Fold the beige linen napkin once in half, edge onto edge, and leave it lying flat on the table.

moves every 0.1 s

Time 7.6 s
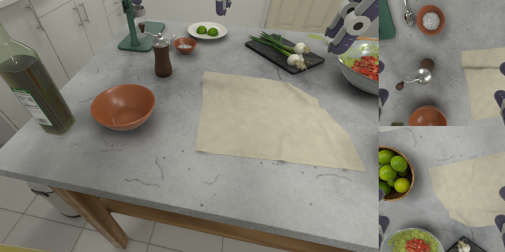C547 R587534321500600500406500534201t529383735i529616735m471616735r471384735e668468238 L494543405500600500594500467202t529617735i529383735m471383735r471617735e408481327 E507548

hold
E492498
E470492
E440484
E407475
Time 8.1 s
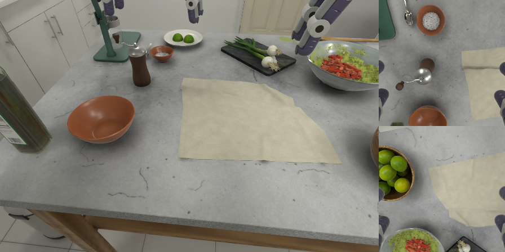C545 R572535333500600500402500519201t529383735i529616735m471616735r471384735e665469263 L468544401500600500598500481202t529617735i529383735m471383735r471617735e395481311 E498545

E379467
E360462
E352459
E355460
E369464
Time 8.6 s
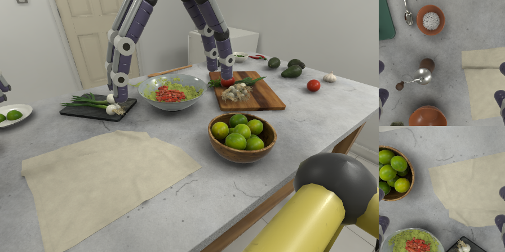C533 R482540352500600500415500447201t529383735i529616735m471616735r471384735e598474364 L359548331500600500585500553202t529617735i529383735m471383735r471617735e367486215 E456534

E393471
E427480
hold
hold
hold
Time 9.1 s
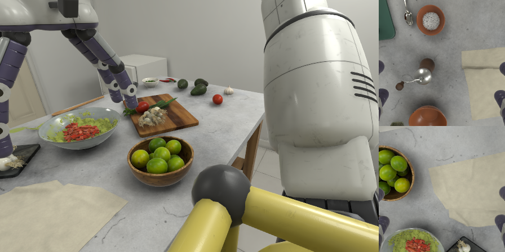C528 R443542339500600500436500423201t529383735i529616735m471616735r471384735e549476387 L333550280500600500564500577202t529617735i529383735m471383735r471617735e377488173 E437529

hold
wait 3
E507503
E528510
E560521
E593533
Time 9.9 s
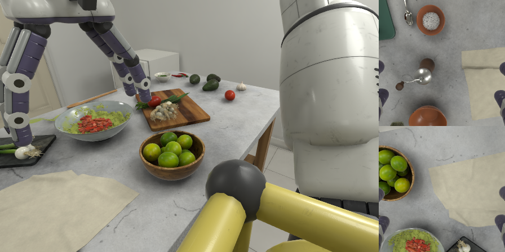C530 R454541344500600500429500429201t529383735i529616735m471616735r471384735e564475382 L339549296500600500571500571202t529617735i529383735m471383735r471617735e373487185 E443531

E617542
E627545
E621543
E600535
E566523
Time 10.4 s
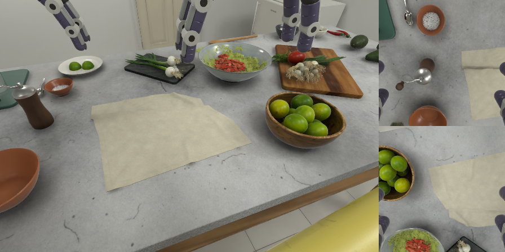C543 R532536351500600500401500485201t529383735i529616735m471616735r471384735e644470316 L412544380500600500599500515202t529617735i529383735m471383735r471617735e373482270 E479543

hold
hold
hold
hold
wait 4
R501500500
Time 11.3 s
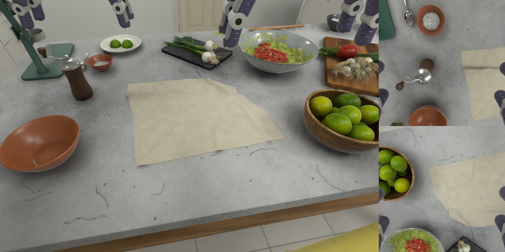C546 R547535346500600500400500497201t529383735i529616735m471616735r471384735e653469299 L430543390500600500600500503202t529617735i529383735m471383735r471617735e379481286 E486546

R502499500
R504498500501499501500e504499494
R506497500502498501500e507499491
R507497499502498501500e508499490
R508497499502498501500e509499489
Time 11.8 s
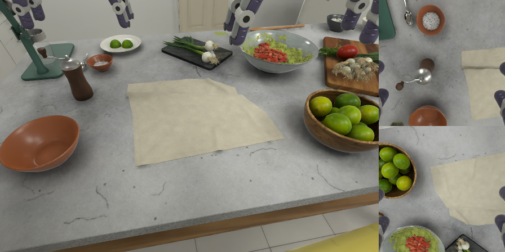C546 R549534346498600502400498494201t529383735i529616735m471616735r471384735e656469296 L430544390500600500600500503202t529617735i529383735m471383735r471617735e379481286 E486546

R509497499502498501500e510499487
R510495499502498502500e511500485
R512495498503497502500e512500483
R513495498503496502500e513500482
R514495498503496502500e514501481
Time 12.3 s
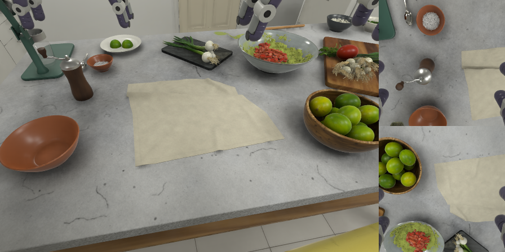C546 R556531346494600507401495487201t529383735i529616735m471616735r471384735e663469288 L430544390500600500600500503202t529617735i529383735m471383735r471617735e379481286 E486546

R514495498504496502500e514502479
R514495497504496502500e515502479
R515495496504496502500e516503478
R516495496504495502500e516504477
R516496496505495502500e516506477
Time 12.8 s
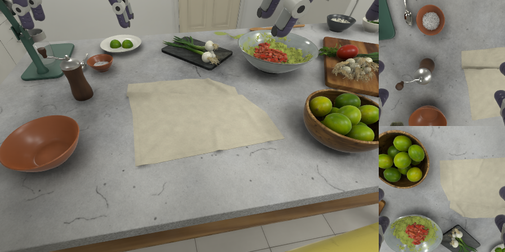C546 R564529344488598514403491478201t529383735i529616735m471616735r471384735e672471276 L430543390500600500600500503202t529617735i529383735m471383735r471617735e379481286 E486546

R515496496505495503500e517507476
R514496495505494503500e517508477
R515496495505494502500e517509477
R514498495505494502500e516510478
R513498495505494503500e516512478
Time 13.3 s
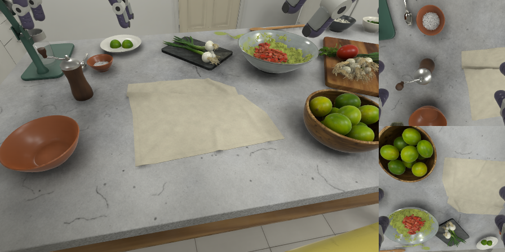C546 R571527342480596521407488465201t529383735i529616735m471616735r471384735e683477263 L430544390500600500600500503202t529617735i529383735m471383735r471617735e379481286 E486546

R513498494505493503500e516513478
R511499494505493502500e515513480
R510499494505493502500e514513481
R509500494505493502500e514514482
R509500494505493503500e514516483
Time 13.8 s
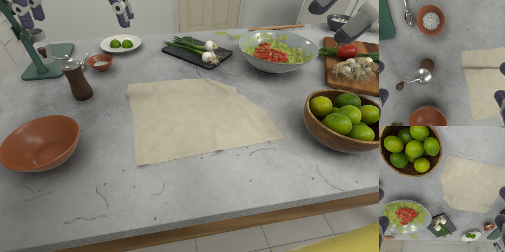C546 R576526339470592527414487451201t529383735i529616735m471616735r471384735e692486253 L430543390500600500600500503202t529617735i529383735m471383735r471617735e379481286 E486546

R507501494505493503500e514517484
R506501494506493502500e513516485
R505501494506493502500e511516487
R503501494505493502500e510515489
R503501495505493502500e509515490
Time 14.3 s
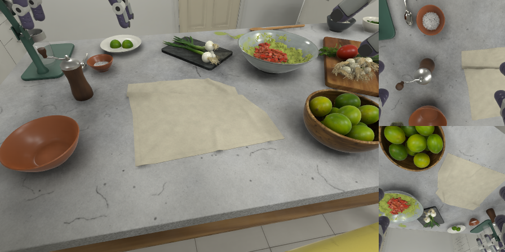C546 R579527336461587532423489437201t529383735i529616735m471616735r471384735e699497246 L430544390500600500600500503202t529617735i529383735m471383735r471617735e379481286 E486546

R502501495505494502500e508514491
R501501494504494501500e507513493
R500501495504494501500e506512494
R500502496504495501500e506512495
R500502496504496501500e506511496
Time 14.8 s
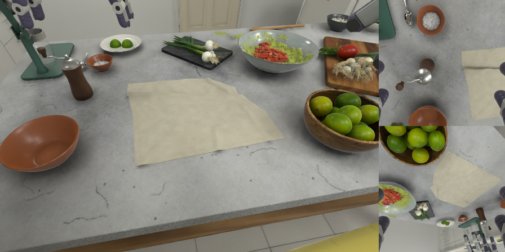C546 R579527334455582534431492428201t529383735i529616735m471616735r471384735e704505242 L430543390500600500600500503202t529617735i529383735m471383735r471617735e379481286 E486546

R499501496503496501500e506510496
R499500497503496501500e504508497
R499501498502496501500e503507498
R499501498502497501500
R499501498502498501500e501505499
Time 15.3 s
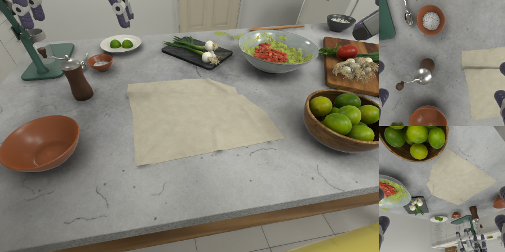C546 R578528332451580535437495423201t529383735i529616735m471616735r471384735e707510241 L430544390500600500600500503202t529617735i529383735m471383735r471617735e379481286 E486546

Re501502498
R500499499500499500500
R500500500
hold
hold
hold
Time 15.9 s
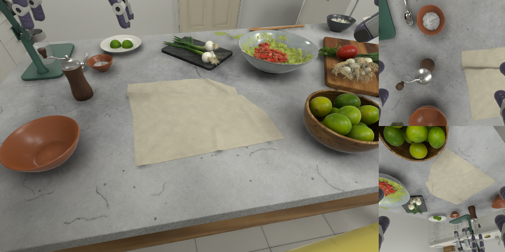C546 R578528332450579535438495422201t529383735i529616735m471616735r471384735e707511241 L430544390500600500600500503202t529617735i529383735m471383735r471617735e379481286 E486546

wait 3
R501499500
R502498501500500501500
R503497501500501502500
R504496502500501502500
R505495502500501502500
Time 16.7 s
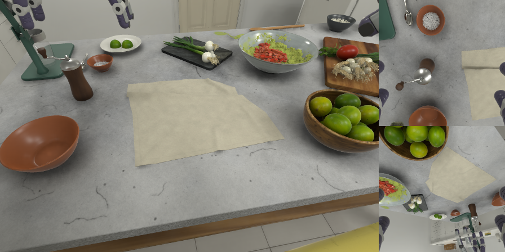C546 R579527333449578535437494423201t529383735i529616735m471616735r471384735e708514241 L430544390500600500600500503202t529617735i529383735m471383735r471617735e379481286 E486546

R506495502500501502500
R506495502500501502500
R507494502500501503500e502507498
R507494503500501503500e503509499
R508493503500502503500
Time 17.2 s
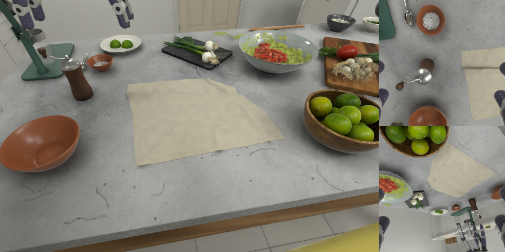C546 R582523334445575536436490424201t529383735i529616735m471616735r471384735e710519242 L430544390500600500600500503202t529617735i529383735m471383735r471617735e379481286 E486546

R509493504499502503500
R509492504499501504500
R509492504499501504500
R510492504499501504500
R510492504499501504500
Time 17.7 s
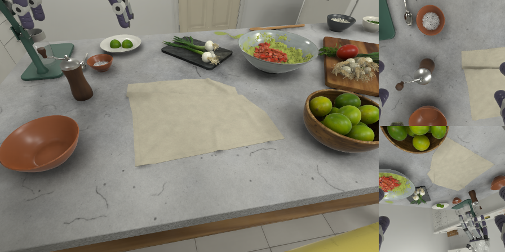C546 R587519336440571536436484425201t529383735i529616735m471616735r471384735e712527244 L430544390500600500600500503202t529617735i529383735m471383735r471617735e379481286 E486546

R511492505499501504500e505517506
R511491505499501505500e504518509
R510492505499501505500e503517509
R510492505499501504500e502514510
R510492506499501504500e502514511
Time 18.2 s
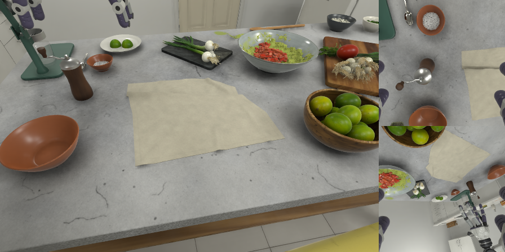C546 R593513338434566536437476427201t529383735i529616735m471616735r471384735e714536249 L430543390500600500600500503202t529617735i529383735m471383735r471617735e379481286 E486546

R509492506498500505500e502515512
R509493506498500505500e501516514
R508493506498500504500e500514516
R507493507498500504500e500515517
R506492507498499504500e499514520
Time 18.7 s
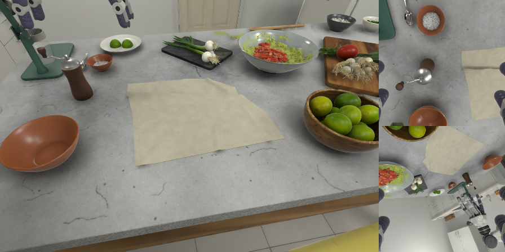C546 R597509342427560533440467427201t529383735i529616735m471616735r471384735e715545257 L430543390500600500600500503202t529617735i529383735m471383735r471617735e379481286 E486546

R506494508498498504500e498514522
R503495508498498503500e497514524
R500496509498498503500e496513526
R498498511498497502500e494512529
R495499513498495502500e493510531
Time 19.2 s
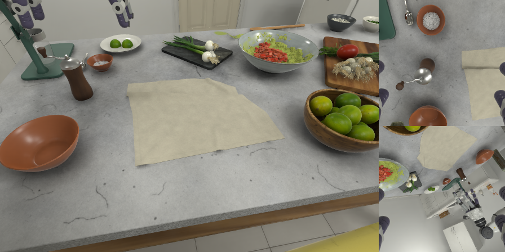C546 R598505346422556528445460426201t529383735i529616735m471616735r471384735e713551269 L430543390500600500600500503202t529617735i529383735m471383735r471617735e379481286 E486546

R491502513499494501500e491510533
R486505515499494500500e490507533 Le499500499
R480508516499493499500e487503535
R473511518499491497500e483500543
R466515522500489496500e480498547
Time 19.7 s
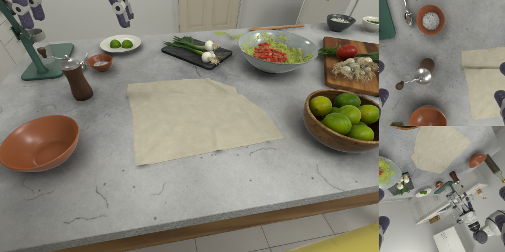C546 R591509353419556517455459421201t529383735i529616735m471616735r471384735e707555286 L430543390500600500600500503202t529617735i529383735m471383735r471617735e379481286 E486546

R462516521500488495500e479495544
R465514514501489495500e479492539
R464513512502490494500e480489534
R462515512502491494500e478486533
R462515510502491493500e477486532
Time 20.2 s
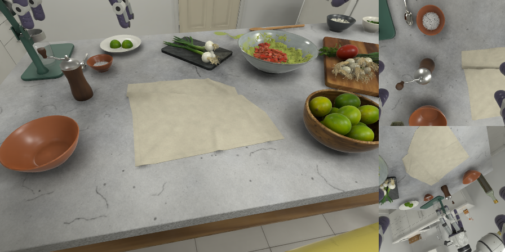C546 R571517361424565500469464412201t529383735i529616735m471616735r471384735e695550309 L430543390500600500600500503202t529617735i529383735m471383735r471617735e379481286 E486546

R463514507502491493500e477483529
R463513506503491492500e476479527
R465513505503491492500e476478524
R467513504503492492500e476476521
R468512503504493491500e476473518
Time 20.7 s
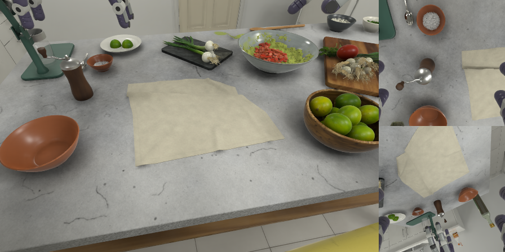C546 R552525364436576489481471406201t529383735i529616735m471616735r471384735e681538324 L430544390500600500600500503202t529617735i529383735m471383735r471617735e379481286 E486546

R470511502504493491500e476473516
R472512502504493491500e476473514
R474512502504494491500e476472512
R477511501504495490500e476472510
R479510501505495490500e476471508
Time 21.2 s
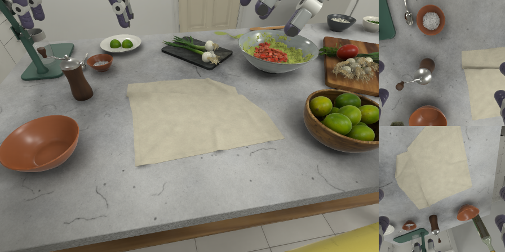C546 R538532365453587486490479403201t529383735i529616735m471616735r471384735e667523332 L430543390500600500600500503202t529617735i529383735m471383735r471617735e379481286 E486546

R481510502505495491500e477470505
R484509502504496491500e479472503
R487508502504496491500e479473502
R488507502505496491500e480474500
R490507503505497491500e481475499
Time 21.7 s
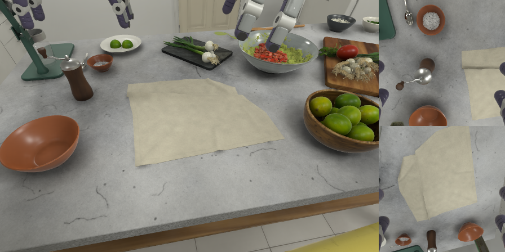C546 R530538366470595489497487401201t529383735i529616735m471616735r471384735e654508335 L430544390500600500600500503202t529617735i529383735m471383735r471617735e379481286 E486546

R492506503504498492500e482476498
R494505503504498492500e483477496
R496504502504498492500e484479496
R496504503504498493500e485479495
R497503504503498494500e486480495
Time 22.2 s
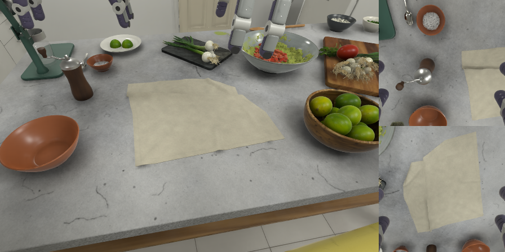C546 R528541368485599494500494400201t529383735i529616735m471616735r471384735e644496333 L430543390500600500600500503202t529617735i529383735m471383735r471617735e379481286 E486546

R498502503503498494500e487483495
R499501503503499494500e489485495
R500501502503500495500
R500501502503500495500e491487495
R500501503502499496500
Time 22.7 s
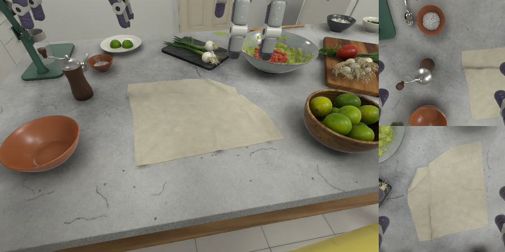C546 R528542370495600498502498400201t529383735i529616735m471616735r471384735e638488331 L430543390500600500600500503202t529617735i529383735m471383735r471617735e379481286 E486546

R500500502502499497500e493490495
R501500502502500498500
R501499501501500498500
hold
hold
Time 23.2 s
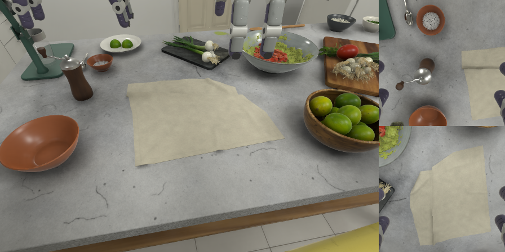C546 R528542371500600499503499400201t529383735i529616735m471616735r471384735e635485330 L430543390500600500600500503202t529617735i529383735m471383735r471617735e379481286 E486546

hold
hold
R498501502t500511500i500490500m500490500r500510500 L503500500500496500500t500489500i500511500m500511500r500489500
R496503504t500512500i500488500m500488500r500512500 L506500499500491500500t500488500i500512500m500512500r500488500
R494504505t500510500i500489500m500489500r500511500 L509501499500487500500t500490500i500511500m500511500r500489500
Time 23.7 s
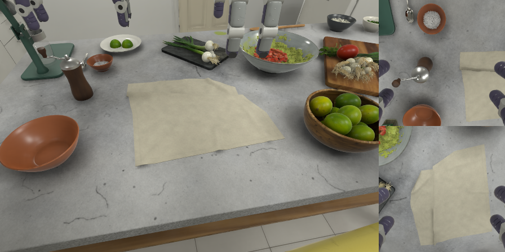C546 R527543372500600499503499400185t529394735i529606735m471606735r471394735e634485330 L432543389500600500599500513186t529606735i529395735m471395735r471606735e380481286 E486546

R493504506t500506499i500490499m500490499r500510499e492497502 L510502499500485500500t500494500i500511500m500511500r500489500
R492504507501500500500t500505500i500489500m500489500r500511500 L510502498500484500500t500495500i500511500m500511500r500489500
R492505507t500506500i500489500m500489500r500511500 L511502498500484500500t500494500i500511500m500511500r500489500
R491506508t500507500i500488500m500488500r500512500 L513502498500483500500t500493500i500511500m500511500r500489500
R491506509t500508500i500489500m500489500r500511500 L513503499500483500500t500492500i500511500m500511500r500489500
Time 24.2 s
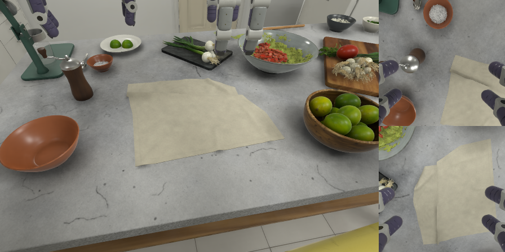C546 R522545376500600500503500400158t529405735i529588735m471588735r471412735e630485332 L438545389500600500590500544159t529595735i529411735m471411735r471589735e384479285 E486546

R491506508t500508500i500489500m500489500r500511500 L512504499500483500500t500492500i500511500m500511500r500489500e509494497
R492506507t500508500i500488500m500488500r500512500 L511505498500483500500t500492500i500511500m500511500r500489500e508494497
R492507507t500509500i500488500m500488500r500512500 L512504498500483499500t500491500i500511500m500511500r500489500e507495497
R491507508t500509500i500488500m500488500r500512500 L512505499500483499500t500491500i500511500m500511500r500489500
R491507508t500510500i500488500m500488500r500512500 L512505499500483500500t500491500i500511500m500511500r500488500
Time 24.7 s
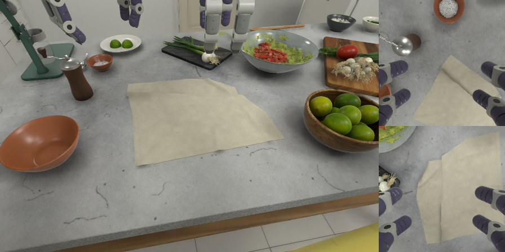C546 R517549380500600500503500400126t529419735i529571735m471571735r471429735e625486335 L445547388500600500570500572128t529581735i529428735m471428735r471572735e390476285 E486546

R492507507t500510500i500488500m500488500r500512500 L512505498500484500500t500491500i500512500m500512500r500488500
R492507507t500510500i500488500m500488500r500512500 L512505498501484500500t500490500i500512500m500512500r500488500
R491507507501500500500t500510500i500488500m500488500r500512500 L512506498501483499500t500490500i500512500m500512500r500488500
R491508507t500511500i500488500m500488500r500512500 L511507499500483499500t500490500i500512500m500512500r500488500
R491509508t500512500i500488500m500488500r500512500 L511508499500483500500t500489500i500512500m500512500r500488500
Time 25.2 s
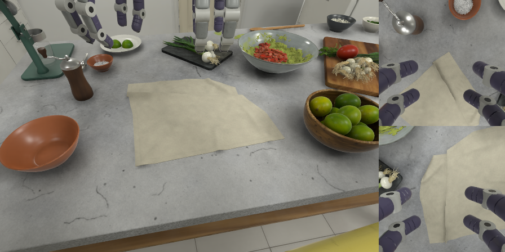C546 R513553384501600500503500400090t529436735i529552735m471552735r471448735e620488338 L451551387500600500542500591094t529565735i529446735m471446735r471553735e394474284 E486546

R492509508t500512500i500488500m500488500r500512500 L512510498500483500500t500488500i500512500m500512500r500488500e511495498
R492509507t500512500i500488500m500488500r500512500 L513510498500483500500t500488500i500513500m500513500r500488500e511495497
R492509507t500512500i500495500m500495500r500505500 L512510499500483499500t500488500i500506500m500506500r500494500
R491510508t500512500i500496500m500496500r500504500 L511512499500483499500t500487500i500505500m500505500r500495500e503501502
R491511508t500507500i500499500m500499500r500501500 L511513499500483500500t500487500e499505504
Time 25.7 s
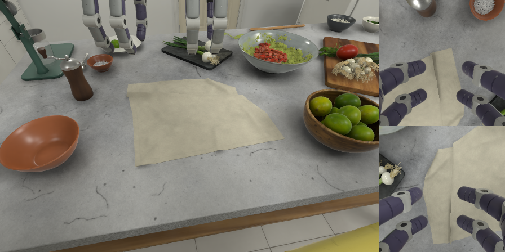C546 R508558388500600500503500400059t529456735i529540735m471540735r471460735e615490341 L458557386500600500509500600060t529545735i529459735m471459735r471541735e399473284 E486546

R492510507t500505498i500488497m500488497r500512497 L511512498500484500500t500494498i500511497m500511497r500489497
R493508506t500505500i500499500m500499500r500501500 L510511498500486500500t500496500i500501500m500501500r500499500
R494508505t500508499i500490498m500490498r500510498 L510509499501488499500
R495507504t500502501i500505501m500505501r500495501 L507508499501490499500
R497505503 L505506499500493500500
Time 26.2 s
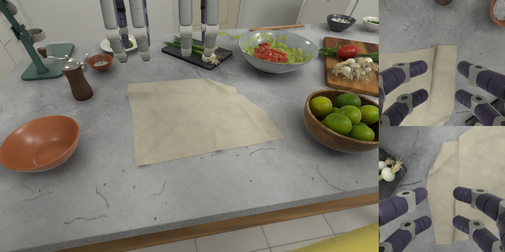C546 R505563391501600500503500400046t529462734i529534734m471534734r471466734e611492343 L463563385500600500485500599052t529539735i529462735m471462735r471538735e402473285 E486546

R498502502 L503503500500497500500
hold
L499500500500500499500
hold
R500502501 L500502501
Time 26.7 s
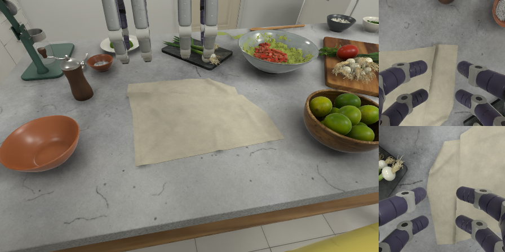C546 R504563392500600500503500400051t529461735i529538734m471538734r471462734e611492343 L463563386500600500483500599052t529539735i529461735m471461735r471539735e402473285 E486546

R500511506 L500511506
R500523512 L498523512e492519516
R500536515e499513508 L497536515e490525520
R499541513500501500500 L497542513
R499540506 L500541507
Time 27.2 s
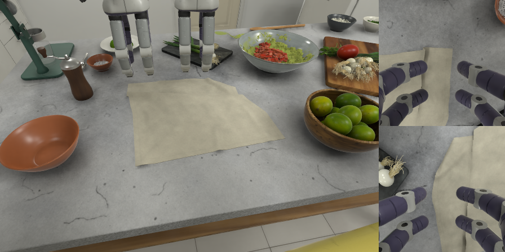C546 R504579397501600500502500400051t529461735i529538734m471538734r471462734e610498347 L462579391500600499483501599052t529539735i529461735m471461735r471539735e400482292 E486546

R500536502 L500536503
R500529500 L499529500
R500521500 L500521499
R500510500500500501500 L500511499
R500503500
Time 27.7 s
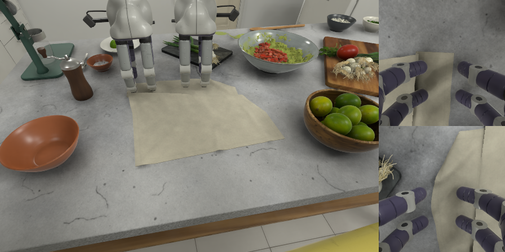C546 R504591398500600500502500400051t529461735i529538734m471538734r471462734e611503350 L462591391500600500483500599052t529539735i529461735m471461735r471539735e398486295 E486546

L500499500
hold
hold
hold
R500501500 L500501500
R500502500 L500503500
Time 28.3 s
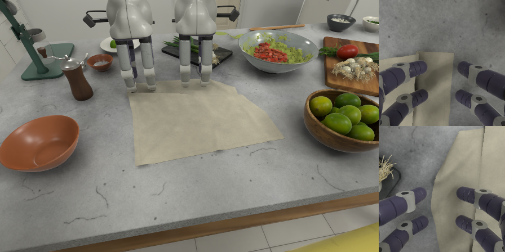C546 R504591398500600500502500400051t529461735i529538734m471538734r471462734e612504350 L462591392500600500483500599052t529539735i529461735m471461735r471539735e397486295 E486546

R500504500 L500504500
R500504500 L500504500
R500504499 L500503500
R500504500 L500504500
R500504500 L500504500
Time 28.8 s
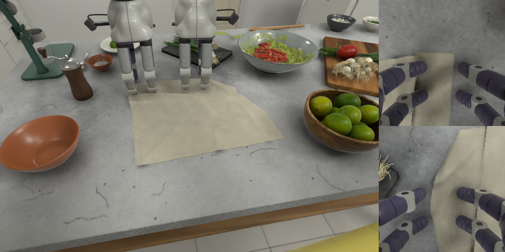C546 R504593398500600500502500400051t529461735i529538734m471538734r471462734e612505350 L462593392500600500483500599052t529539735i529461735m471461735r471539735e397487296 E486546

R500504500 L500504500
R500505500 L500505500
Ri500501501m500501501
L500504500t500500499
hold
Lm500499500
hold
Ri500502501m500502501
Rt500505500i500496501m500496501r500504501 Lt500496500i500504500m500505500r500495500
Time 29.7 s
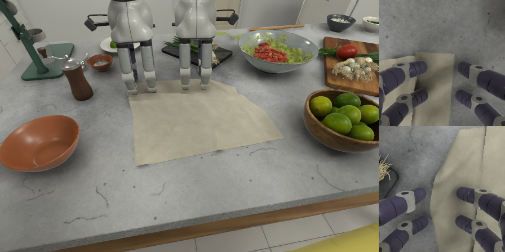C546 R504593398500600500502500400051t529461735i529538734m471538734r471462734e612505351 L462593392500600500483500599052t529539734i529462734m471462734r471539735e397487296 E486546

hold
Rt500505500i500495500m500495500r500505500 Li500505500r500495500
R500504500t500505500i500495500m500494500r500506500 Lt500496500i500504500m500505500r500495500
Rt500505500i500495500m500494500r500506500 Li500504501r500495500
Rt500505500i500495500m500495500r500506500 Lt500496501i500504501m500504501r500495500
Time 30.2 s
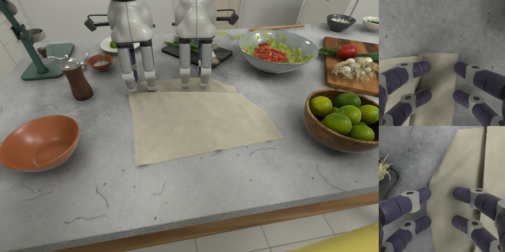C546 R504593398500600500502500400034t529470735i529531734m471530735r471467735e612505351 L462593392500600500483500599038t529532734i529469734m471469734r471533735e397487296 E486546

Rt500505500i500495500m500495500r500506500 Lt500496501i500504501m500504501r500495500
Rt500505500i500496500m500495500r500506499 Lt500496500i500504500m500505500r500495500
Rt500505500i500496500m500495500r500506499 Lt500494500i500505500m500505500r500495500
R501504501t500505500i500496500m500495500r500506500 Lt500494500i500505500m500505500r500495500
Rt500505500i500496500m500496500 Lt500495500i500504500m500505500r500495500
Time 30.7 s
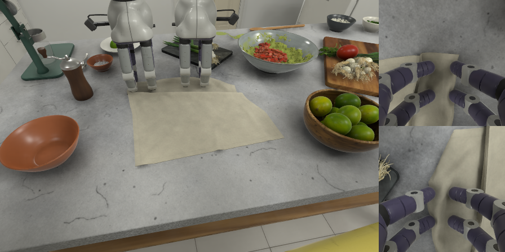C546 R504593398500600500502500400021t529477735i529524734m471522734r471475735e612505350 L462593392500600500483500599024t529525735i529476734m471476735r471526735e397487296 E486546

R500505500t500505500i500496500m500496500r500504500 Lt500494500i500504500m500505500r500495500
Rt500505500i500496501m500496501r500505500 Lt500494500i500504500m500505500r500495500
Rt500505500i500496501m500496501r500505500 Lt500494500i500504501m500505501r500495500
R501504500t500506500i500496500m500496500r500505500 L500505499t500494499i500504500m500505500r500495500
Rt500505500i500495500m500495500r500505500 Lt500494499i500505500m500505500r500495500
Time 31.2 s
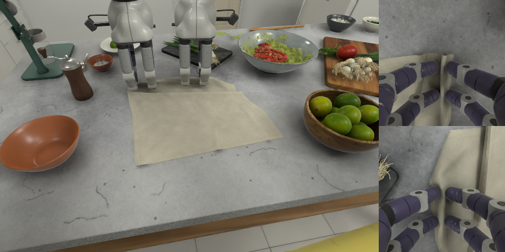C546 R504593398500600501502501400007t529485735i529518734m471516734r471482735e612505351 L462593392500600501483499599010t529517735i529482734m471484734r471518735e397487296 E486546

Rt500506500i500495500m500495500r500505500 Lt500495500i500504500m500505500r500495500
R500505500t500506500r500505500 L499504500t500496500i500504500m500504500r500495500
R500505499t500506500i500495500m500495500r500505500 Lt500496500i500504501m500505500r500494500
Rt500506499i500495500m500495500r500505500 Lt500495500i500504501m500505500r500494500
Rt500507499m500495500r500506500 Lt500495500i500504500m500505500r500494500
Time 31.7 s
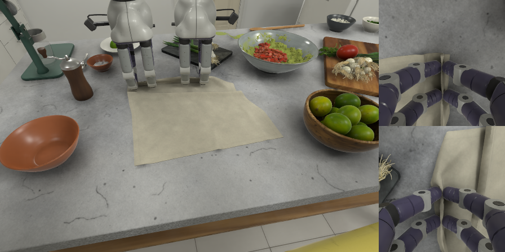C546 R504593398500600501502501400000t529488736i529513735m471511735r471486736e612504350 L462593392500600501483499599000t529512735i529487735m471489735r471514736e397487296 E486546

R501505499t500503498i500498499m500494499r500503499 L500505499t500494500i500506500m500506500r500493499
Rt500513494i500484493m500485493r500517493 Lt500493497i500509497m500509496r500490496
R500505500t500523489i500470486m500470485r500531485 Lt500483492i500524489m500525488r500475488
R500504500t500531484i500459478m500460477r500543477 L500505500t500472486i500538480m500538479r500460479
Rr500542477 Lt500470484i500542477m500542476r500456476
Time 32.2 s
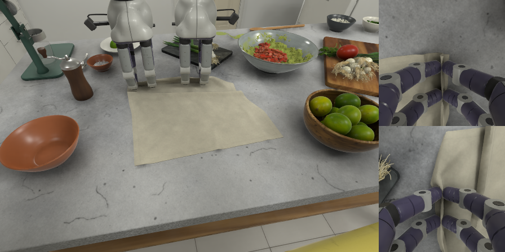C546 R504593398500600501502501400000t529489735i529513735m471511735r471487736e612505350 L462593392500600500483500599000t529511736i529487735m471489736r471514736e397487296 E486546

Lt500470484
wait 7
R501498498 L501498498
R501492496 L502492496
R501482495 L503482495
R501475494 L503476494
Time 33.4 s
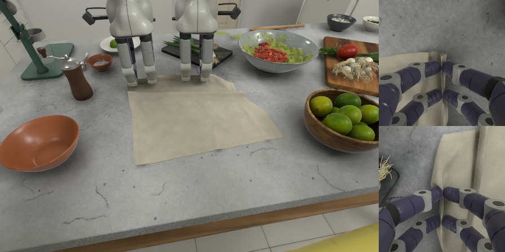C546 R504587396500600500502500400000t529490735i529513735m471511735r471487736e613503349 L463587390500600500483500599000t529511736i529487735m471489735r471514736e397485294 E486546

R501475493 L503475494
R502478494 L503478494
R501487497 L503486496
R500495499
hold
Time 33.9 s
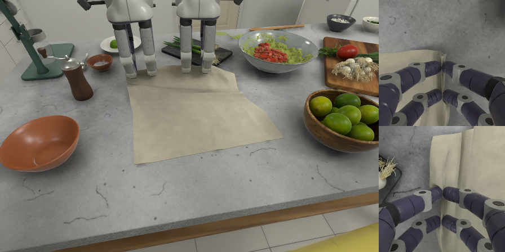C546 R505580394500600501502501400000t529490735i529513735m471511735r471487736e614499347 L464580388500600501483500599000t529511736i529487735m471489735r471514736e398481291 E486546

L499502501
hold
hold
hold
hold
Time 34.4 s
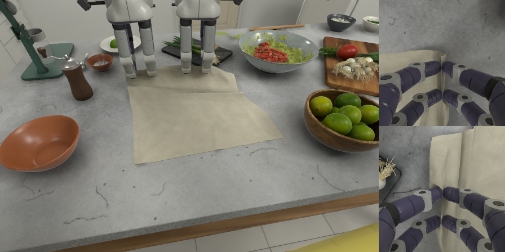C546 R505580394500600500502500400000t529490735i529513735m471511735r471487736e613499347 L464580388500600500483500599000t529511736i529487735m471489735r471514736e398481291 E486546

hold
hold
L500500500
hold
hold
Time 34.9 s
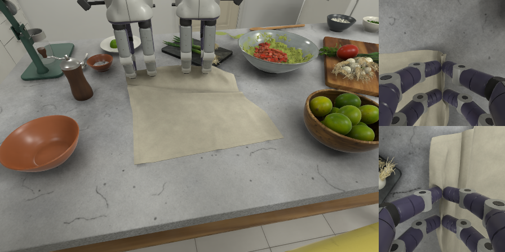C546 R505580394500600500502500400000t529490735i529513735m471511735r471487736e613500347 L464580388500600500483500599000t529511736i529487735m471489735r471514736e398481292 E486546

hold
hold
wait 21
R503492493 L503493493
R505484485500499500500 L506485486
R508477478500497500500 L508476478e501482485
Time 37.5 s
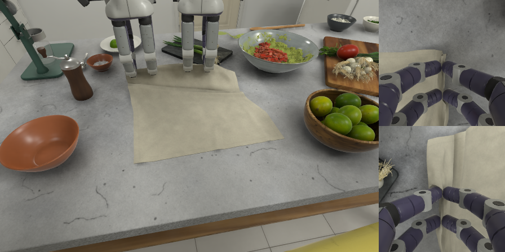C546 R506575389500600500503500400000t529490735i529513735m471511735r471487736e615498346 L466576384500600500483500599000t529511736i529487735m471489735r471514736e397479290 E486546

R510475474500497500500e514485487 L510473473e501478481
R512474470500497500500 L512474470499499500500e500479480
R512473467499496500500 L512474468
R513477466499495499500 L513477467499499500500
R513484465498495499500 L513484466499498500500
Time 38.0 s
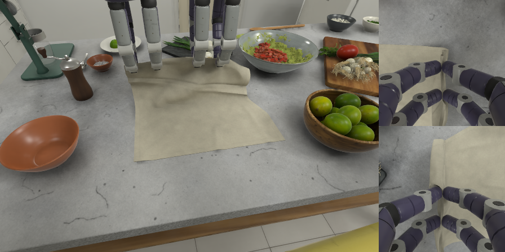C546 R513562372499600502511502401000t529490735i529513735m471511735r471487736e625491338 L472562367500600501481499598000t529511736i529487735m471489735r471514736e396467278 E486546

R513499464498495499500 L514498463
R513513465498495499500e518502494 L514513465498499500500e499490487
R513525467498495499500e518506497 L513525468498499500500e500493491
R511529471498495499500e516509500 L511529471498499500500e499496496
R509534474498496500500e513512502 L509533474e499499499
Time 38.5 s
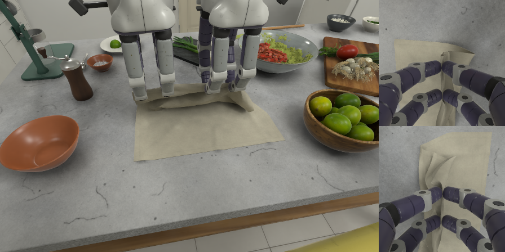C546 R519572355500600502520502402000t529490735i529513735m471511735r471487736e635492335 L479572349499600501479499598000t529511736i529487735m471489735r471514736e396461270 E486546

R508538478498497500500e511514504 L507537478498499499500
R508536482e509513504 L506535483
R506532485498499500500e506511504 L506531485
R504525488498499500500 L505525488
R503519492 L503519492
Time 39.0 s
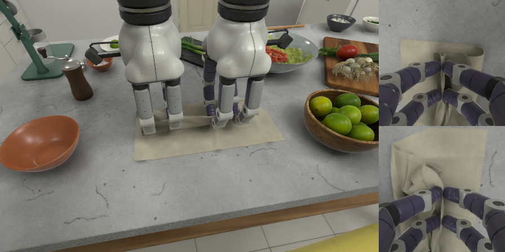C546 R522589346500600501522501403000t529490735i529513735m471511735r471487736e640498337 L482589341500600500478500598000t529511736i529487735m471489735r471514736e397462272 E486546

R502510496 L501511496
R501503499
hold
hold
hold
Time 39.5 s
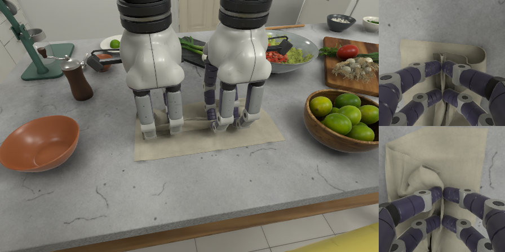C546 R523591345500600500522500403000t529490735i529513735m471511735r471487736e640499337 L482591340500600499478501598000t529511736i529487735m471489735r471514736e397462272 E486546

hold
Rt500529485i500460479m500461478r500541478 Lt500471485i500541478m500541477r500458477
Rt500517490i500473486m500474485r500527485 Lt500482490i500527485m500527485r500471485
Rt500495496i500499495m500501495r500501495 Lt500505496i500501495m500499495r500498494
Rt500479499i500518499m500521499r500482499 Lt500520499i500482499m500479499r500517498
Rt500477501i500523501m500524501r500478501 Lt500523501i500477501m500476501r500522500
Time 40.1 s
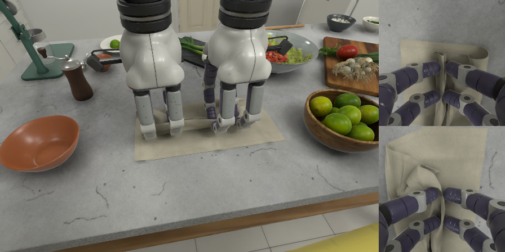C546 R523591345500600500522500403019t529476733i529521732m471521733r471479733e640499337 L482591340500600499478501598019t529524734i529480733m471480733r471521733e397462272 E486546

Rt500482502m500522503r500479502 Lm500477503r500521503
Rt500495500i500508501m500508501r500492501 Lt500505500i500492501m500491501r500508501
Rr500499500 Lm500499500
R500498500t500501500m500499500 L500499500t500499500
R500491500t500502499i500497499m500497499r500503499 L500491500
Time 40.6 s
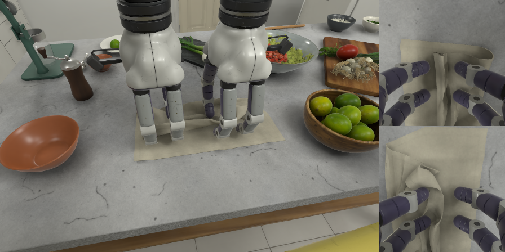C546 R523590345500600500522500403042t529466734i529534734m471534735r471466735e640499337 L482590340500600499478501598042t529534735i529466735m471466735r471534735e397462272 E486546

R500483500t500505499i500493498m500492498r500507498 L500482500
R500474501t500507498i500490497m500490497r500510497 L500474501
R501470503t500498501i500502501m500502501r500498501 L500470504
R504469510e501489492 L499468509
R506470515 L497470514
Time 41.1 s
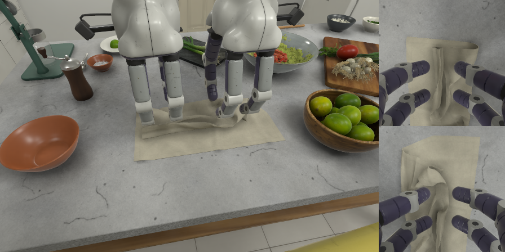C546 R524575348500600500522500403039t529467734i529532734m471532734r471468734e641495334 L482575343501600500478500598042t529534735i529466735m471466735r471534735e395460269 E486546

R508474518 L497474516
R507482516 L498482514
R504491510 L499491509
Le505498498
hold
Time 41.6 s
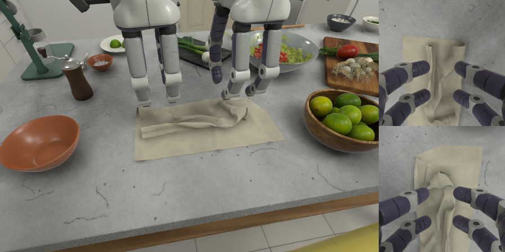C546 R526568353500600500522500403041t529466735i529533734m471533735r471467735e642494333 L481568348501600499478501598042t529534735i529466735m471466735r471534735e396460270 E486546

R500500500 L500500500
R499500501t500506500i500495500m500494500r500506500 Lt500494500i500506500m500507500r500494500
R496501505500496500500t500512500i500489500m500488500r500512500 L499501502t500488500i500512500m500513500r500488500
R492503509500491499500t500512500i500489500m500488500r500512500 L499503504500501500500t500488500i500512500m500513500r500488500
R489507513499487499500t500501500i500499500m500498500r500502500 L499507506499503500500t500499499i500502499m500502499r500499499
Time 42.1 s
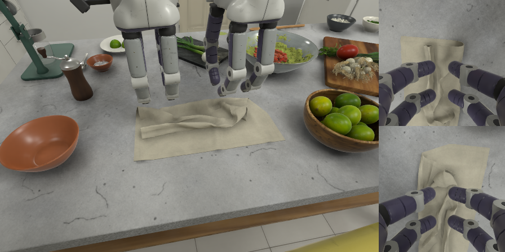C546 R524569356501600500531500405019t529478735i529523734m471522735r471478735e640494335 L481569349500600499480501598019t529522735i529477735m471478735r471523735e396460270 E486546

R488511514499484499500t500507497i500490496m500489496r500511496 L498511506499503500500t500492497i500511496m500511496r500489496
R490516513499483499500t500503500i500496500m500497500r500503500e487510513 L499516506499503500500t500497500i500504500m500503500r500496500
R491520511499482500500t500509497i500489496m500488496r500512496e489511512 L499520504499503500500t500492498i500511497m500512497r500489497
R493524507500482500500t500515494i500479492m500478491r500522491 L499523503499503500500t500486494i500521491m500522491r500479492
R496526505500484500500t500499502i500501502m500503502r500498502 L500526502500503500500t500502501i500498501m500498501r500502501
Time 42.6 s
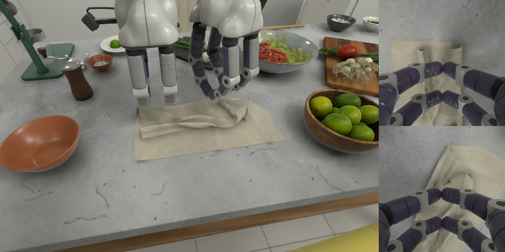C546 R519580362503600497561496421000t529488731i529510729m471510731r471490731e633501342 L480579351500600497486503599000t529512731i529491730m471491731r471511730e396465276 E486546

R498529502500490500500t500500501i500499501m500497500r500503500 L500529501500502500500t500499500i500503500m500503499r500497500
R499530501t500493503i500509504m500508503r500492503 L500530500t500506504i500491505m500491504r500507504
R500525500t500496501m500506502r500494502 L499525500
R501517500501500501500 L500517500t500504502
R500509499 L500509499
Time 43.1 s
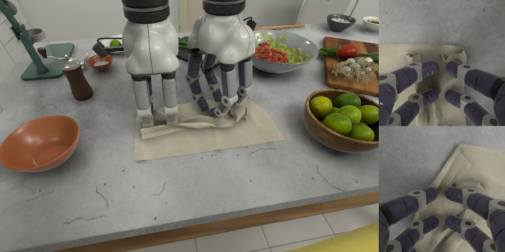C546 R519592362503600498566496425011t529481734i529519734m471518734r471482734e633508346 L480592351500600496487504599011t529519735i529482735m471482735r471518735e396470281 E486546

R500503500500500500500 Lm500499500
Li500499500
hold
Lt500501500
R501500499t500494500i500506500m500507500r500493500 L500500499t500507500i500494500m500494500r500506500
R505500494501500501500t500485500i500515500m500515500r500483500 L501500493501500500500t500518500i500485500m500485500r500515500
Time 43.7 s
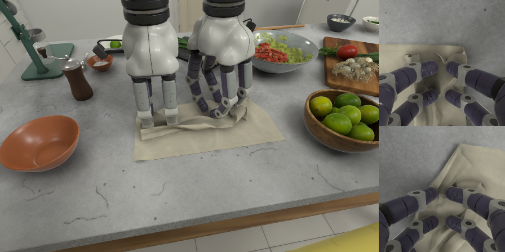C546 R519593362503600497566496425014t529480734i529520734m471520735r471480734e633508346 L480593351500600497487503599015t529520734i529480735m471480735r471519735e396470281 E486546

R509501490r500481500 L502501487t500519500
R507500493501500501500r500483500 L501500490t500516500i500491500m500491500r500512500
Rr500489500 L500501497r500505500
Rr500497500 L499501501500500500500i500503500m500502500r500499500
Rt500502500i500497500m500496499r500504500 Lt500491498i500512496m500512497r500487497
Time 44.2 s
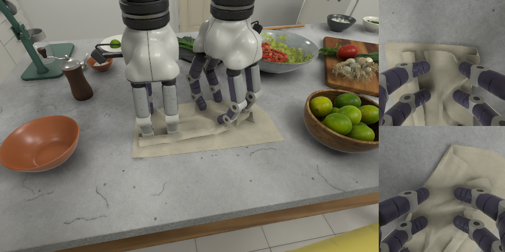C546 R521593360502600499566498425041t529466734i529533734m471533735r471460734e637508344 L480593348500600498487502599048t529541734i529467735m471467735r471534734e395468278 E486546

Rt500507498i500490497m500489497r500512498 Lt500480495i500525491m500525491r500475492
R500501500t500511497i500483495m500482495r500519496 Lt500472491i500534485m500534485r500465485
Rt500511497i500485496m500485496r500516496 Lt500482495i500523491m500523491r500476491
Rt500505499i500494499m500494499r500507499 Lt500495500i500506500m500508499r500491498
R502500497t500499501i500502501m500502501r500499501 L501500496t500502502i500496504m500505500r500495500
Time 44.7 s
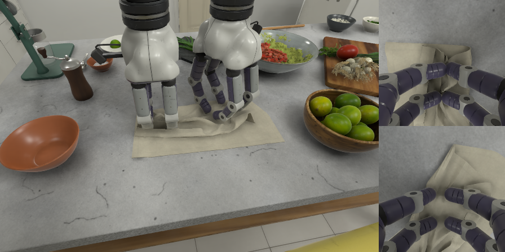C546 R521593360502600499566498425012t529479731i529517730m471516730r471479730e637509344 L480593348500600498487502599000t529517729i529496725m471488728r471513729e395468278 E486546

R507500492t500488502i500515503m500515503r500487503 L502500489t500513504i500481507m500489503r500511503
R508499491t500478503i500526504m500526504r500478503 L502499488t500525505i500464508m500471505r500528505
R505499495t500478502i500526503m500527503r500477503 L501499493t500527504i500461506m500465505r500534505
R500501500500500500500 Li500474503
hold
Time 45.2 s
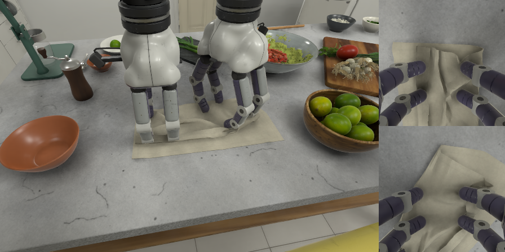C546 R524593357501600500566499425065t529454734i529545734m471545734r471456734e640509343 L481593344500600499487501599065t529546734i529456734m471456734r471544734e395466276 E486546

Rt500498500 Lr500505500
Rr500496500 Lr500503500
R500501500
R502501498t500492500i500509500m500509500r500488500 L500501498t500508500i500491500m500491500r500511500
R506501494t500485500i500515500m500515500r500480500 L501501492t500515500i500485500m500485500r500519500
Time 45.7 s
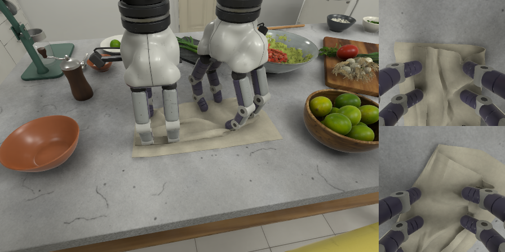C546 R524593357501600499566499425073t529450734i529549734m471549734r471451734e640509343 L481593344500600498487502599073t529550734i529451735m471451734r471549734e395466276 E486546

R508501491t500487500r500479500 L502501488501500500500t500514500r500520500
R506501494r500482500 L501501492t500510500r500517500
R502501498m500504500 Lt500503500r500510500
Rr500495500 Lt500499500i500498500r500501500
Rm500503500r500499500 Li500503500m500504500r500497500
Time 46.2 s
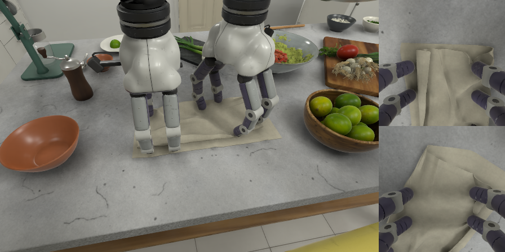C546 R526593354501600499566499425098t529438734i529562734m471561734r471429734e643509342 L481593340500600500487500599100t529564734i529438734m471438734r471570734e394465274 E486546

Rr500501501 Lt500492499i500512499m500511499r500488500
Rt500502500i500497500m500498500 Lt500487499i500520498m500519498r500480499
R501501499m500496500r500502501 L500500498t500489499i500517498m500516498r500482499
R506501494t500497500i500503500m500501500r500499500 L501500491t500502500i500499500m500499500r500497500
R508501490500500500500t500489500i500512500m500511500r500496500 L502500488t500518501i500477502m500478502r500517501
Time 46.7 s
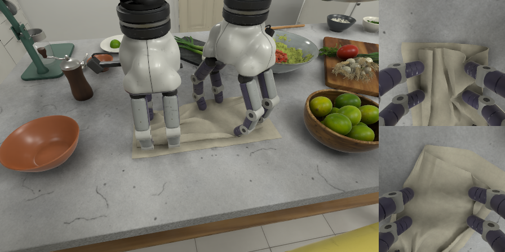C546 R527593353501600499566499425096t529438734i529560734m471560734r471429734e644509341 L482593339500600499487501599071t529552733i529456733m471455733r471552733e394464274 E486546

R506501493t500485500i500517500m500516500r500494500 L502500491t500524501i500468502m500469502r500525501
Rm500514500r500494500 Lt500518501i500475501m500476501r500522501
Rm500507500 L499501501i500485500m500487500r500515500
Rr500496500 Li500491500m500493500r500506500
Li500496500m500498500r500503500
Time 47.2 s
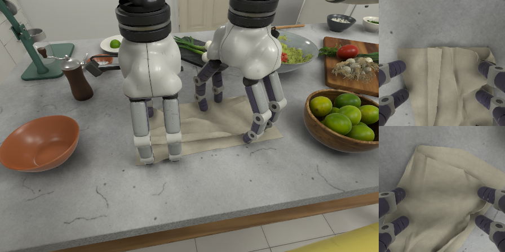C546 R528593351501600500566499425127t529424734i529577734m471577734r471423734e645510341 L482593337500600500487500599129t529577735i529422735m471423735r471580735e394464273 E486546

Li500500499
Li500502500m500501500
Lr500499500
Rr500500501 Li500501500
L500498500t500504500i500497500m500497500r500503500
L500491500
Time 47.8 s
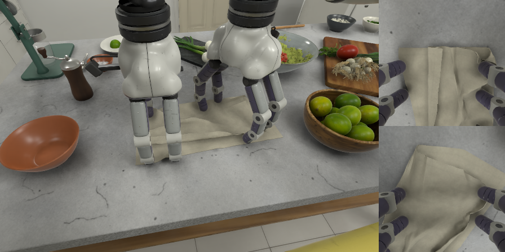C546 R528593351501600500566499425127t529423734i529577734m471577734r471422735e645510341 L482593337500600500487500599130t529578735i529423735m471422735r471579735e394463273 E486546

Rr500501500 L500484501r500502500
L498478503
L496477505r500499500
L493481507
Rr500501500 L493487508
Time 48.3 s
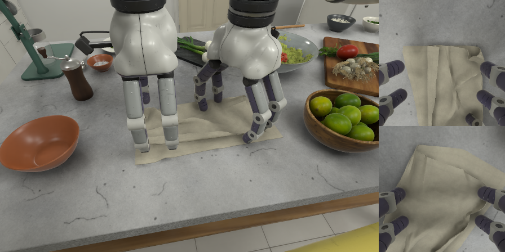C546 R528593352501600500566499425127t529423734i529577734m471577734r471422735e645510341 L480582339500600500487500599135t529581735i529420735m471420735r471581735e391462270 E486546

L496494505
hold
hold
hold
Rr500502500 L499502506500505498500t500491500i500508500m500508500r500492500
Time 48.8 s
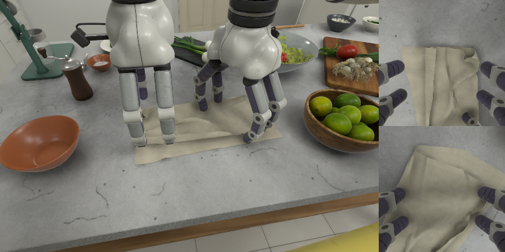C546 R528593352501600500566499425127t529423734i529577734m471577734r471422735e645510341 L479580340500600499487501599135t529581735i529420735m471420735r471581735e391462270 E486546

L499505513500510495500t500488500i500512500m500512500r500488500
L498509514499513492500i500512500m500512500r500488500
L498512511499513492500t500494500i500512500m500512500r500488500
L499516507500509494500i500512500m500512500r500488500e483516511
L501520502500504497500t500492500i500512500m500512500r500488500
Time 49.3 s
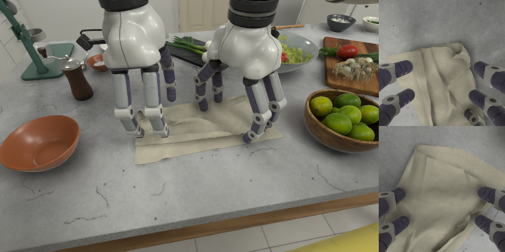C546 R528593352501600500566499425127t529423734i529577734m471577734r471423734e645510341 L479586346511599497508502600105t529568735i529437735m471437735r471564735e381472278 E486546

L501519500t500489500i500512500m500512500r500488500
L499514500t500488500i500512500m500512500r500488500
L499507500t500488500i500505500m500505500r500495500
Rr500500501 Lt500490500i500505500m500505500r500495500
Lt500494500r500497500
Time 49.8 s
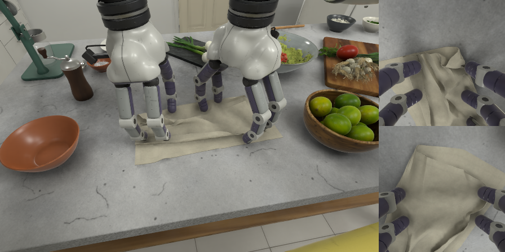C546 R528593352501600500566499425127t529423734i529577734m471577734r471423735e645510341 L479592346511599497509502600075t529551735i529451735m471450735r471550735e380474280 E486546

Lt500495499i500507499m500507499r500493499
Lt500485496i500521495m500521495r500479495
Rr500499500 Lt500478494i500531491m500531491r500470491
Lt500486497i500520495m500520495r500481496
Lt500493500i500508500m500508500r500492500
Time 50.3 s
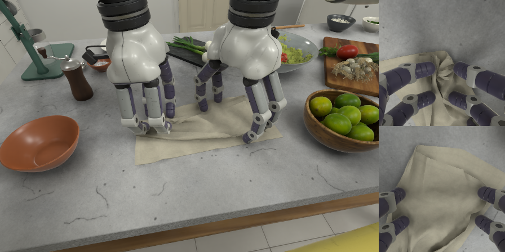C546 R528593352500600500566500425127t529423734i529577734m471577734r471423735e645510341 L479592346511599497509502600026t529530730i529479728m471479728r471522728e380474280 E486546

Lt500499502i500498503m500498503r500502503
Lt500501502i500496503m500496503r500504503
Lt500501502i500496503m500496503r500504503
Rr500499499 Lt500501502i500496503m500496503r500504503
Lt500501501i500497502m500497502r500503502
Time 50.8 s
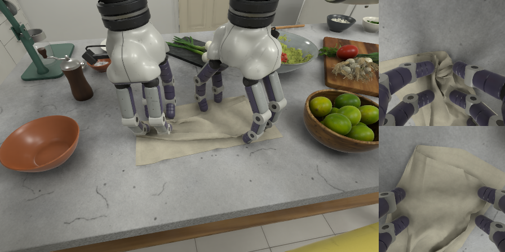C546 R528593352501600500566499425127t529423734i529577734m471577734r471423734e645510341 L479592346511599497509502600032t529531734i529474733m471474733r471528733e380474280 E486546

Lt500500501
Rr500499500
hold
L500495500t500503500i500496501m500496501r500503501
L500488500t500511500i500487501m500487501r500512501
L500480500t500519500i500478501m500478501r500521501
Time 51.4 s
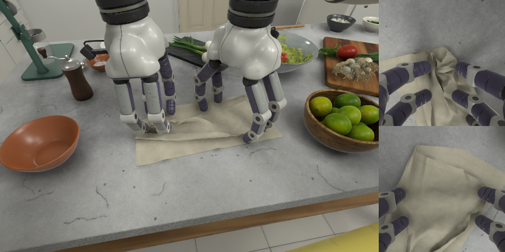C546 R528593352501600500566499425127t529423734i529577734m471577734r471423734e645510341 L479588346512599497509502600047t529538734i529465734m471465734r471535735e380474279 E486546

L499476499t500517500i500479500m500479500r500520500
Rr500500501 L498477499r500513500
L497480499t500504500i500494500m500494500
L497487500e500495494
L498495500
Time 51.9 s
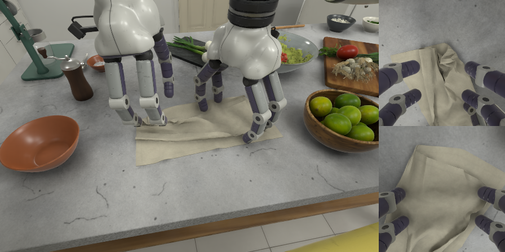C546 R528593352501600500566499425127t529423734i529577734m471577734r471423735e645510341 L478578345512599497509502600079t529552734i529448735m471448735r471552735e378470275 E486546

hold
R500501500
Lt500499500i500501500m500501500r500499500
L501501500500499500500t500488500i500512500m500512500r500488500
L502503499501497500500
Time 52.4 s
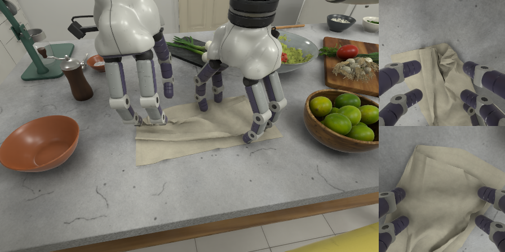C546 R528593351501600500566499425127t529423734i529577734m471577734r471423735e645510341 L478579345512599497507502600066t529545734i529454735m471454735r471546735e379470275 E486546

L502504499501495500500t500488500i500512500m500512500r500488500
L502503499501495500500t500488500i500512500m500512500r500488500
L502503499502496500500t500489500i500512500m500512500r500488500
L502504499502496500500t500488500i500512500m500512500r500488500
L502504499502495500500t500488500i500512500m500512500r500487500
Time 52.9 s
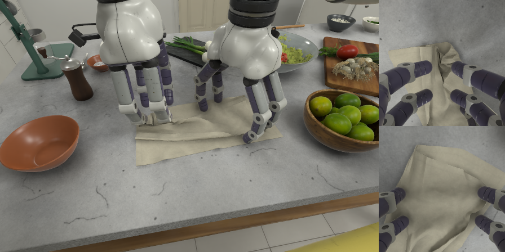C546 R528593351500600500566499425127t529423734i529577734m471577734r471423735e645510341 L479581345512599501499499600029t529527734i529472735m471472735r471527735e380468273 E486546

L502504499501495500500t500498500i500505499m500505499r500495499
L502503499501496500500t500489496i500517494m500517494r500483494
L502503499501496500500t500496499i500506498m500506498r500494498
Rr500500499 L502504499501495500500t500487496i500517494m500517494r500483494
L502504499502495499500t500502502i500496503m500496503r500505503
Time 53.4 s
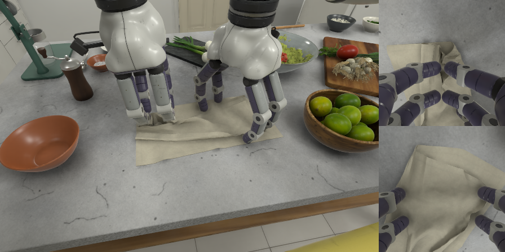C546 R528593351501600500566499425127t529423734i529577734m471577734r471423734e645510341 L480583344511599504489497599000t529514731i529489730m471488730r471511730e382466271 E486546

L501502499t500496499i500506499m500506499r500494499
L500500499501499500500t500506503i500492504m500493504r500508504
L500500500
Li500493503
Rr500500501
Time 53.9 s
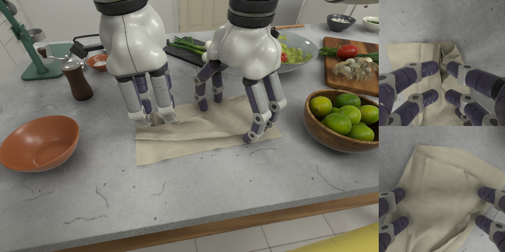C546 R528593351501600500566499425127t529423734i529577734m471577734r471423734e645510341 L480583344511599506487496599012t529519734i529481734m471482734r471519735e383464270 E486546

hold
L500504500m500499500
L500510500
L500514500499500500500
L500515500
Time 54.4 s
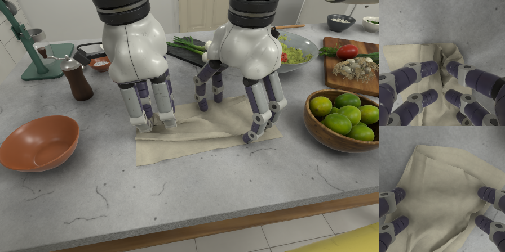C546 R528593351501600500566499425127t529423734i529577734m471577734r471423735e645510341 L481588344511599505487497599013t529520735i529481735m471481735r471519735e383466271 E486546

L500514500
L500511500
L500507500
hold
hold
Lt500501500i500499500m500499500r500502500
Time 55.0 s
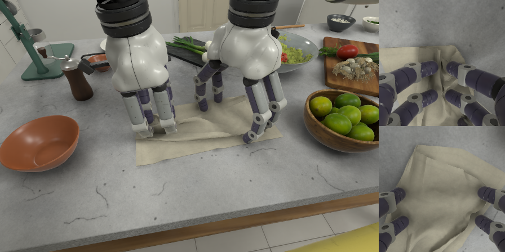C546 R528593351501600500566499425127t529423734i529577734m471577734r471423735e645510341 L481592344511599505488496599013t529520735i529481735m471481735r471519735e383467273 E486546

L498501504500495500500t500510500i500491500m500491500r500509500
L495501509499488499500t500512500i500491500r500509500
L496501509499489499500t500511500i500492500
L498501505500495500500t500507500i500495500
Lt500503500i500496500
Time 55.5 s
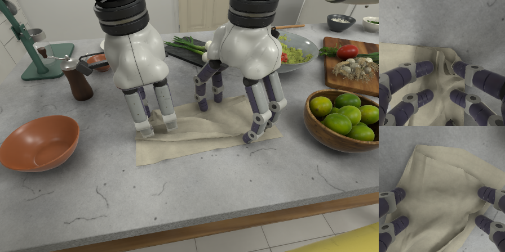C546 R528593351501600500566499425127t529423734i529577734m471577734r471423735e645510341 L479592347511599505474498597035t529533734i529472734m471472735r471528735e384466273 E486546

L500501500500500500500t500499500i500501500m500503499r500497499
Rr500501500 Lt500492498i500510497m500511496r500488496
L500500500t500485495i500521493m500521492r500479492
Lt500482494i500525491m500524491r500476491
L499500502500498500500t500490496i500515494m500514494r500486494
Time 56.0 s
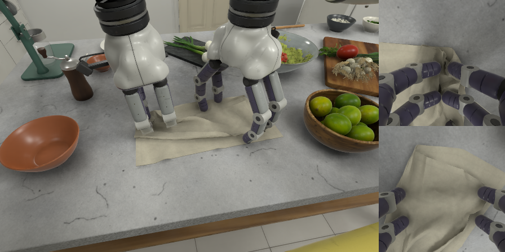C546 R528593351501600500566499425127t529423734i529577734m471577734r471423735e645510341 L479592347511599505474498597003t529519730i529490728m471489728r471511728e384466273 E486546

L496500507500494500500t500505501i500494501m500495501r500505501
L496500509500494500500t500518505i500475507m500479505r500521505
L498500505500497500500t500520505i500470508m500474506r500527506
L500500501500499500500m500479505
Lt500507502i500489502
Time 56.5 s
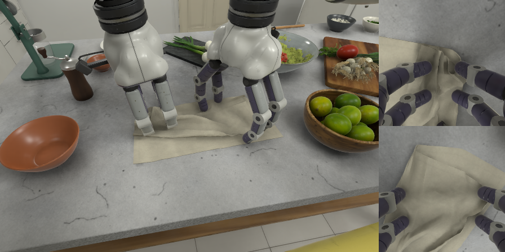C546 R528593351501600500566499425127t529423734i529577734m471577734r471423735e645510341 L478592350511599506467498595043t529536734i529468734m471466734r471534734e385466273 E486546

L500500500t500504501i500493501
Lt500501500i500494501
hold
Lt500499500i500496501
hold
L500501499500501500500t500508500i500488501m500491500r500509500
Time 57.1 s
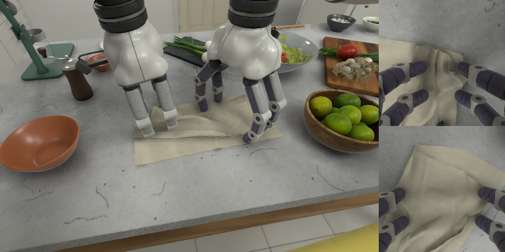C546 R528593351501600500566499425127t529423734i529577734m471577734r471423734e645510341 L478592350511599506468498595051t529538735i529461734m471463735r471537734e385466273 E486546

L501501494498503499500t500509500i500486501m500490500
L501502491497505498500i500486500m500492500r500508500
L500502494498503499500i500491500
hold
Li500498500
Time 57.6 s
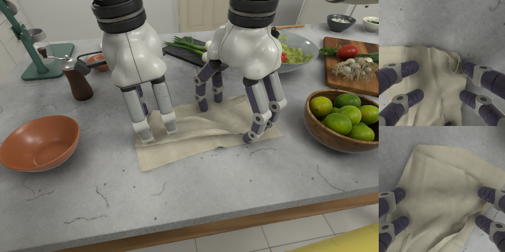C546 R528593351501600500566499425127t529423734i529577734m471577734r471423734e645510341 L478592347512599502472501596075t529547735i529447735m471453735r471547734e383468274 E486546

Li500496500
Lt500497499i500503499m500505499r500496499
Lt500494499i500509499m500509498r500491499
Rr500500501 L500501499t500493499i500511499m500510498r500490498
L501500494500502500500t500501500i500504500m500501500r500499500
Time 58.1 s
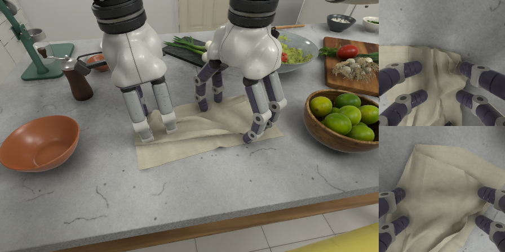C546 R528593351501600500566499425127t529423734i529577734m471577734r471423735e645510341 L478592346512599502472501596062t529541734i529454734m471462733r471539733e383468274 E486546

L501500491500504500500t500510501i500494501m500488501r500511501
L501500494t500515501i500489501m500482502r500518502
L500500498t500512501i500489501m500485501r500515501
Lt500507500i500491500
L500501500t500502500i500493500
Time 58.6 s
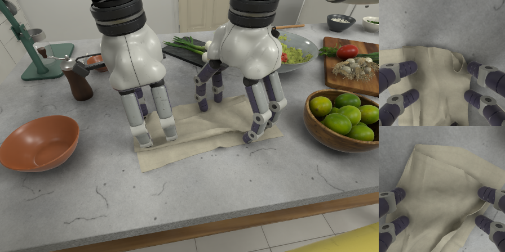C546 R528593351500600500566500425127t529423734i529577734m471577734r471423735e645510341 L478592344512599502475501597089t529557735i529443734m471444735r471557735e382467273 E486546

Rr500499499 Lr500501500
hold
Lt500506500i500493501m500495500r500505500
L501501495500501500500t500513500i500487500m500489500r500511500
L501501491500502500500t500514500i500486500r500510500
L501501492500502499500t500507500i500489500m500494500
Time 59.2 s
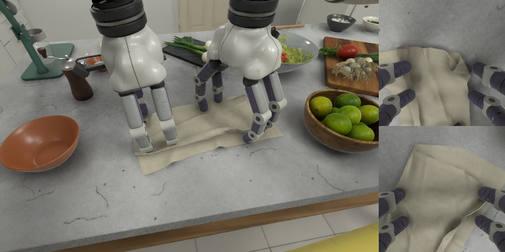C546 R528593351501600500566499425127t529423734i529577734m471577734r471423734e645510341 L479592342512599502477501597112t529568735i529431734m471435735r471565735e382467273 E486546

Lt500501500i500493500
Lt500497500i500497500
Rr500500501 Li500499500
Lt500497500i500502500
Rt500495500i500505500m500505500r500496501 Lt500504500i500496500m500493500r500506500
R504501496t500488500i500512500m500512500r500486500 L500495499t500505500
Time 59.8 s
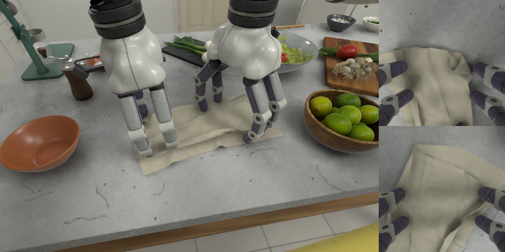C546 R528593351501600500566499425129t529422735i529578734m471578734r471422735e645510341 L479592342513599502478501597117t529569734i529426734m471432735r471568735e381467272 E486546

R507499492r500484500 L500487499t500506500r500505500
R506487493i500507500r500486499 L501480498t500502500i500501500
R502474497500501499500r500496499 L501478496500500501500i500503500
R499472499500507499500r500503500 L501481493499498503500
R496479499499514499500 L502485492499496504500i500502500
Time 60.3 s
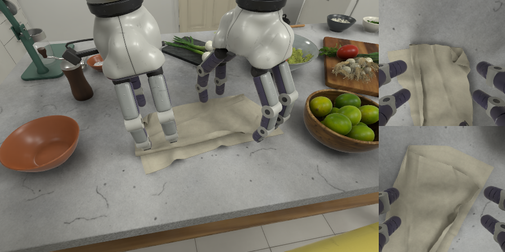C546 R530584349501600500563500422151t529412735i529588734m471588734r471408734e647507338 L479583340511599502476501597123t529574735i529425734m471427735r471573735e381464269 E486546

R493485499499517500500e491483495 L502490491499495505500
R489488498500518500500r500502500 L500491491499495505500i500501500
R487491496501516500500 L500493490499496505500
R485494497500514500500 L500496491499496505500
R487497498500512500500 L499499492498496504500
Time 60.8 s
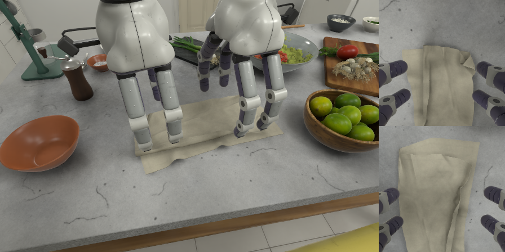C546 R524578348501600500535499406151t529412735i529588734m471588734r471411735e641499337 L479578334502600501468500595123t529574735i529426734m471427735r471573735e389458264 E486546

R489498498500509501500 L498499494499497502500
R493499498500505501500 L499499497499499501500
R498500499
hold
hold
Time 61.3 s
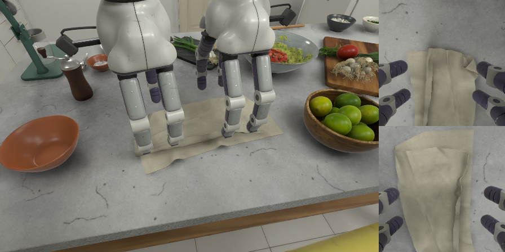C546 R521578347501600500526499403151t529412735i529588734m471588734r471411735e638497337 L478578333500600499465500594123t529574735i529426734m471427735r471573735e391457263 E486546

R498501501500497500500t500504500i500495500m500495500r500505500 L500502500500501500500t500495500i500505500m500505500r500495500
R497503502500494500500t500512500i500487500m500488500r500512500 L500503500t500488500i500512500m500512500r500488500
R496505502500494500500i500487500m500488500r500512500 L499504501500502500500t500488500i500512500m500512500r500488500
R497504501500494500500t500508500i500487500m500488500r500512500 L499504501t500488500i500512500m500512500r500488500
R497504501500494500500t500504500i500487500m500488500r500512500 L500503501500502500500t500488500i500512500m500512500r500488500e501500501
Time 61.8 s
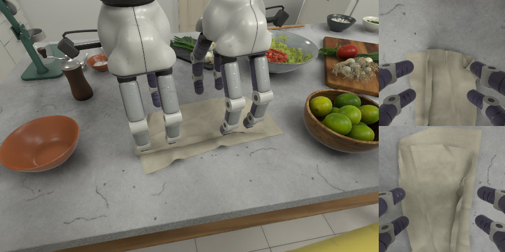C546 R520579348501600499535499406126t529423735i529575734m471576734r471424734e637498339 L478580333500600499467501595097t529561735i529438734m471439735r471561735e390458264 E486546

R496504501500494500500t500504500i500488500m500488500r500512500 L500503501t500488500i500512500m500512500r500488500e501500501
R496504502500494500500t500506500i500488500m500488500r500512500 L500504501499501500500t500488500i500512500m500512500r500488500e500502502
R496504502500494500500t500508500i500488500m500488500r500512500 L499504500499502500500t500488500i500512500m500512500r500488500
R497504501499494501500t500511500i500488500m500488500r500512500 L499504501t500488500i500512500m500512500r500488500
R497503501499494501500t500512500i500488500m500488500r500512500 L500503501500502499500t500488500i500512500m500512500r500488500
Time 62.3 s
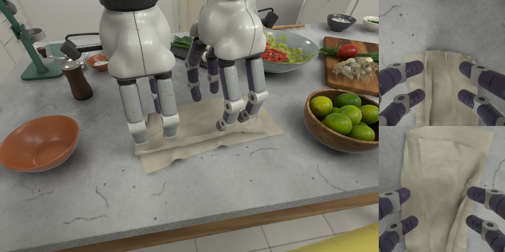C546 R518581348501600499546499411096t529434735i529556734m471557734r471443735e635500341 L478581333500600498470501595058t529540735i529457734m471458735r471542735e391459265 E486546

R496503501500494500500t500512500i500488500m500488500r500512500 L500504501t500488500i500512500m500512500r500488500
R496504502500495500500t500512500i500488500m500488500r500512500 L499504501500501500500t500494500i500512500m500512500r500489500
R496504502500495500500t500512500i500495500m500490500r500510500 L500504500499502500500t500495500i500505500m500506500r500494500
R497504502500494500500t500512500i500495500m500495500r500505500 L501503501t500497500i500505500m500505500r500496500
R496504501500494500500t500501500i500498500m500499500e497500502 L499504501500502500500t500496499i500503499m500504499r500496499
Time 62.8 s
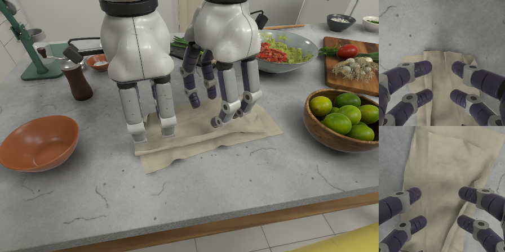C546 R516583349501600498556498417063t529454735i529542734m471541734r471459735e633502343 L478583334500600497474503596032t529528735i529470734m471471735r471528735e390460267 E486546

R497503501500495500500t500506499i500487498m500489498r500512498 L499503500t500492497i500512496m500512496r500488496
R498502501500497500500t500505500i500499500m500499500r500502500 L500502500t500499500i500501500m500501500r500499500
Rt500510498i500490497m500489497r500511497 Lt500502501m500497501r500503501
Rt500502500i500505501m500504501r500495501
hold
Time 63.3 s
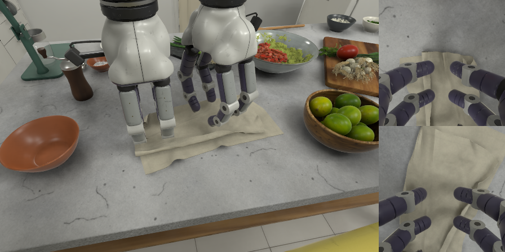C546 R515585350501600498560498420046t529462733i529533733m471533733r471467733e631503343 L478585334500600498475502597027t529526734i529474734m471474734r471526734e390461268 E486546

Rt500498501 L500500500
R500506500 L500506500
R500511499 L500511500
R500515499 L501515500499501499500
R500514500 L500515500
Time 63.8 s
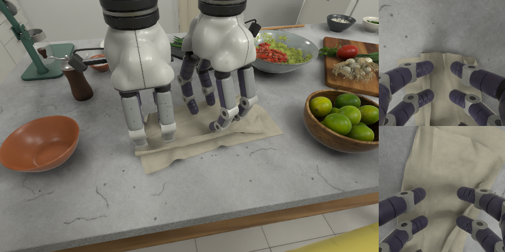C546 R515589349501600498560498420054t529460734i529539734m471539734r471460735e631504344 L478589334501600497475503597028t529527734i529473734m471473734r471527734e390462270 E486546

R500512500 L500513500
R500509499 L501509500
R500505499
hold
hold
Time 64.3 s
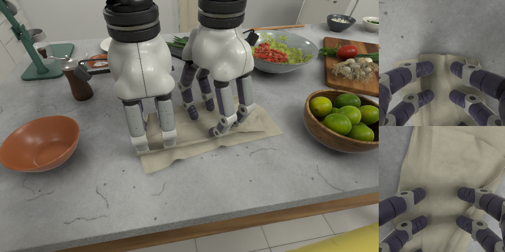C546 R515593349501600498560498420054t529460734i529539734m471539734r471461734e632506345 L478593334501600497476503597028t529527734i529473734m471473734r471527734e390464272 E486546

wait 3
L500501500
R500501500
L500502500
R500501500
hold
R500501500500500500500 Lt500501501
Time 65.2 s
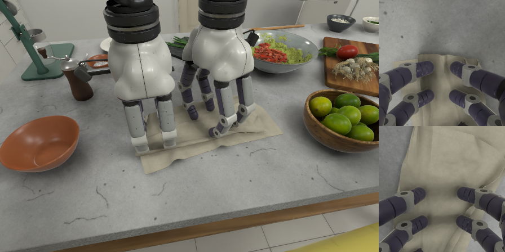C546 R515593349501600498560498420054t529460734i529539734m471539734r471461734e632506345 L478593334501600497476503597027t529526734i529473734m471473734r471527734e390464272 E486546

hold
Rt500493500i500507500m500507500r500492500 L500502499t500508501i500493500m500493500r500507500
R503502496t500487500i500512500m500512500r500484500 L501502495t500514500i500490500m500490500r500510500
R506502492500500500500t500487500m500511500r500483500 L502502492500500500500t500515500
R505501494t500490500r500485500 L501502494t500512501r500507500
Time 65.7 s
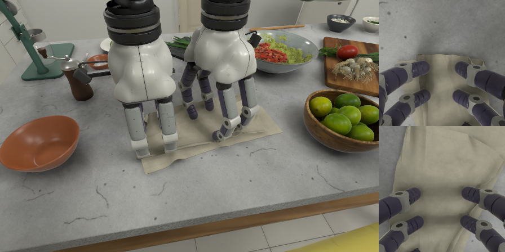C546 R516593347500600499560499420075t529449734i529549734m471549734r471449734e634506345 L479593332500600498476502597047t529537734i529465734m471465734r471535734e390463271 E486546

R502501498t500494500 Lt500507501
Rt500499500i500499500m500499500r500497500 Li500502500m500502500r500499500
Rt500508500i500491499m500490499r500511500 Lt500493498i500511497m500511497r500489497
Rt500517498i500479496m500479496r500524497 Lt500484496i500521493m500522493r500478493
Rt500524495i500468491m500468491r500535492 Lt500478494i500528490m500528490r500471490
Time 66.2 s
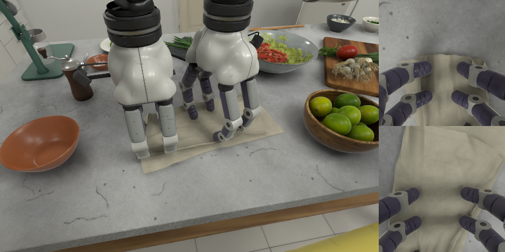C546 R516593347500600499560499420063t529453734i529542733m471541733r471453733e634507344 L479593332500600498476502597034t529534732i529474731m471474731r471527731e390463270 E486546

R501501499i500475493m500476493r500527494 L500500499t500485496i500519493m500519493r500480493
R503500495t500502499i500497499m500497499r500505499 L502499495t500499500i500501500m500501500r500499500
R506500492t500480504i500526507m500526507r500477506 L503500492t500517504i500476507m500478506r500522506
R505500494501500500500t500470505i500541508m500541508r500462507 L502500494t500525506i500464509m500466508r500533508
Rt500476503i500534504m500535504r500468504 Lt500520504i500470506m500470506r500529506
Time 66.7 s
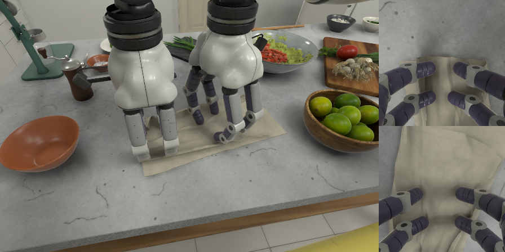C546 R518593345500600499560499420068t529450734i529544734m471543734r471456733e636506344 L479593329501600498476502597040t529535732i529470732m471470732r471530732e390462270 E486546

Rt500484501i500520501r500479501 Lt500514503i500483503r500517503
Rt500495500i500510500m500512500r500488500 Lt500509501
Rt500499500i500504500m500508500r500490500 Lt500507501
Rt500501500m500506500r500492501
R500501500t500496500i500506500m500510500r500488501 L500502500t500509500i500494500m500494500r500508500
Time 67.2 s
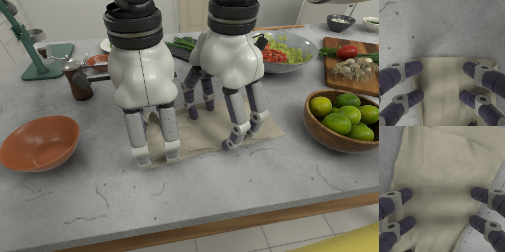C546 R518593345500600499560499420102t529436735i529564734m471566734r471436734e636506344 L479593329500600498476502597070t529549735i529454735m471454734r471546734e390462269 E486546

R503502496t500489500i500514500m500516500r500481500 L501502496t500514500i500490500m500490500r500514500
R506502493m500509500r500482500 L502502492t500514500r500515500
R505502494i500508500m500502500r500486499 L501502493500500500500m500494500r500512500
Ri500504500m500497500 Lr500507501
Rr500497500 Lt500496500i500508499m500508499r500494500
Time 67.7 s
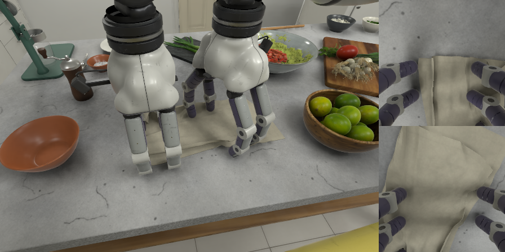C546 R520593342500600500560500420124t529425735i529575734m471576734r471416734e638506343 L480593327500600499476501597095t529564734i529444735m471444734r471561734e391460268 E486546

Rt500503500i500496500m500497500r500503501 Lt500484498i500522496m500522496r500477497
Rt500507500i500489500m500492500r500511501 Lt500474496i500535492m500535492r500462493
Rt500511500i500483500m500485500r500519501 Lt500474495i500533491m500532492r500464492
Rt500513499i500481499m500481499r500523500 Lt500482497i500520496m500520496r500479496
Rt500510499m500487499r500516500 Lt500492500i500505501m500506501r500494501
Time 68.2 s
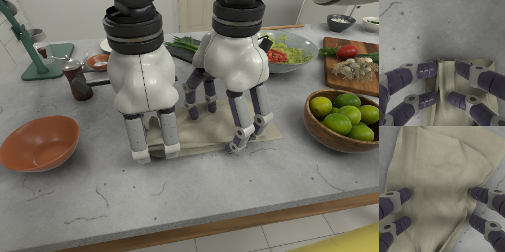C546 R520593342500600500559500420098t529437734i529560734m471561734r471431734e638506343 L480593327500600498476502597025t529533730i529482726m471482726r471521727e390461268 E486546

Rt500509500i500491500m500492500r500510500 Lt500498502i500497504m500498504r500503504
Rt500507500i500495500m500496500r500506500 Lt500501503i500495505m500495505r500505504
Li500495504m500495504r500505503
Rt500504500i500498500m500498500r500504500 Lt500501502
Li500498502m500498502r500503502
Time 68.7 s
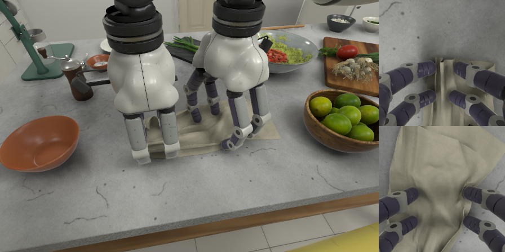C546 R520593342500600500559500420077t529448734i529551734m471553734r471441734e638507343 L480593327500600498476502597029t529532733i529477732m471477732r471526732e390461268 E486546

L500501500i500498501m500498501
Lr500502501
Rm500500501 Li500499501m500499501r500501501
Lt500502501m500499501r500501501
Ri500500501r500501501 Li500499501
hold
Rt500497501i500503501m500503500r500499501 L499501504t500503501i500497500m500497500r500503501
Rt500487501i500514501m500512501r500491501 L498501509t500509501i500489501m500489501r500511501
Rt500477500i500524500m500522500r500483500 L497502511t500514501i500480501m500480501r500518501
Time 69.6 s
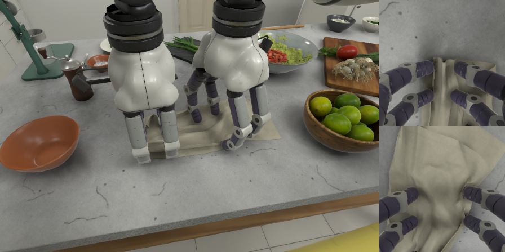C546 R520593342500600500560500420083t529444735i529553735m471556735r471440735e638506343 L480593329500600498476502597038t529535734i529471734m471471734r471531734e390461269 E486546

Rt500478500i500524500m500521500r500482500 L497502509t500513500i500481500m500481500r500518500
Ri500520499m500514499r500484499 Lt500511500r500515500
Ri500513499r500489500 Lt500508500r500511500
R500497500i500509499r500492500 L500497501t500506501r500508501
R500490500i500504500 L500490501r500506501
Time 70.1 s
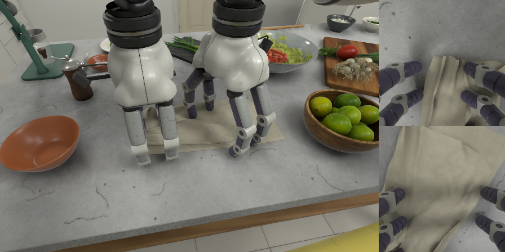C546 R520593342500600500560500420134t529423735i529582734m471577734r471419734e638506343 L479592331500600498476502597073t529551734i529452735m471452735r471551734e390462270 E486546

R501480501i500497500r500501500 L500480501t500497500i500505499m500505499r500495500
R504471501i500495500r500504500 L500471500t500490498i500514497m500514497r500484497
R506468501i500495500 L500468499t500483497i500522495m500522495r500475495
R506470502r500503500e503488491 L500470500t500501500i500494501m500494501r500502500
R504480502e502490493 L500480501m500487503
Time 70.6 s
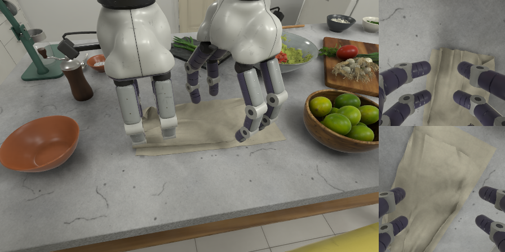C546 R522578343500600499560500420130t529423735i529579734m471578734r471421734e640502339 L479578331501600498476502597047t529540733i529467732m471467731r471535732e388459265 E486546

R501491500 L500491500r500513503
Lt500502501r500505501
hold
R500500500
R504500504500502501500 L500500501501501500500
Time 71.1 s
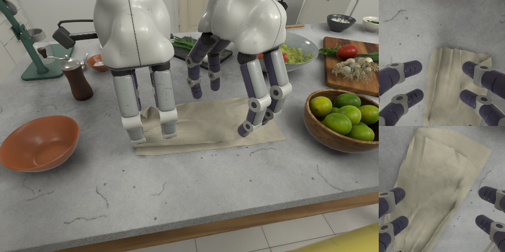C546 R522576343501600499560499420130t529423735i529579734m471578734r471422734e640500339 L479576331500600498476502597071t529548735i529452734m471452735r471548734e388459264 E486546

R509501510500506502500 L500501504503502500500
R514503514501509504500 L500503505505503501500e503495494
R516504517501512505500 L499504505506505501500e504494492
R516506516501513505500 L500506505507506501500e502495492
R513509515501514505500 L499510504508505501500
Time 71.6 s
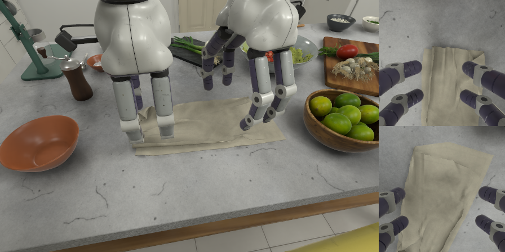C546 R529577350493600501544503410130t529423735i529579734m471578734r471422734e651505335 L478577334499600507483493598071t529548735i529452734m471452735r471548734e389457262 E486546

R511512512502515505500 L499513503508505501500
R508513508502514505500 L500514501507506501500
R505515504502511503500 L499516501506505501500
R502518501501507502500 L499518500
R500518500e505504499 L499517500502501500500
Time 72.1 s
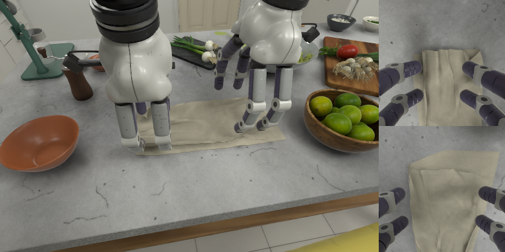C546 R532585354487599505522508403130t529423735i529578734m471578734r471422734e660511332 L478586335498598518492482598071t529548735i529452734m471452735r471548734e390455260 E486546

R501516500 L500516500
R500510499 L500510500
L500504499
hold
hold
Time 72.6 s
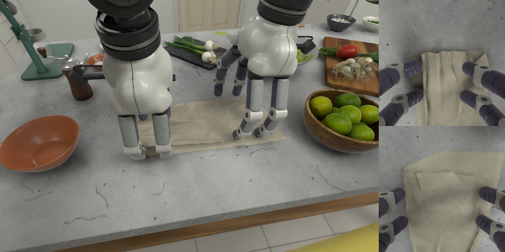C546 R532590354486599505522508403130t529423735i529578734m471578734r471422734e660512332 L478591335499598519492481598071t529548735i529452734m471452735r471548734e391456261 E486546

hold
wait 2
R500501501 L500501501
R500502501 L500502501
R500502500
R502502500 L500502500m500499500
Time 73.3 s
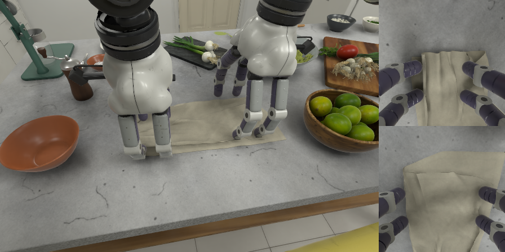C546 R532590354487599505522508403130t529423735i529578734m471578734r471422734e660512332 L478591335499598519492481598070t529548735i529452734m471453735r471548734e391456261 E486546

R506502501
R509502501i500500501
R510502501
R510502501i500500501 Li500499501m500498500
R510503502
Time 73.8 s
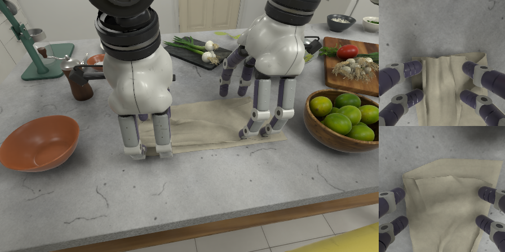C546 R537591355487599504521507403129t529422735i529577734m471578734r471422734e664514331 L478591335499598519492481598070t529548735i529452734m471452734r471548734e391456261 E486546

R510503501
R510503501
R508502501
hold
Li500498501m500499501
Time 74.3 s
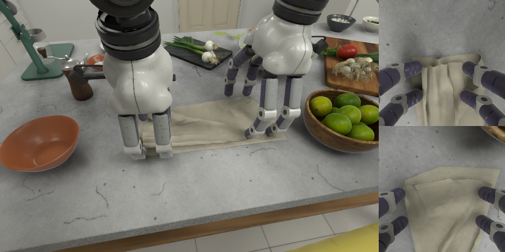C546 R540591355487599504521507403129t529422735i529577735m471578734r471422734e667516329 L478591335499598518492482598070t529548735i529452734m471452734r471548734e391456261 E486546

hold
Ri500501500 L500500500500500500500t500501500i500497501m500498501r500501500
L500494500t500503500i500495500m500496500r500503500
L500486501i500495500m500496500
Ri500501501 L503483507502500500500i500498500m500499500
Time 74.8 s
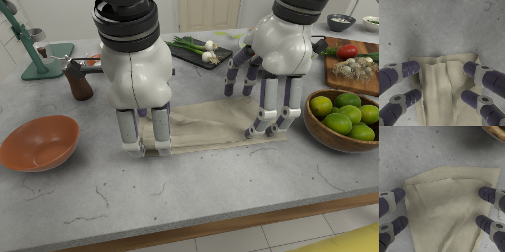C546 R540591355487599504521507403129t529422735i529578734m471578734r471422734e667516329 L478587336499598519492481598077t529551735i529448735m471448735r471550734e390456261 E486546

L508489516504501500500i500501500
L510499520504502501500m500501500
L509505519504501501500
Ri500502500 L506509512
L503513505
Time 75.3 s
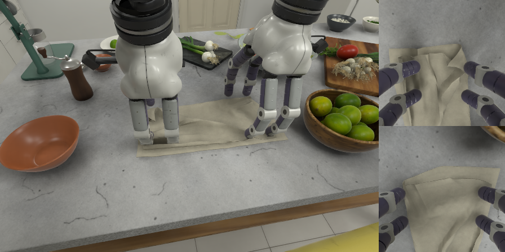C546 R540591355487599504521507403129t529422735i529577735m471578734r471422734e666516329 L482588344498597524494476597077t529551735i529449735m471449735r471551734e395456263 E486546

L501513502
hold
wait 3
Li500499500
hold
L500501498
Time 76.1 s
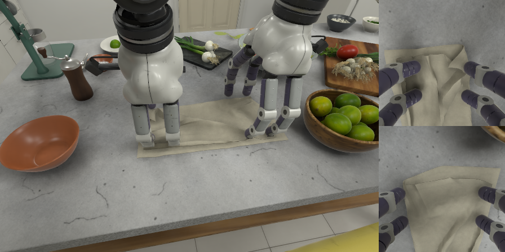C546 R540591355487599504521507403129t529422735i529578735m471578734r471422734e667516329 L482590344498597524494476597076t529551735i529450735m471449735r471551734e396457264 E486546

L501501494
L501502491i500499500m500499500
L501502490
L501502491
L501502491i500498500
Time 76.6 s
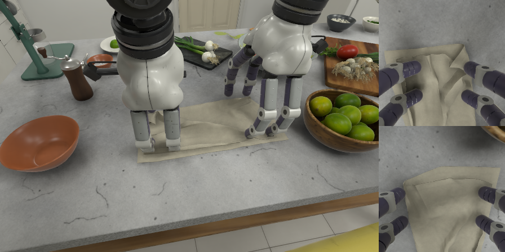C546 R540591355487599504522507403130t529422735i529578735m471578734r471422734e667516329 L483590340498597524494476597075t529551735i529451734m471451734r471551734e396455262 E486546

L501502493500501500500i500497500m500497500
hold
Li500496501
L500502500m500496501
hold
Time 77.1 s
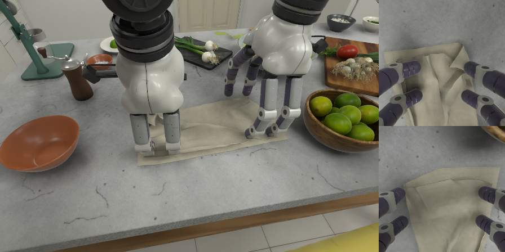C546 R540591355487599504522507403129t529422735i529578735m471578734r471422734e667516329 L483590338499597524494476597075t529551735i529450734m471450734r471551734e396455261 E486546

L500501498
L501500497m500496501
L502499493i500496501
L503500488i500497501
L504500484
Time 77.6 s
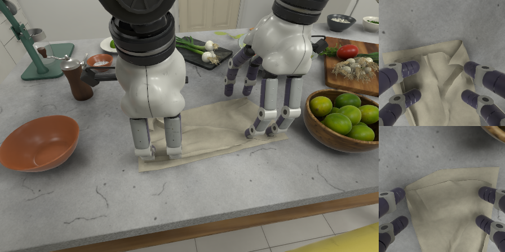C546 R540591355487599504522507403130t529422735i529578735m471578734r471422734e667516329 L484590335499597524494476597077t529551735i529448735m471448735r471551734e396454260 E486546

L505501482
R501500500 L505500483i500499501m500499500
R501496500 L504499484
R500487500501500500500 L503492487498499499500m500501500
R499477500500500498500i500499500 L500482490495498499500i500501500
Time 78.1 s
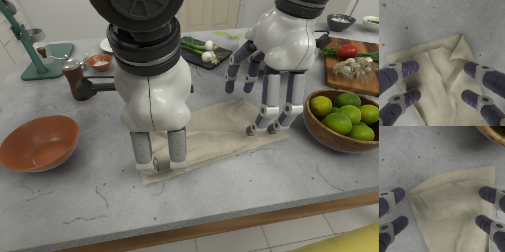C546 R540587355487599505522508403131t529422735i529579735m471578734r471422734e667515328 L486587326499597524493476597078t529551735i529447736m471447735r471551734e396451255 E486546

R500468499499500497500 L495470495493497499500i500502499m500502500
R502461497499500496500e489478497 L490460498493497499500e480502496
R505455494499500496500e490476494 L486455498493498500500e478502493
R507454491499500496500e491477494 L482453497493497500500e478502493
R508459492499501496500e492480494 L480458497492497500500e480503494
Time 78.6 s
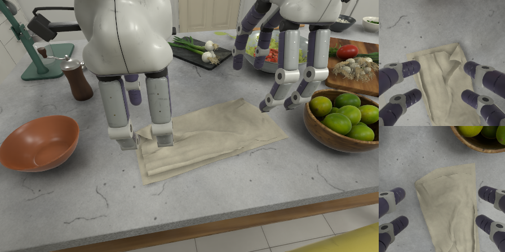C546 R543564352493600504522505403130t529422735i529578735m471578734r471422734e663505326 L479565323499599512488488598076t529551735i529449735m471449735r471551734e385452251 E486546

R508467492498501495500e491483495 L482466498492497500500e485503497
R507476492498500495500e491486498 L486476499492497500500e491504501
R504485495498500496500 L490485500493497500500e496504506
R502493497499500497500 L494492500494498501500e499503506
R500498499499500498500
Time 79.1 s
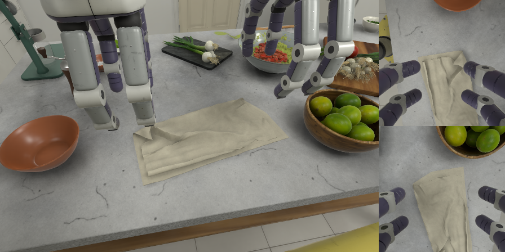C546 R546555349498600502522502402130t529423735i529578735m471578734r471422734e660499324 L474555322500600500484500599076t529551735i529449735m471449735r471551734e379454252 E486546

hold
hold
hold
hold
L508506506
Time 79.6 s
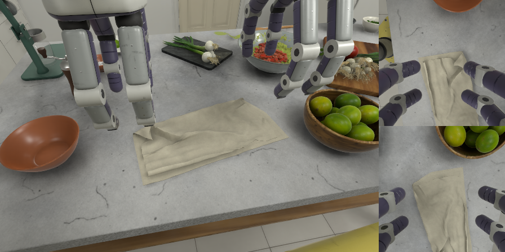C546 R546555349499600501522501402130t529422735i529578735m471578734r471422734e659498325 L474556322500600500484500599076t529551735i529449735m471449735r471551734e380454252 E486546

L516514511
L523523515
L525527516500500499500
L525533515
R500500500 L522538513500500499500e521509521
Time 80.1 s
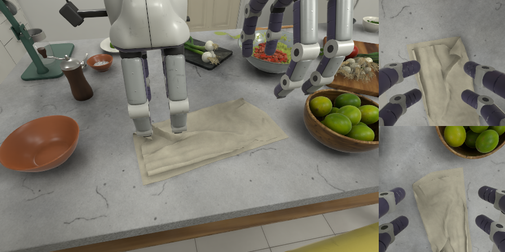C546 R546555349499600501522501402130t529422735i529578735m471578734r471422734e659498325 L486570330499600498484501599076t529551735i529449735m471449735r471551734e391458264 E486546

L515542510
L508542505
L502537502
L500529500
L500522499
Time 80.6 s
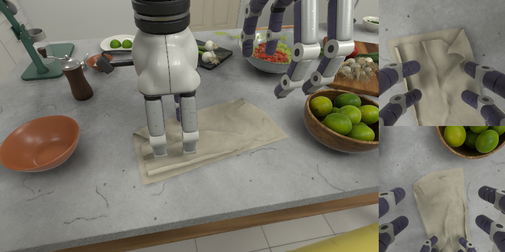C546 R546555349499600501522501402130t529422735i529578735m471578734r471422734e659498325 L489589332500600498484501599076t529551735i529449735m471449735r471551734e397463273 E486546

L499516499
L499508500
hold
L500500500
hold
hold
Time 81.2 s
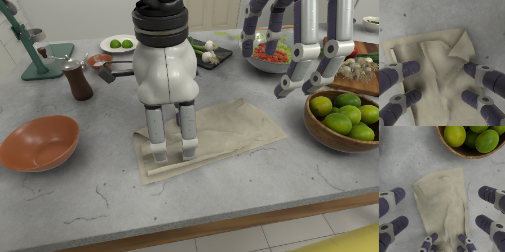C546 R546555349499600501522501402130t529422735i529578735m471578734r471422734e659498325 L489593332500600499484501599076t529551735i529449735m471449735r471551734e397464274 E486546

hold
hold
L500501500
L500502500
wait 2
L501502493t500513500i500487500m500487500r500514501
L502502488t500518500i500482500m500482500r500519501
L502502490t500518499i500481499m500482499r500518500
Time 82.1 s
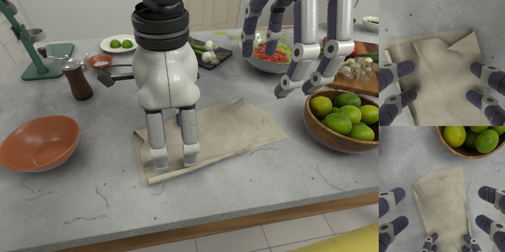C546 R546555349499600501522501402130t529422735i529578735m471578734r471422734e659498325 L490593329500600500484500599103t529565735i529436735m471437735r471563735e397463273 E486546

L501501496t500505500i500487499m500488499r500514500
L500495500t500498500m500492499
L499485500t500492500i500510500m500510500r500491500
L496473499t500484499i500529498m500528498r500471497
L492464498t500476497i500542494m500543494r500457493
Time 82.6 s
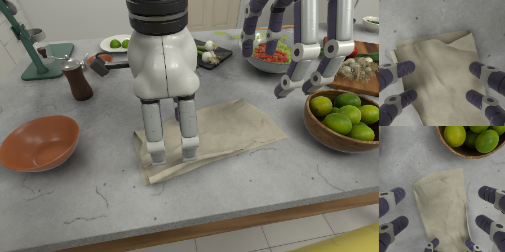C546 R546555349499600501522501402130t529422735i529578735m471578734r471422734e659498325 L489584328500600500484500599084t529556734i529447733m471447733r471552733e395461270 E486546

L486457494t500505501i500495501m500495501r500505501e485488479
L481456490r500520503
L477457488
L475462488t500504500
L478469489
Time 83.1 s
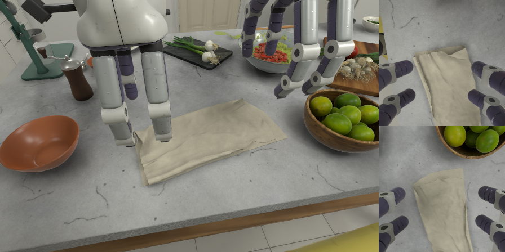C546 R546555349499600501522501402130t529422735i529578735m471578734r471422734e659498325 L478562323501600500484500599104t529565735i529436735m471436735r471564735e383456257 E486546

L483479491
L490491496
L496498499
hold
hold
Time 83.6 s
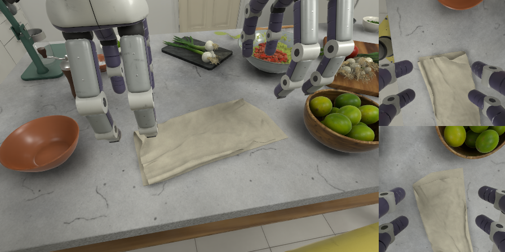C546 R546555349499600501522501402130t529422735i529578735m471578734r471422734e659498325 L474558321501600499484501599104t529565735i529435735m471436735r471564735e379455254 E486546

hold
hold
hold
hold
hold
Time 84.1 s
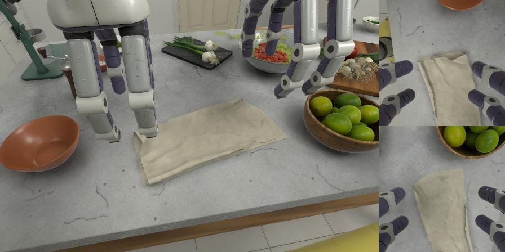C546 R546555349499600501522501402130t529422735i529578735m471578734r471422734e659498325 L474558321500600499484501599104t529565735i529435735m471436735r471564735e379455254 E486546

hold
hold
hold
hold
hold
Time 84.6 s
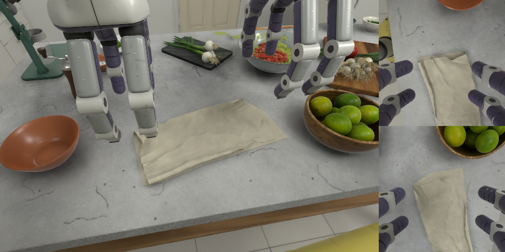C546 R546555349499600501522501402130t529422735i529578735m471578734r471422734e659498325 L474558321500600499484501599104t529565735i529435735m471436735r471564735e379455254 E486546

done
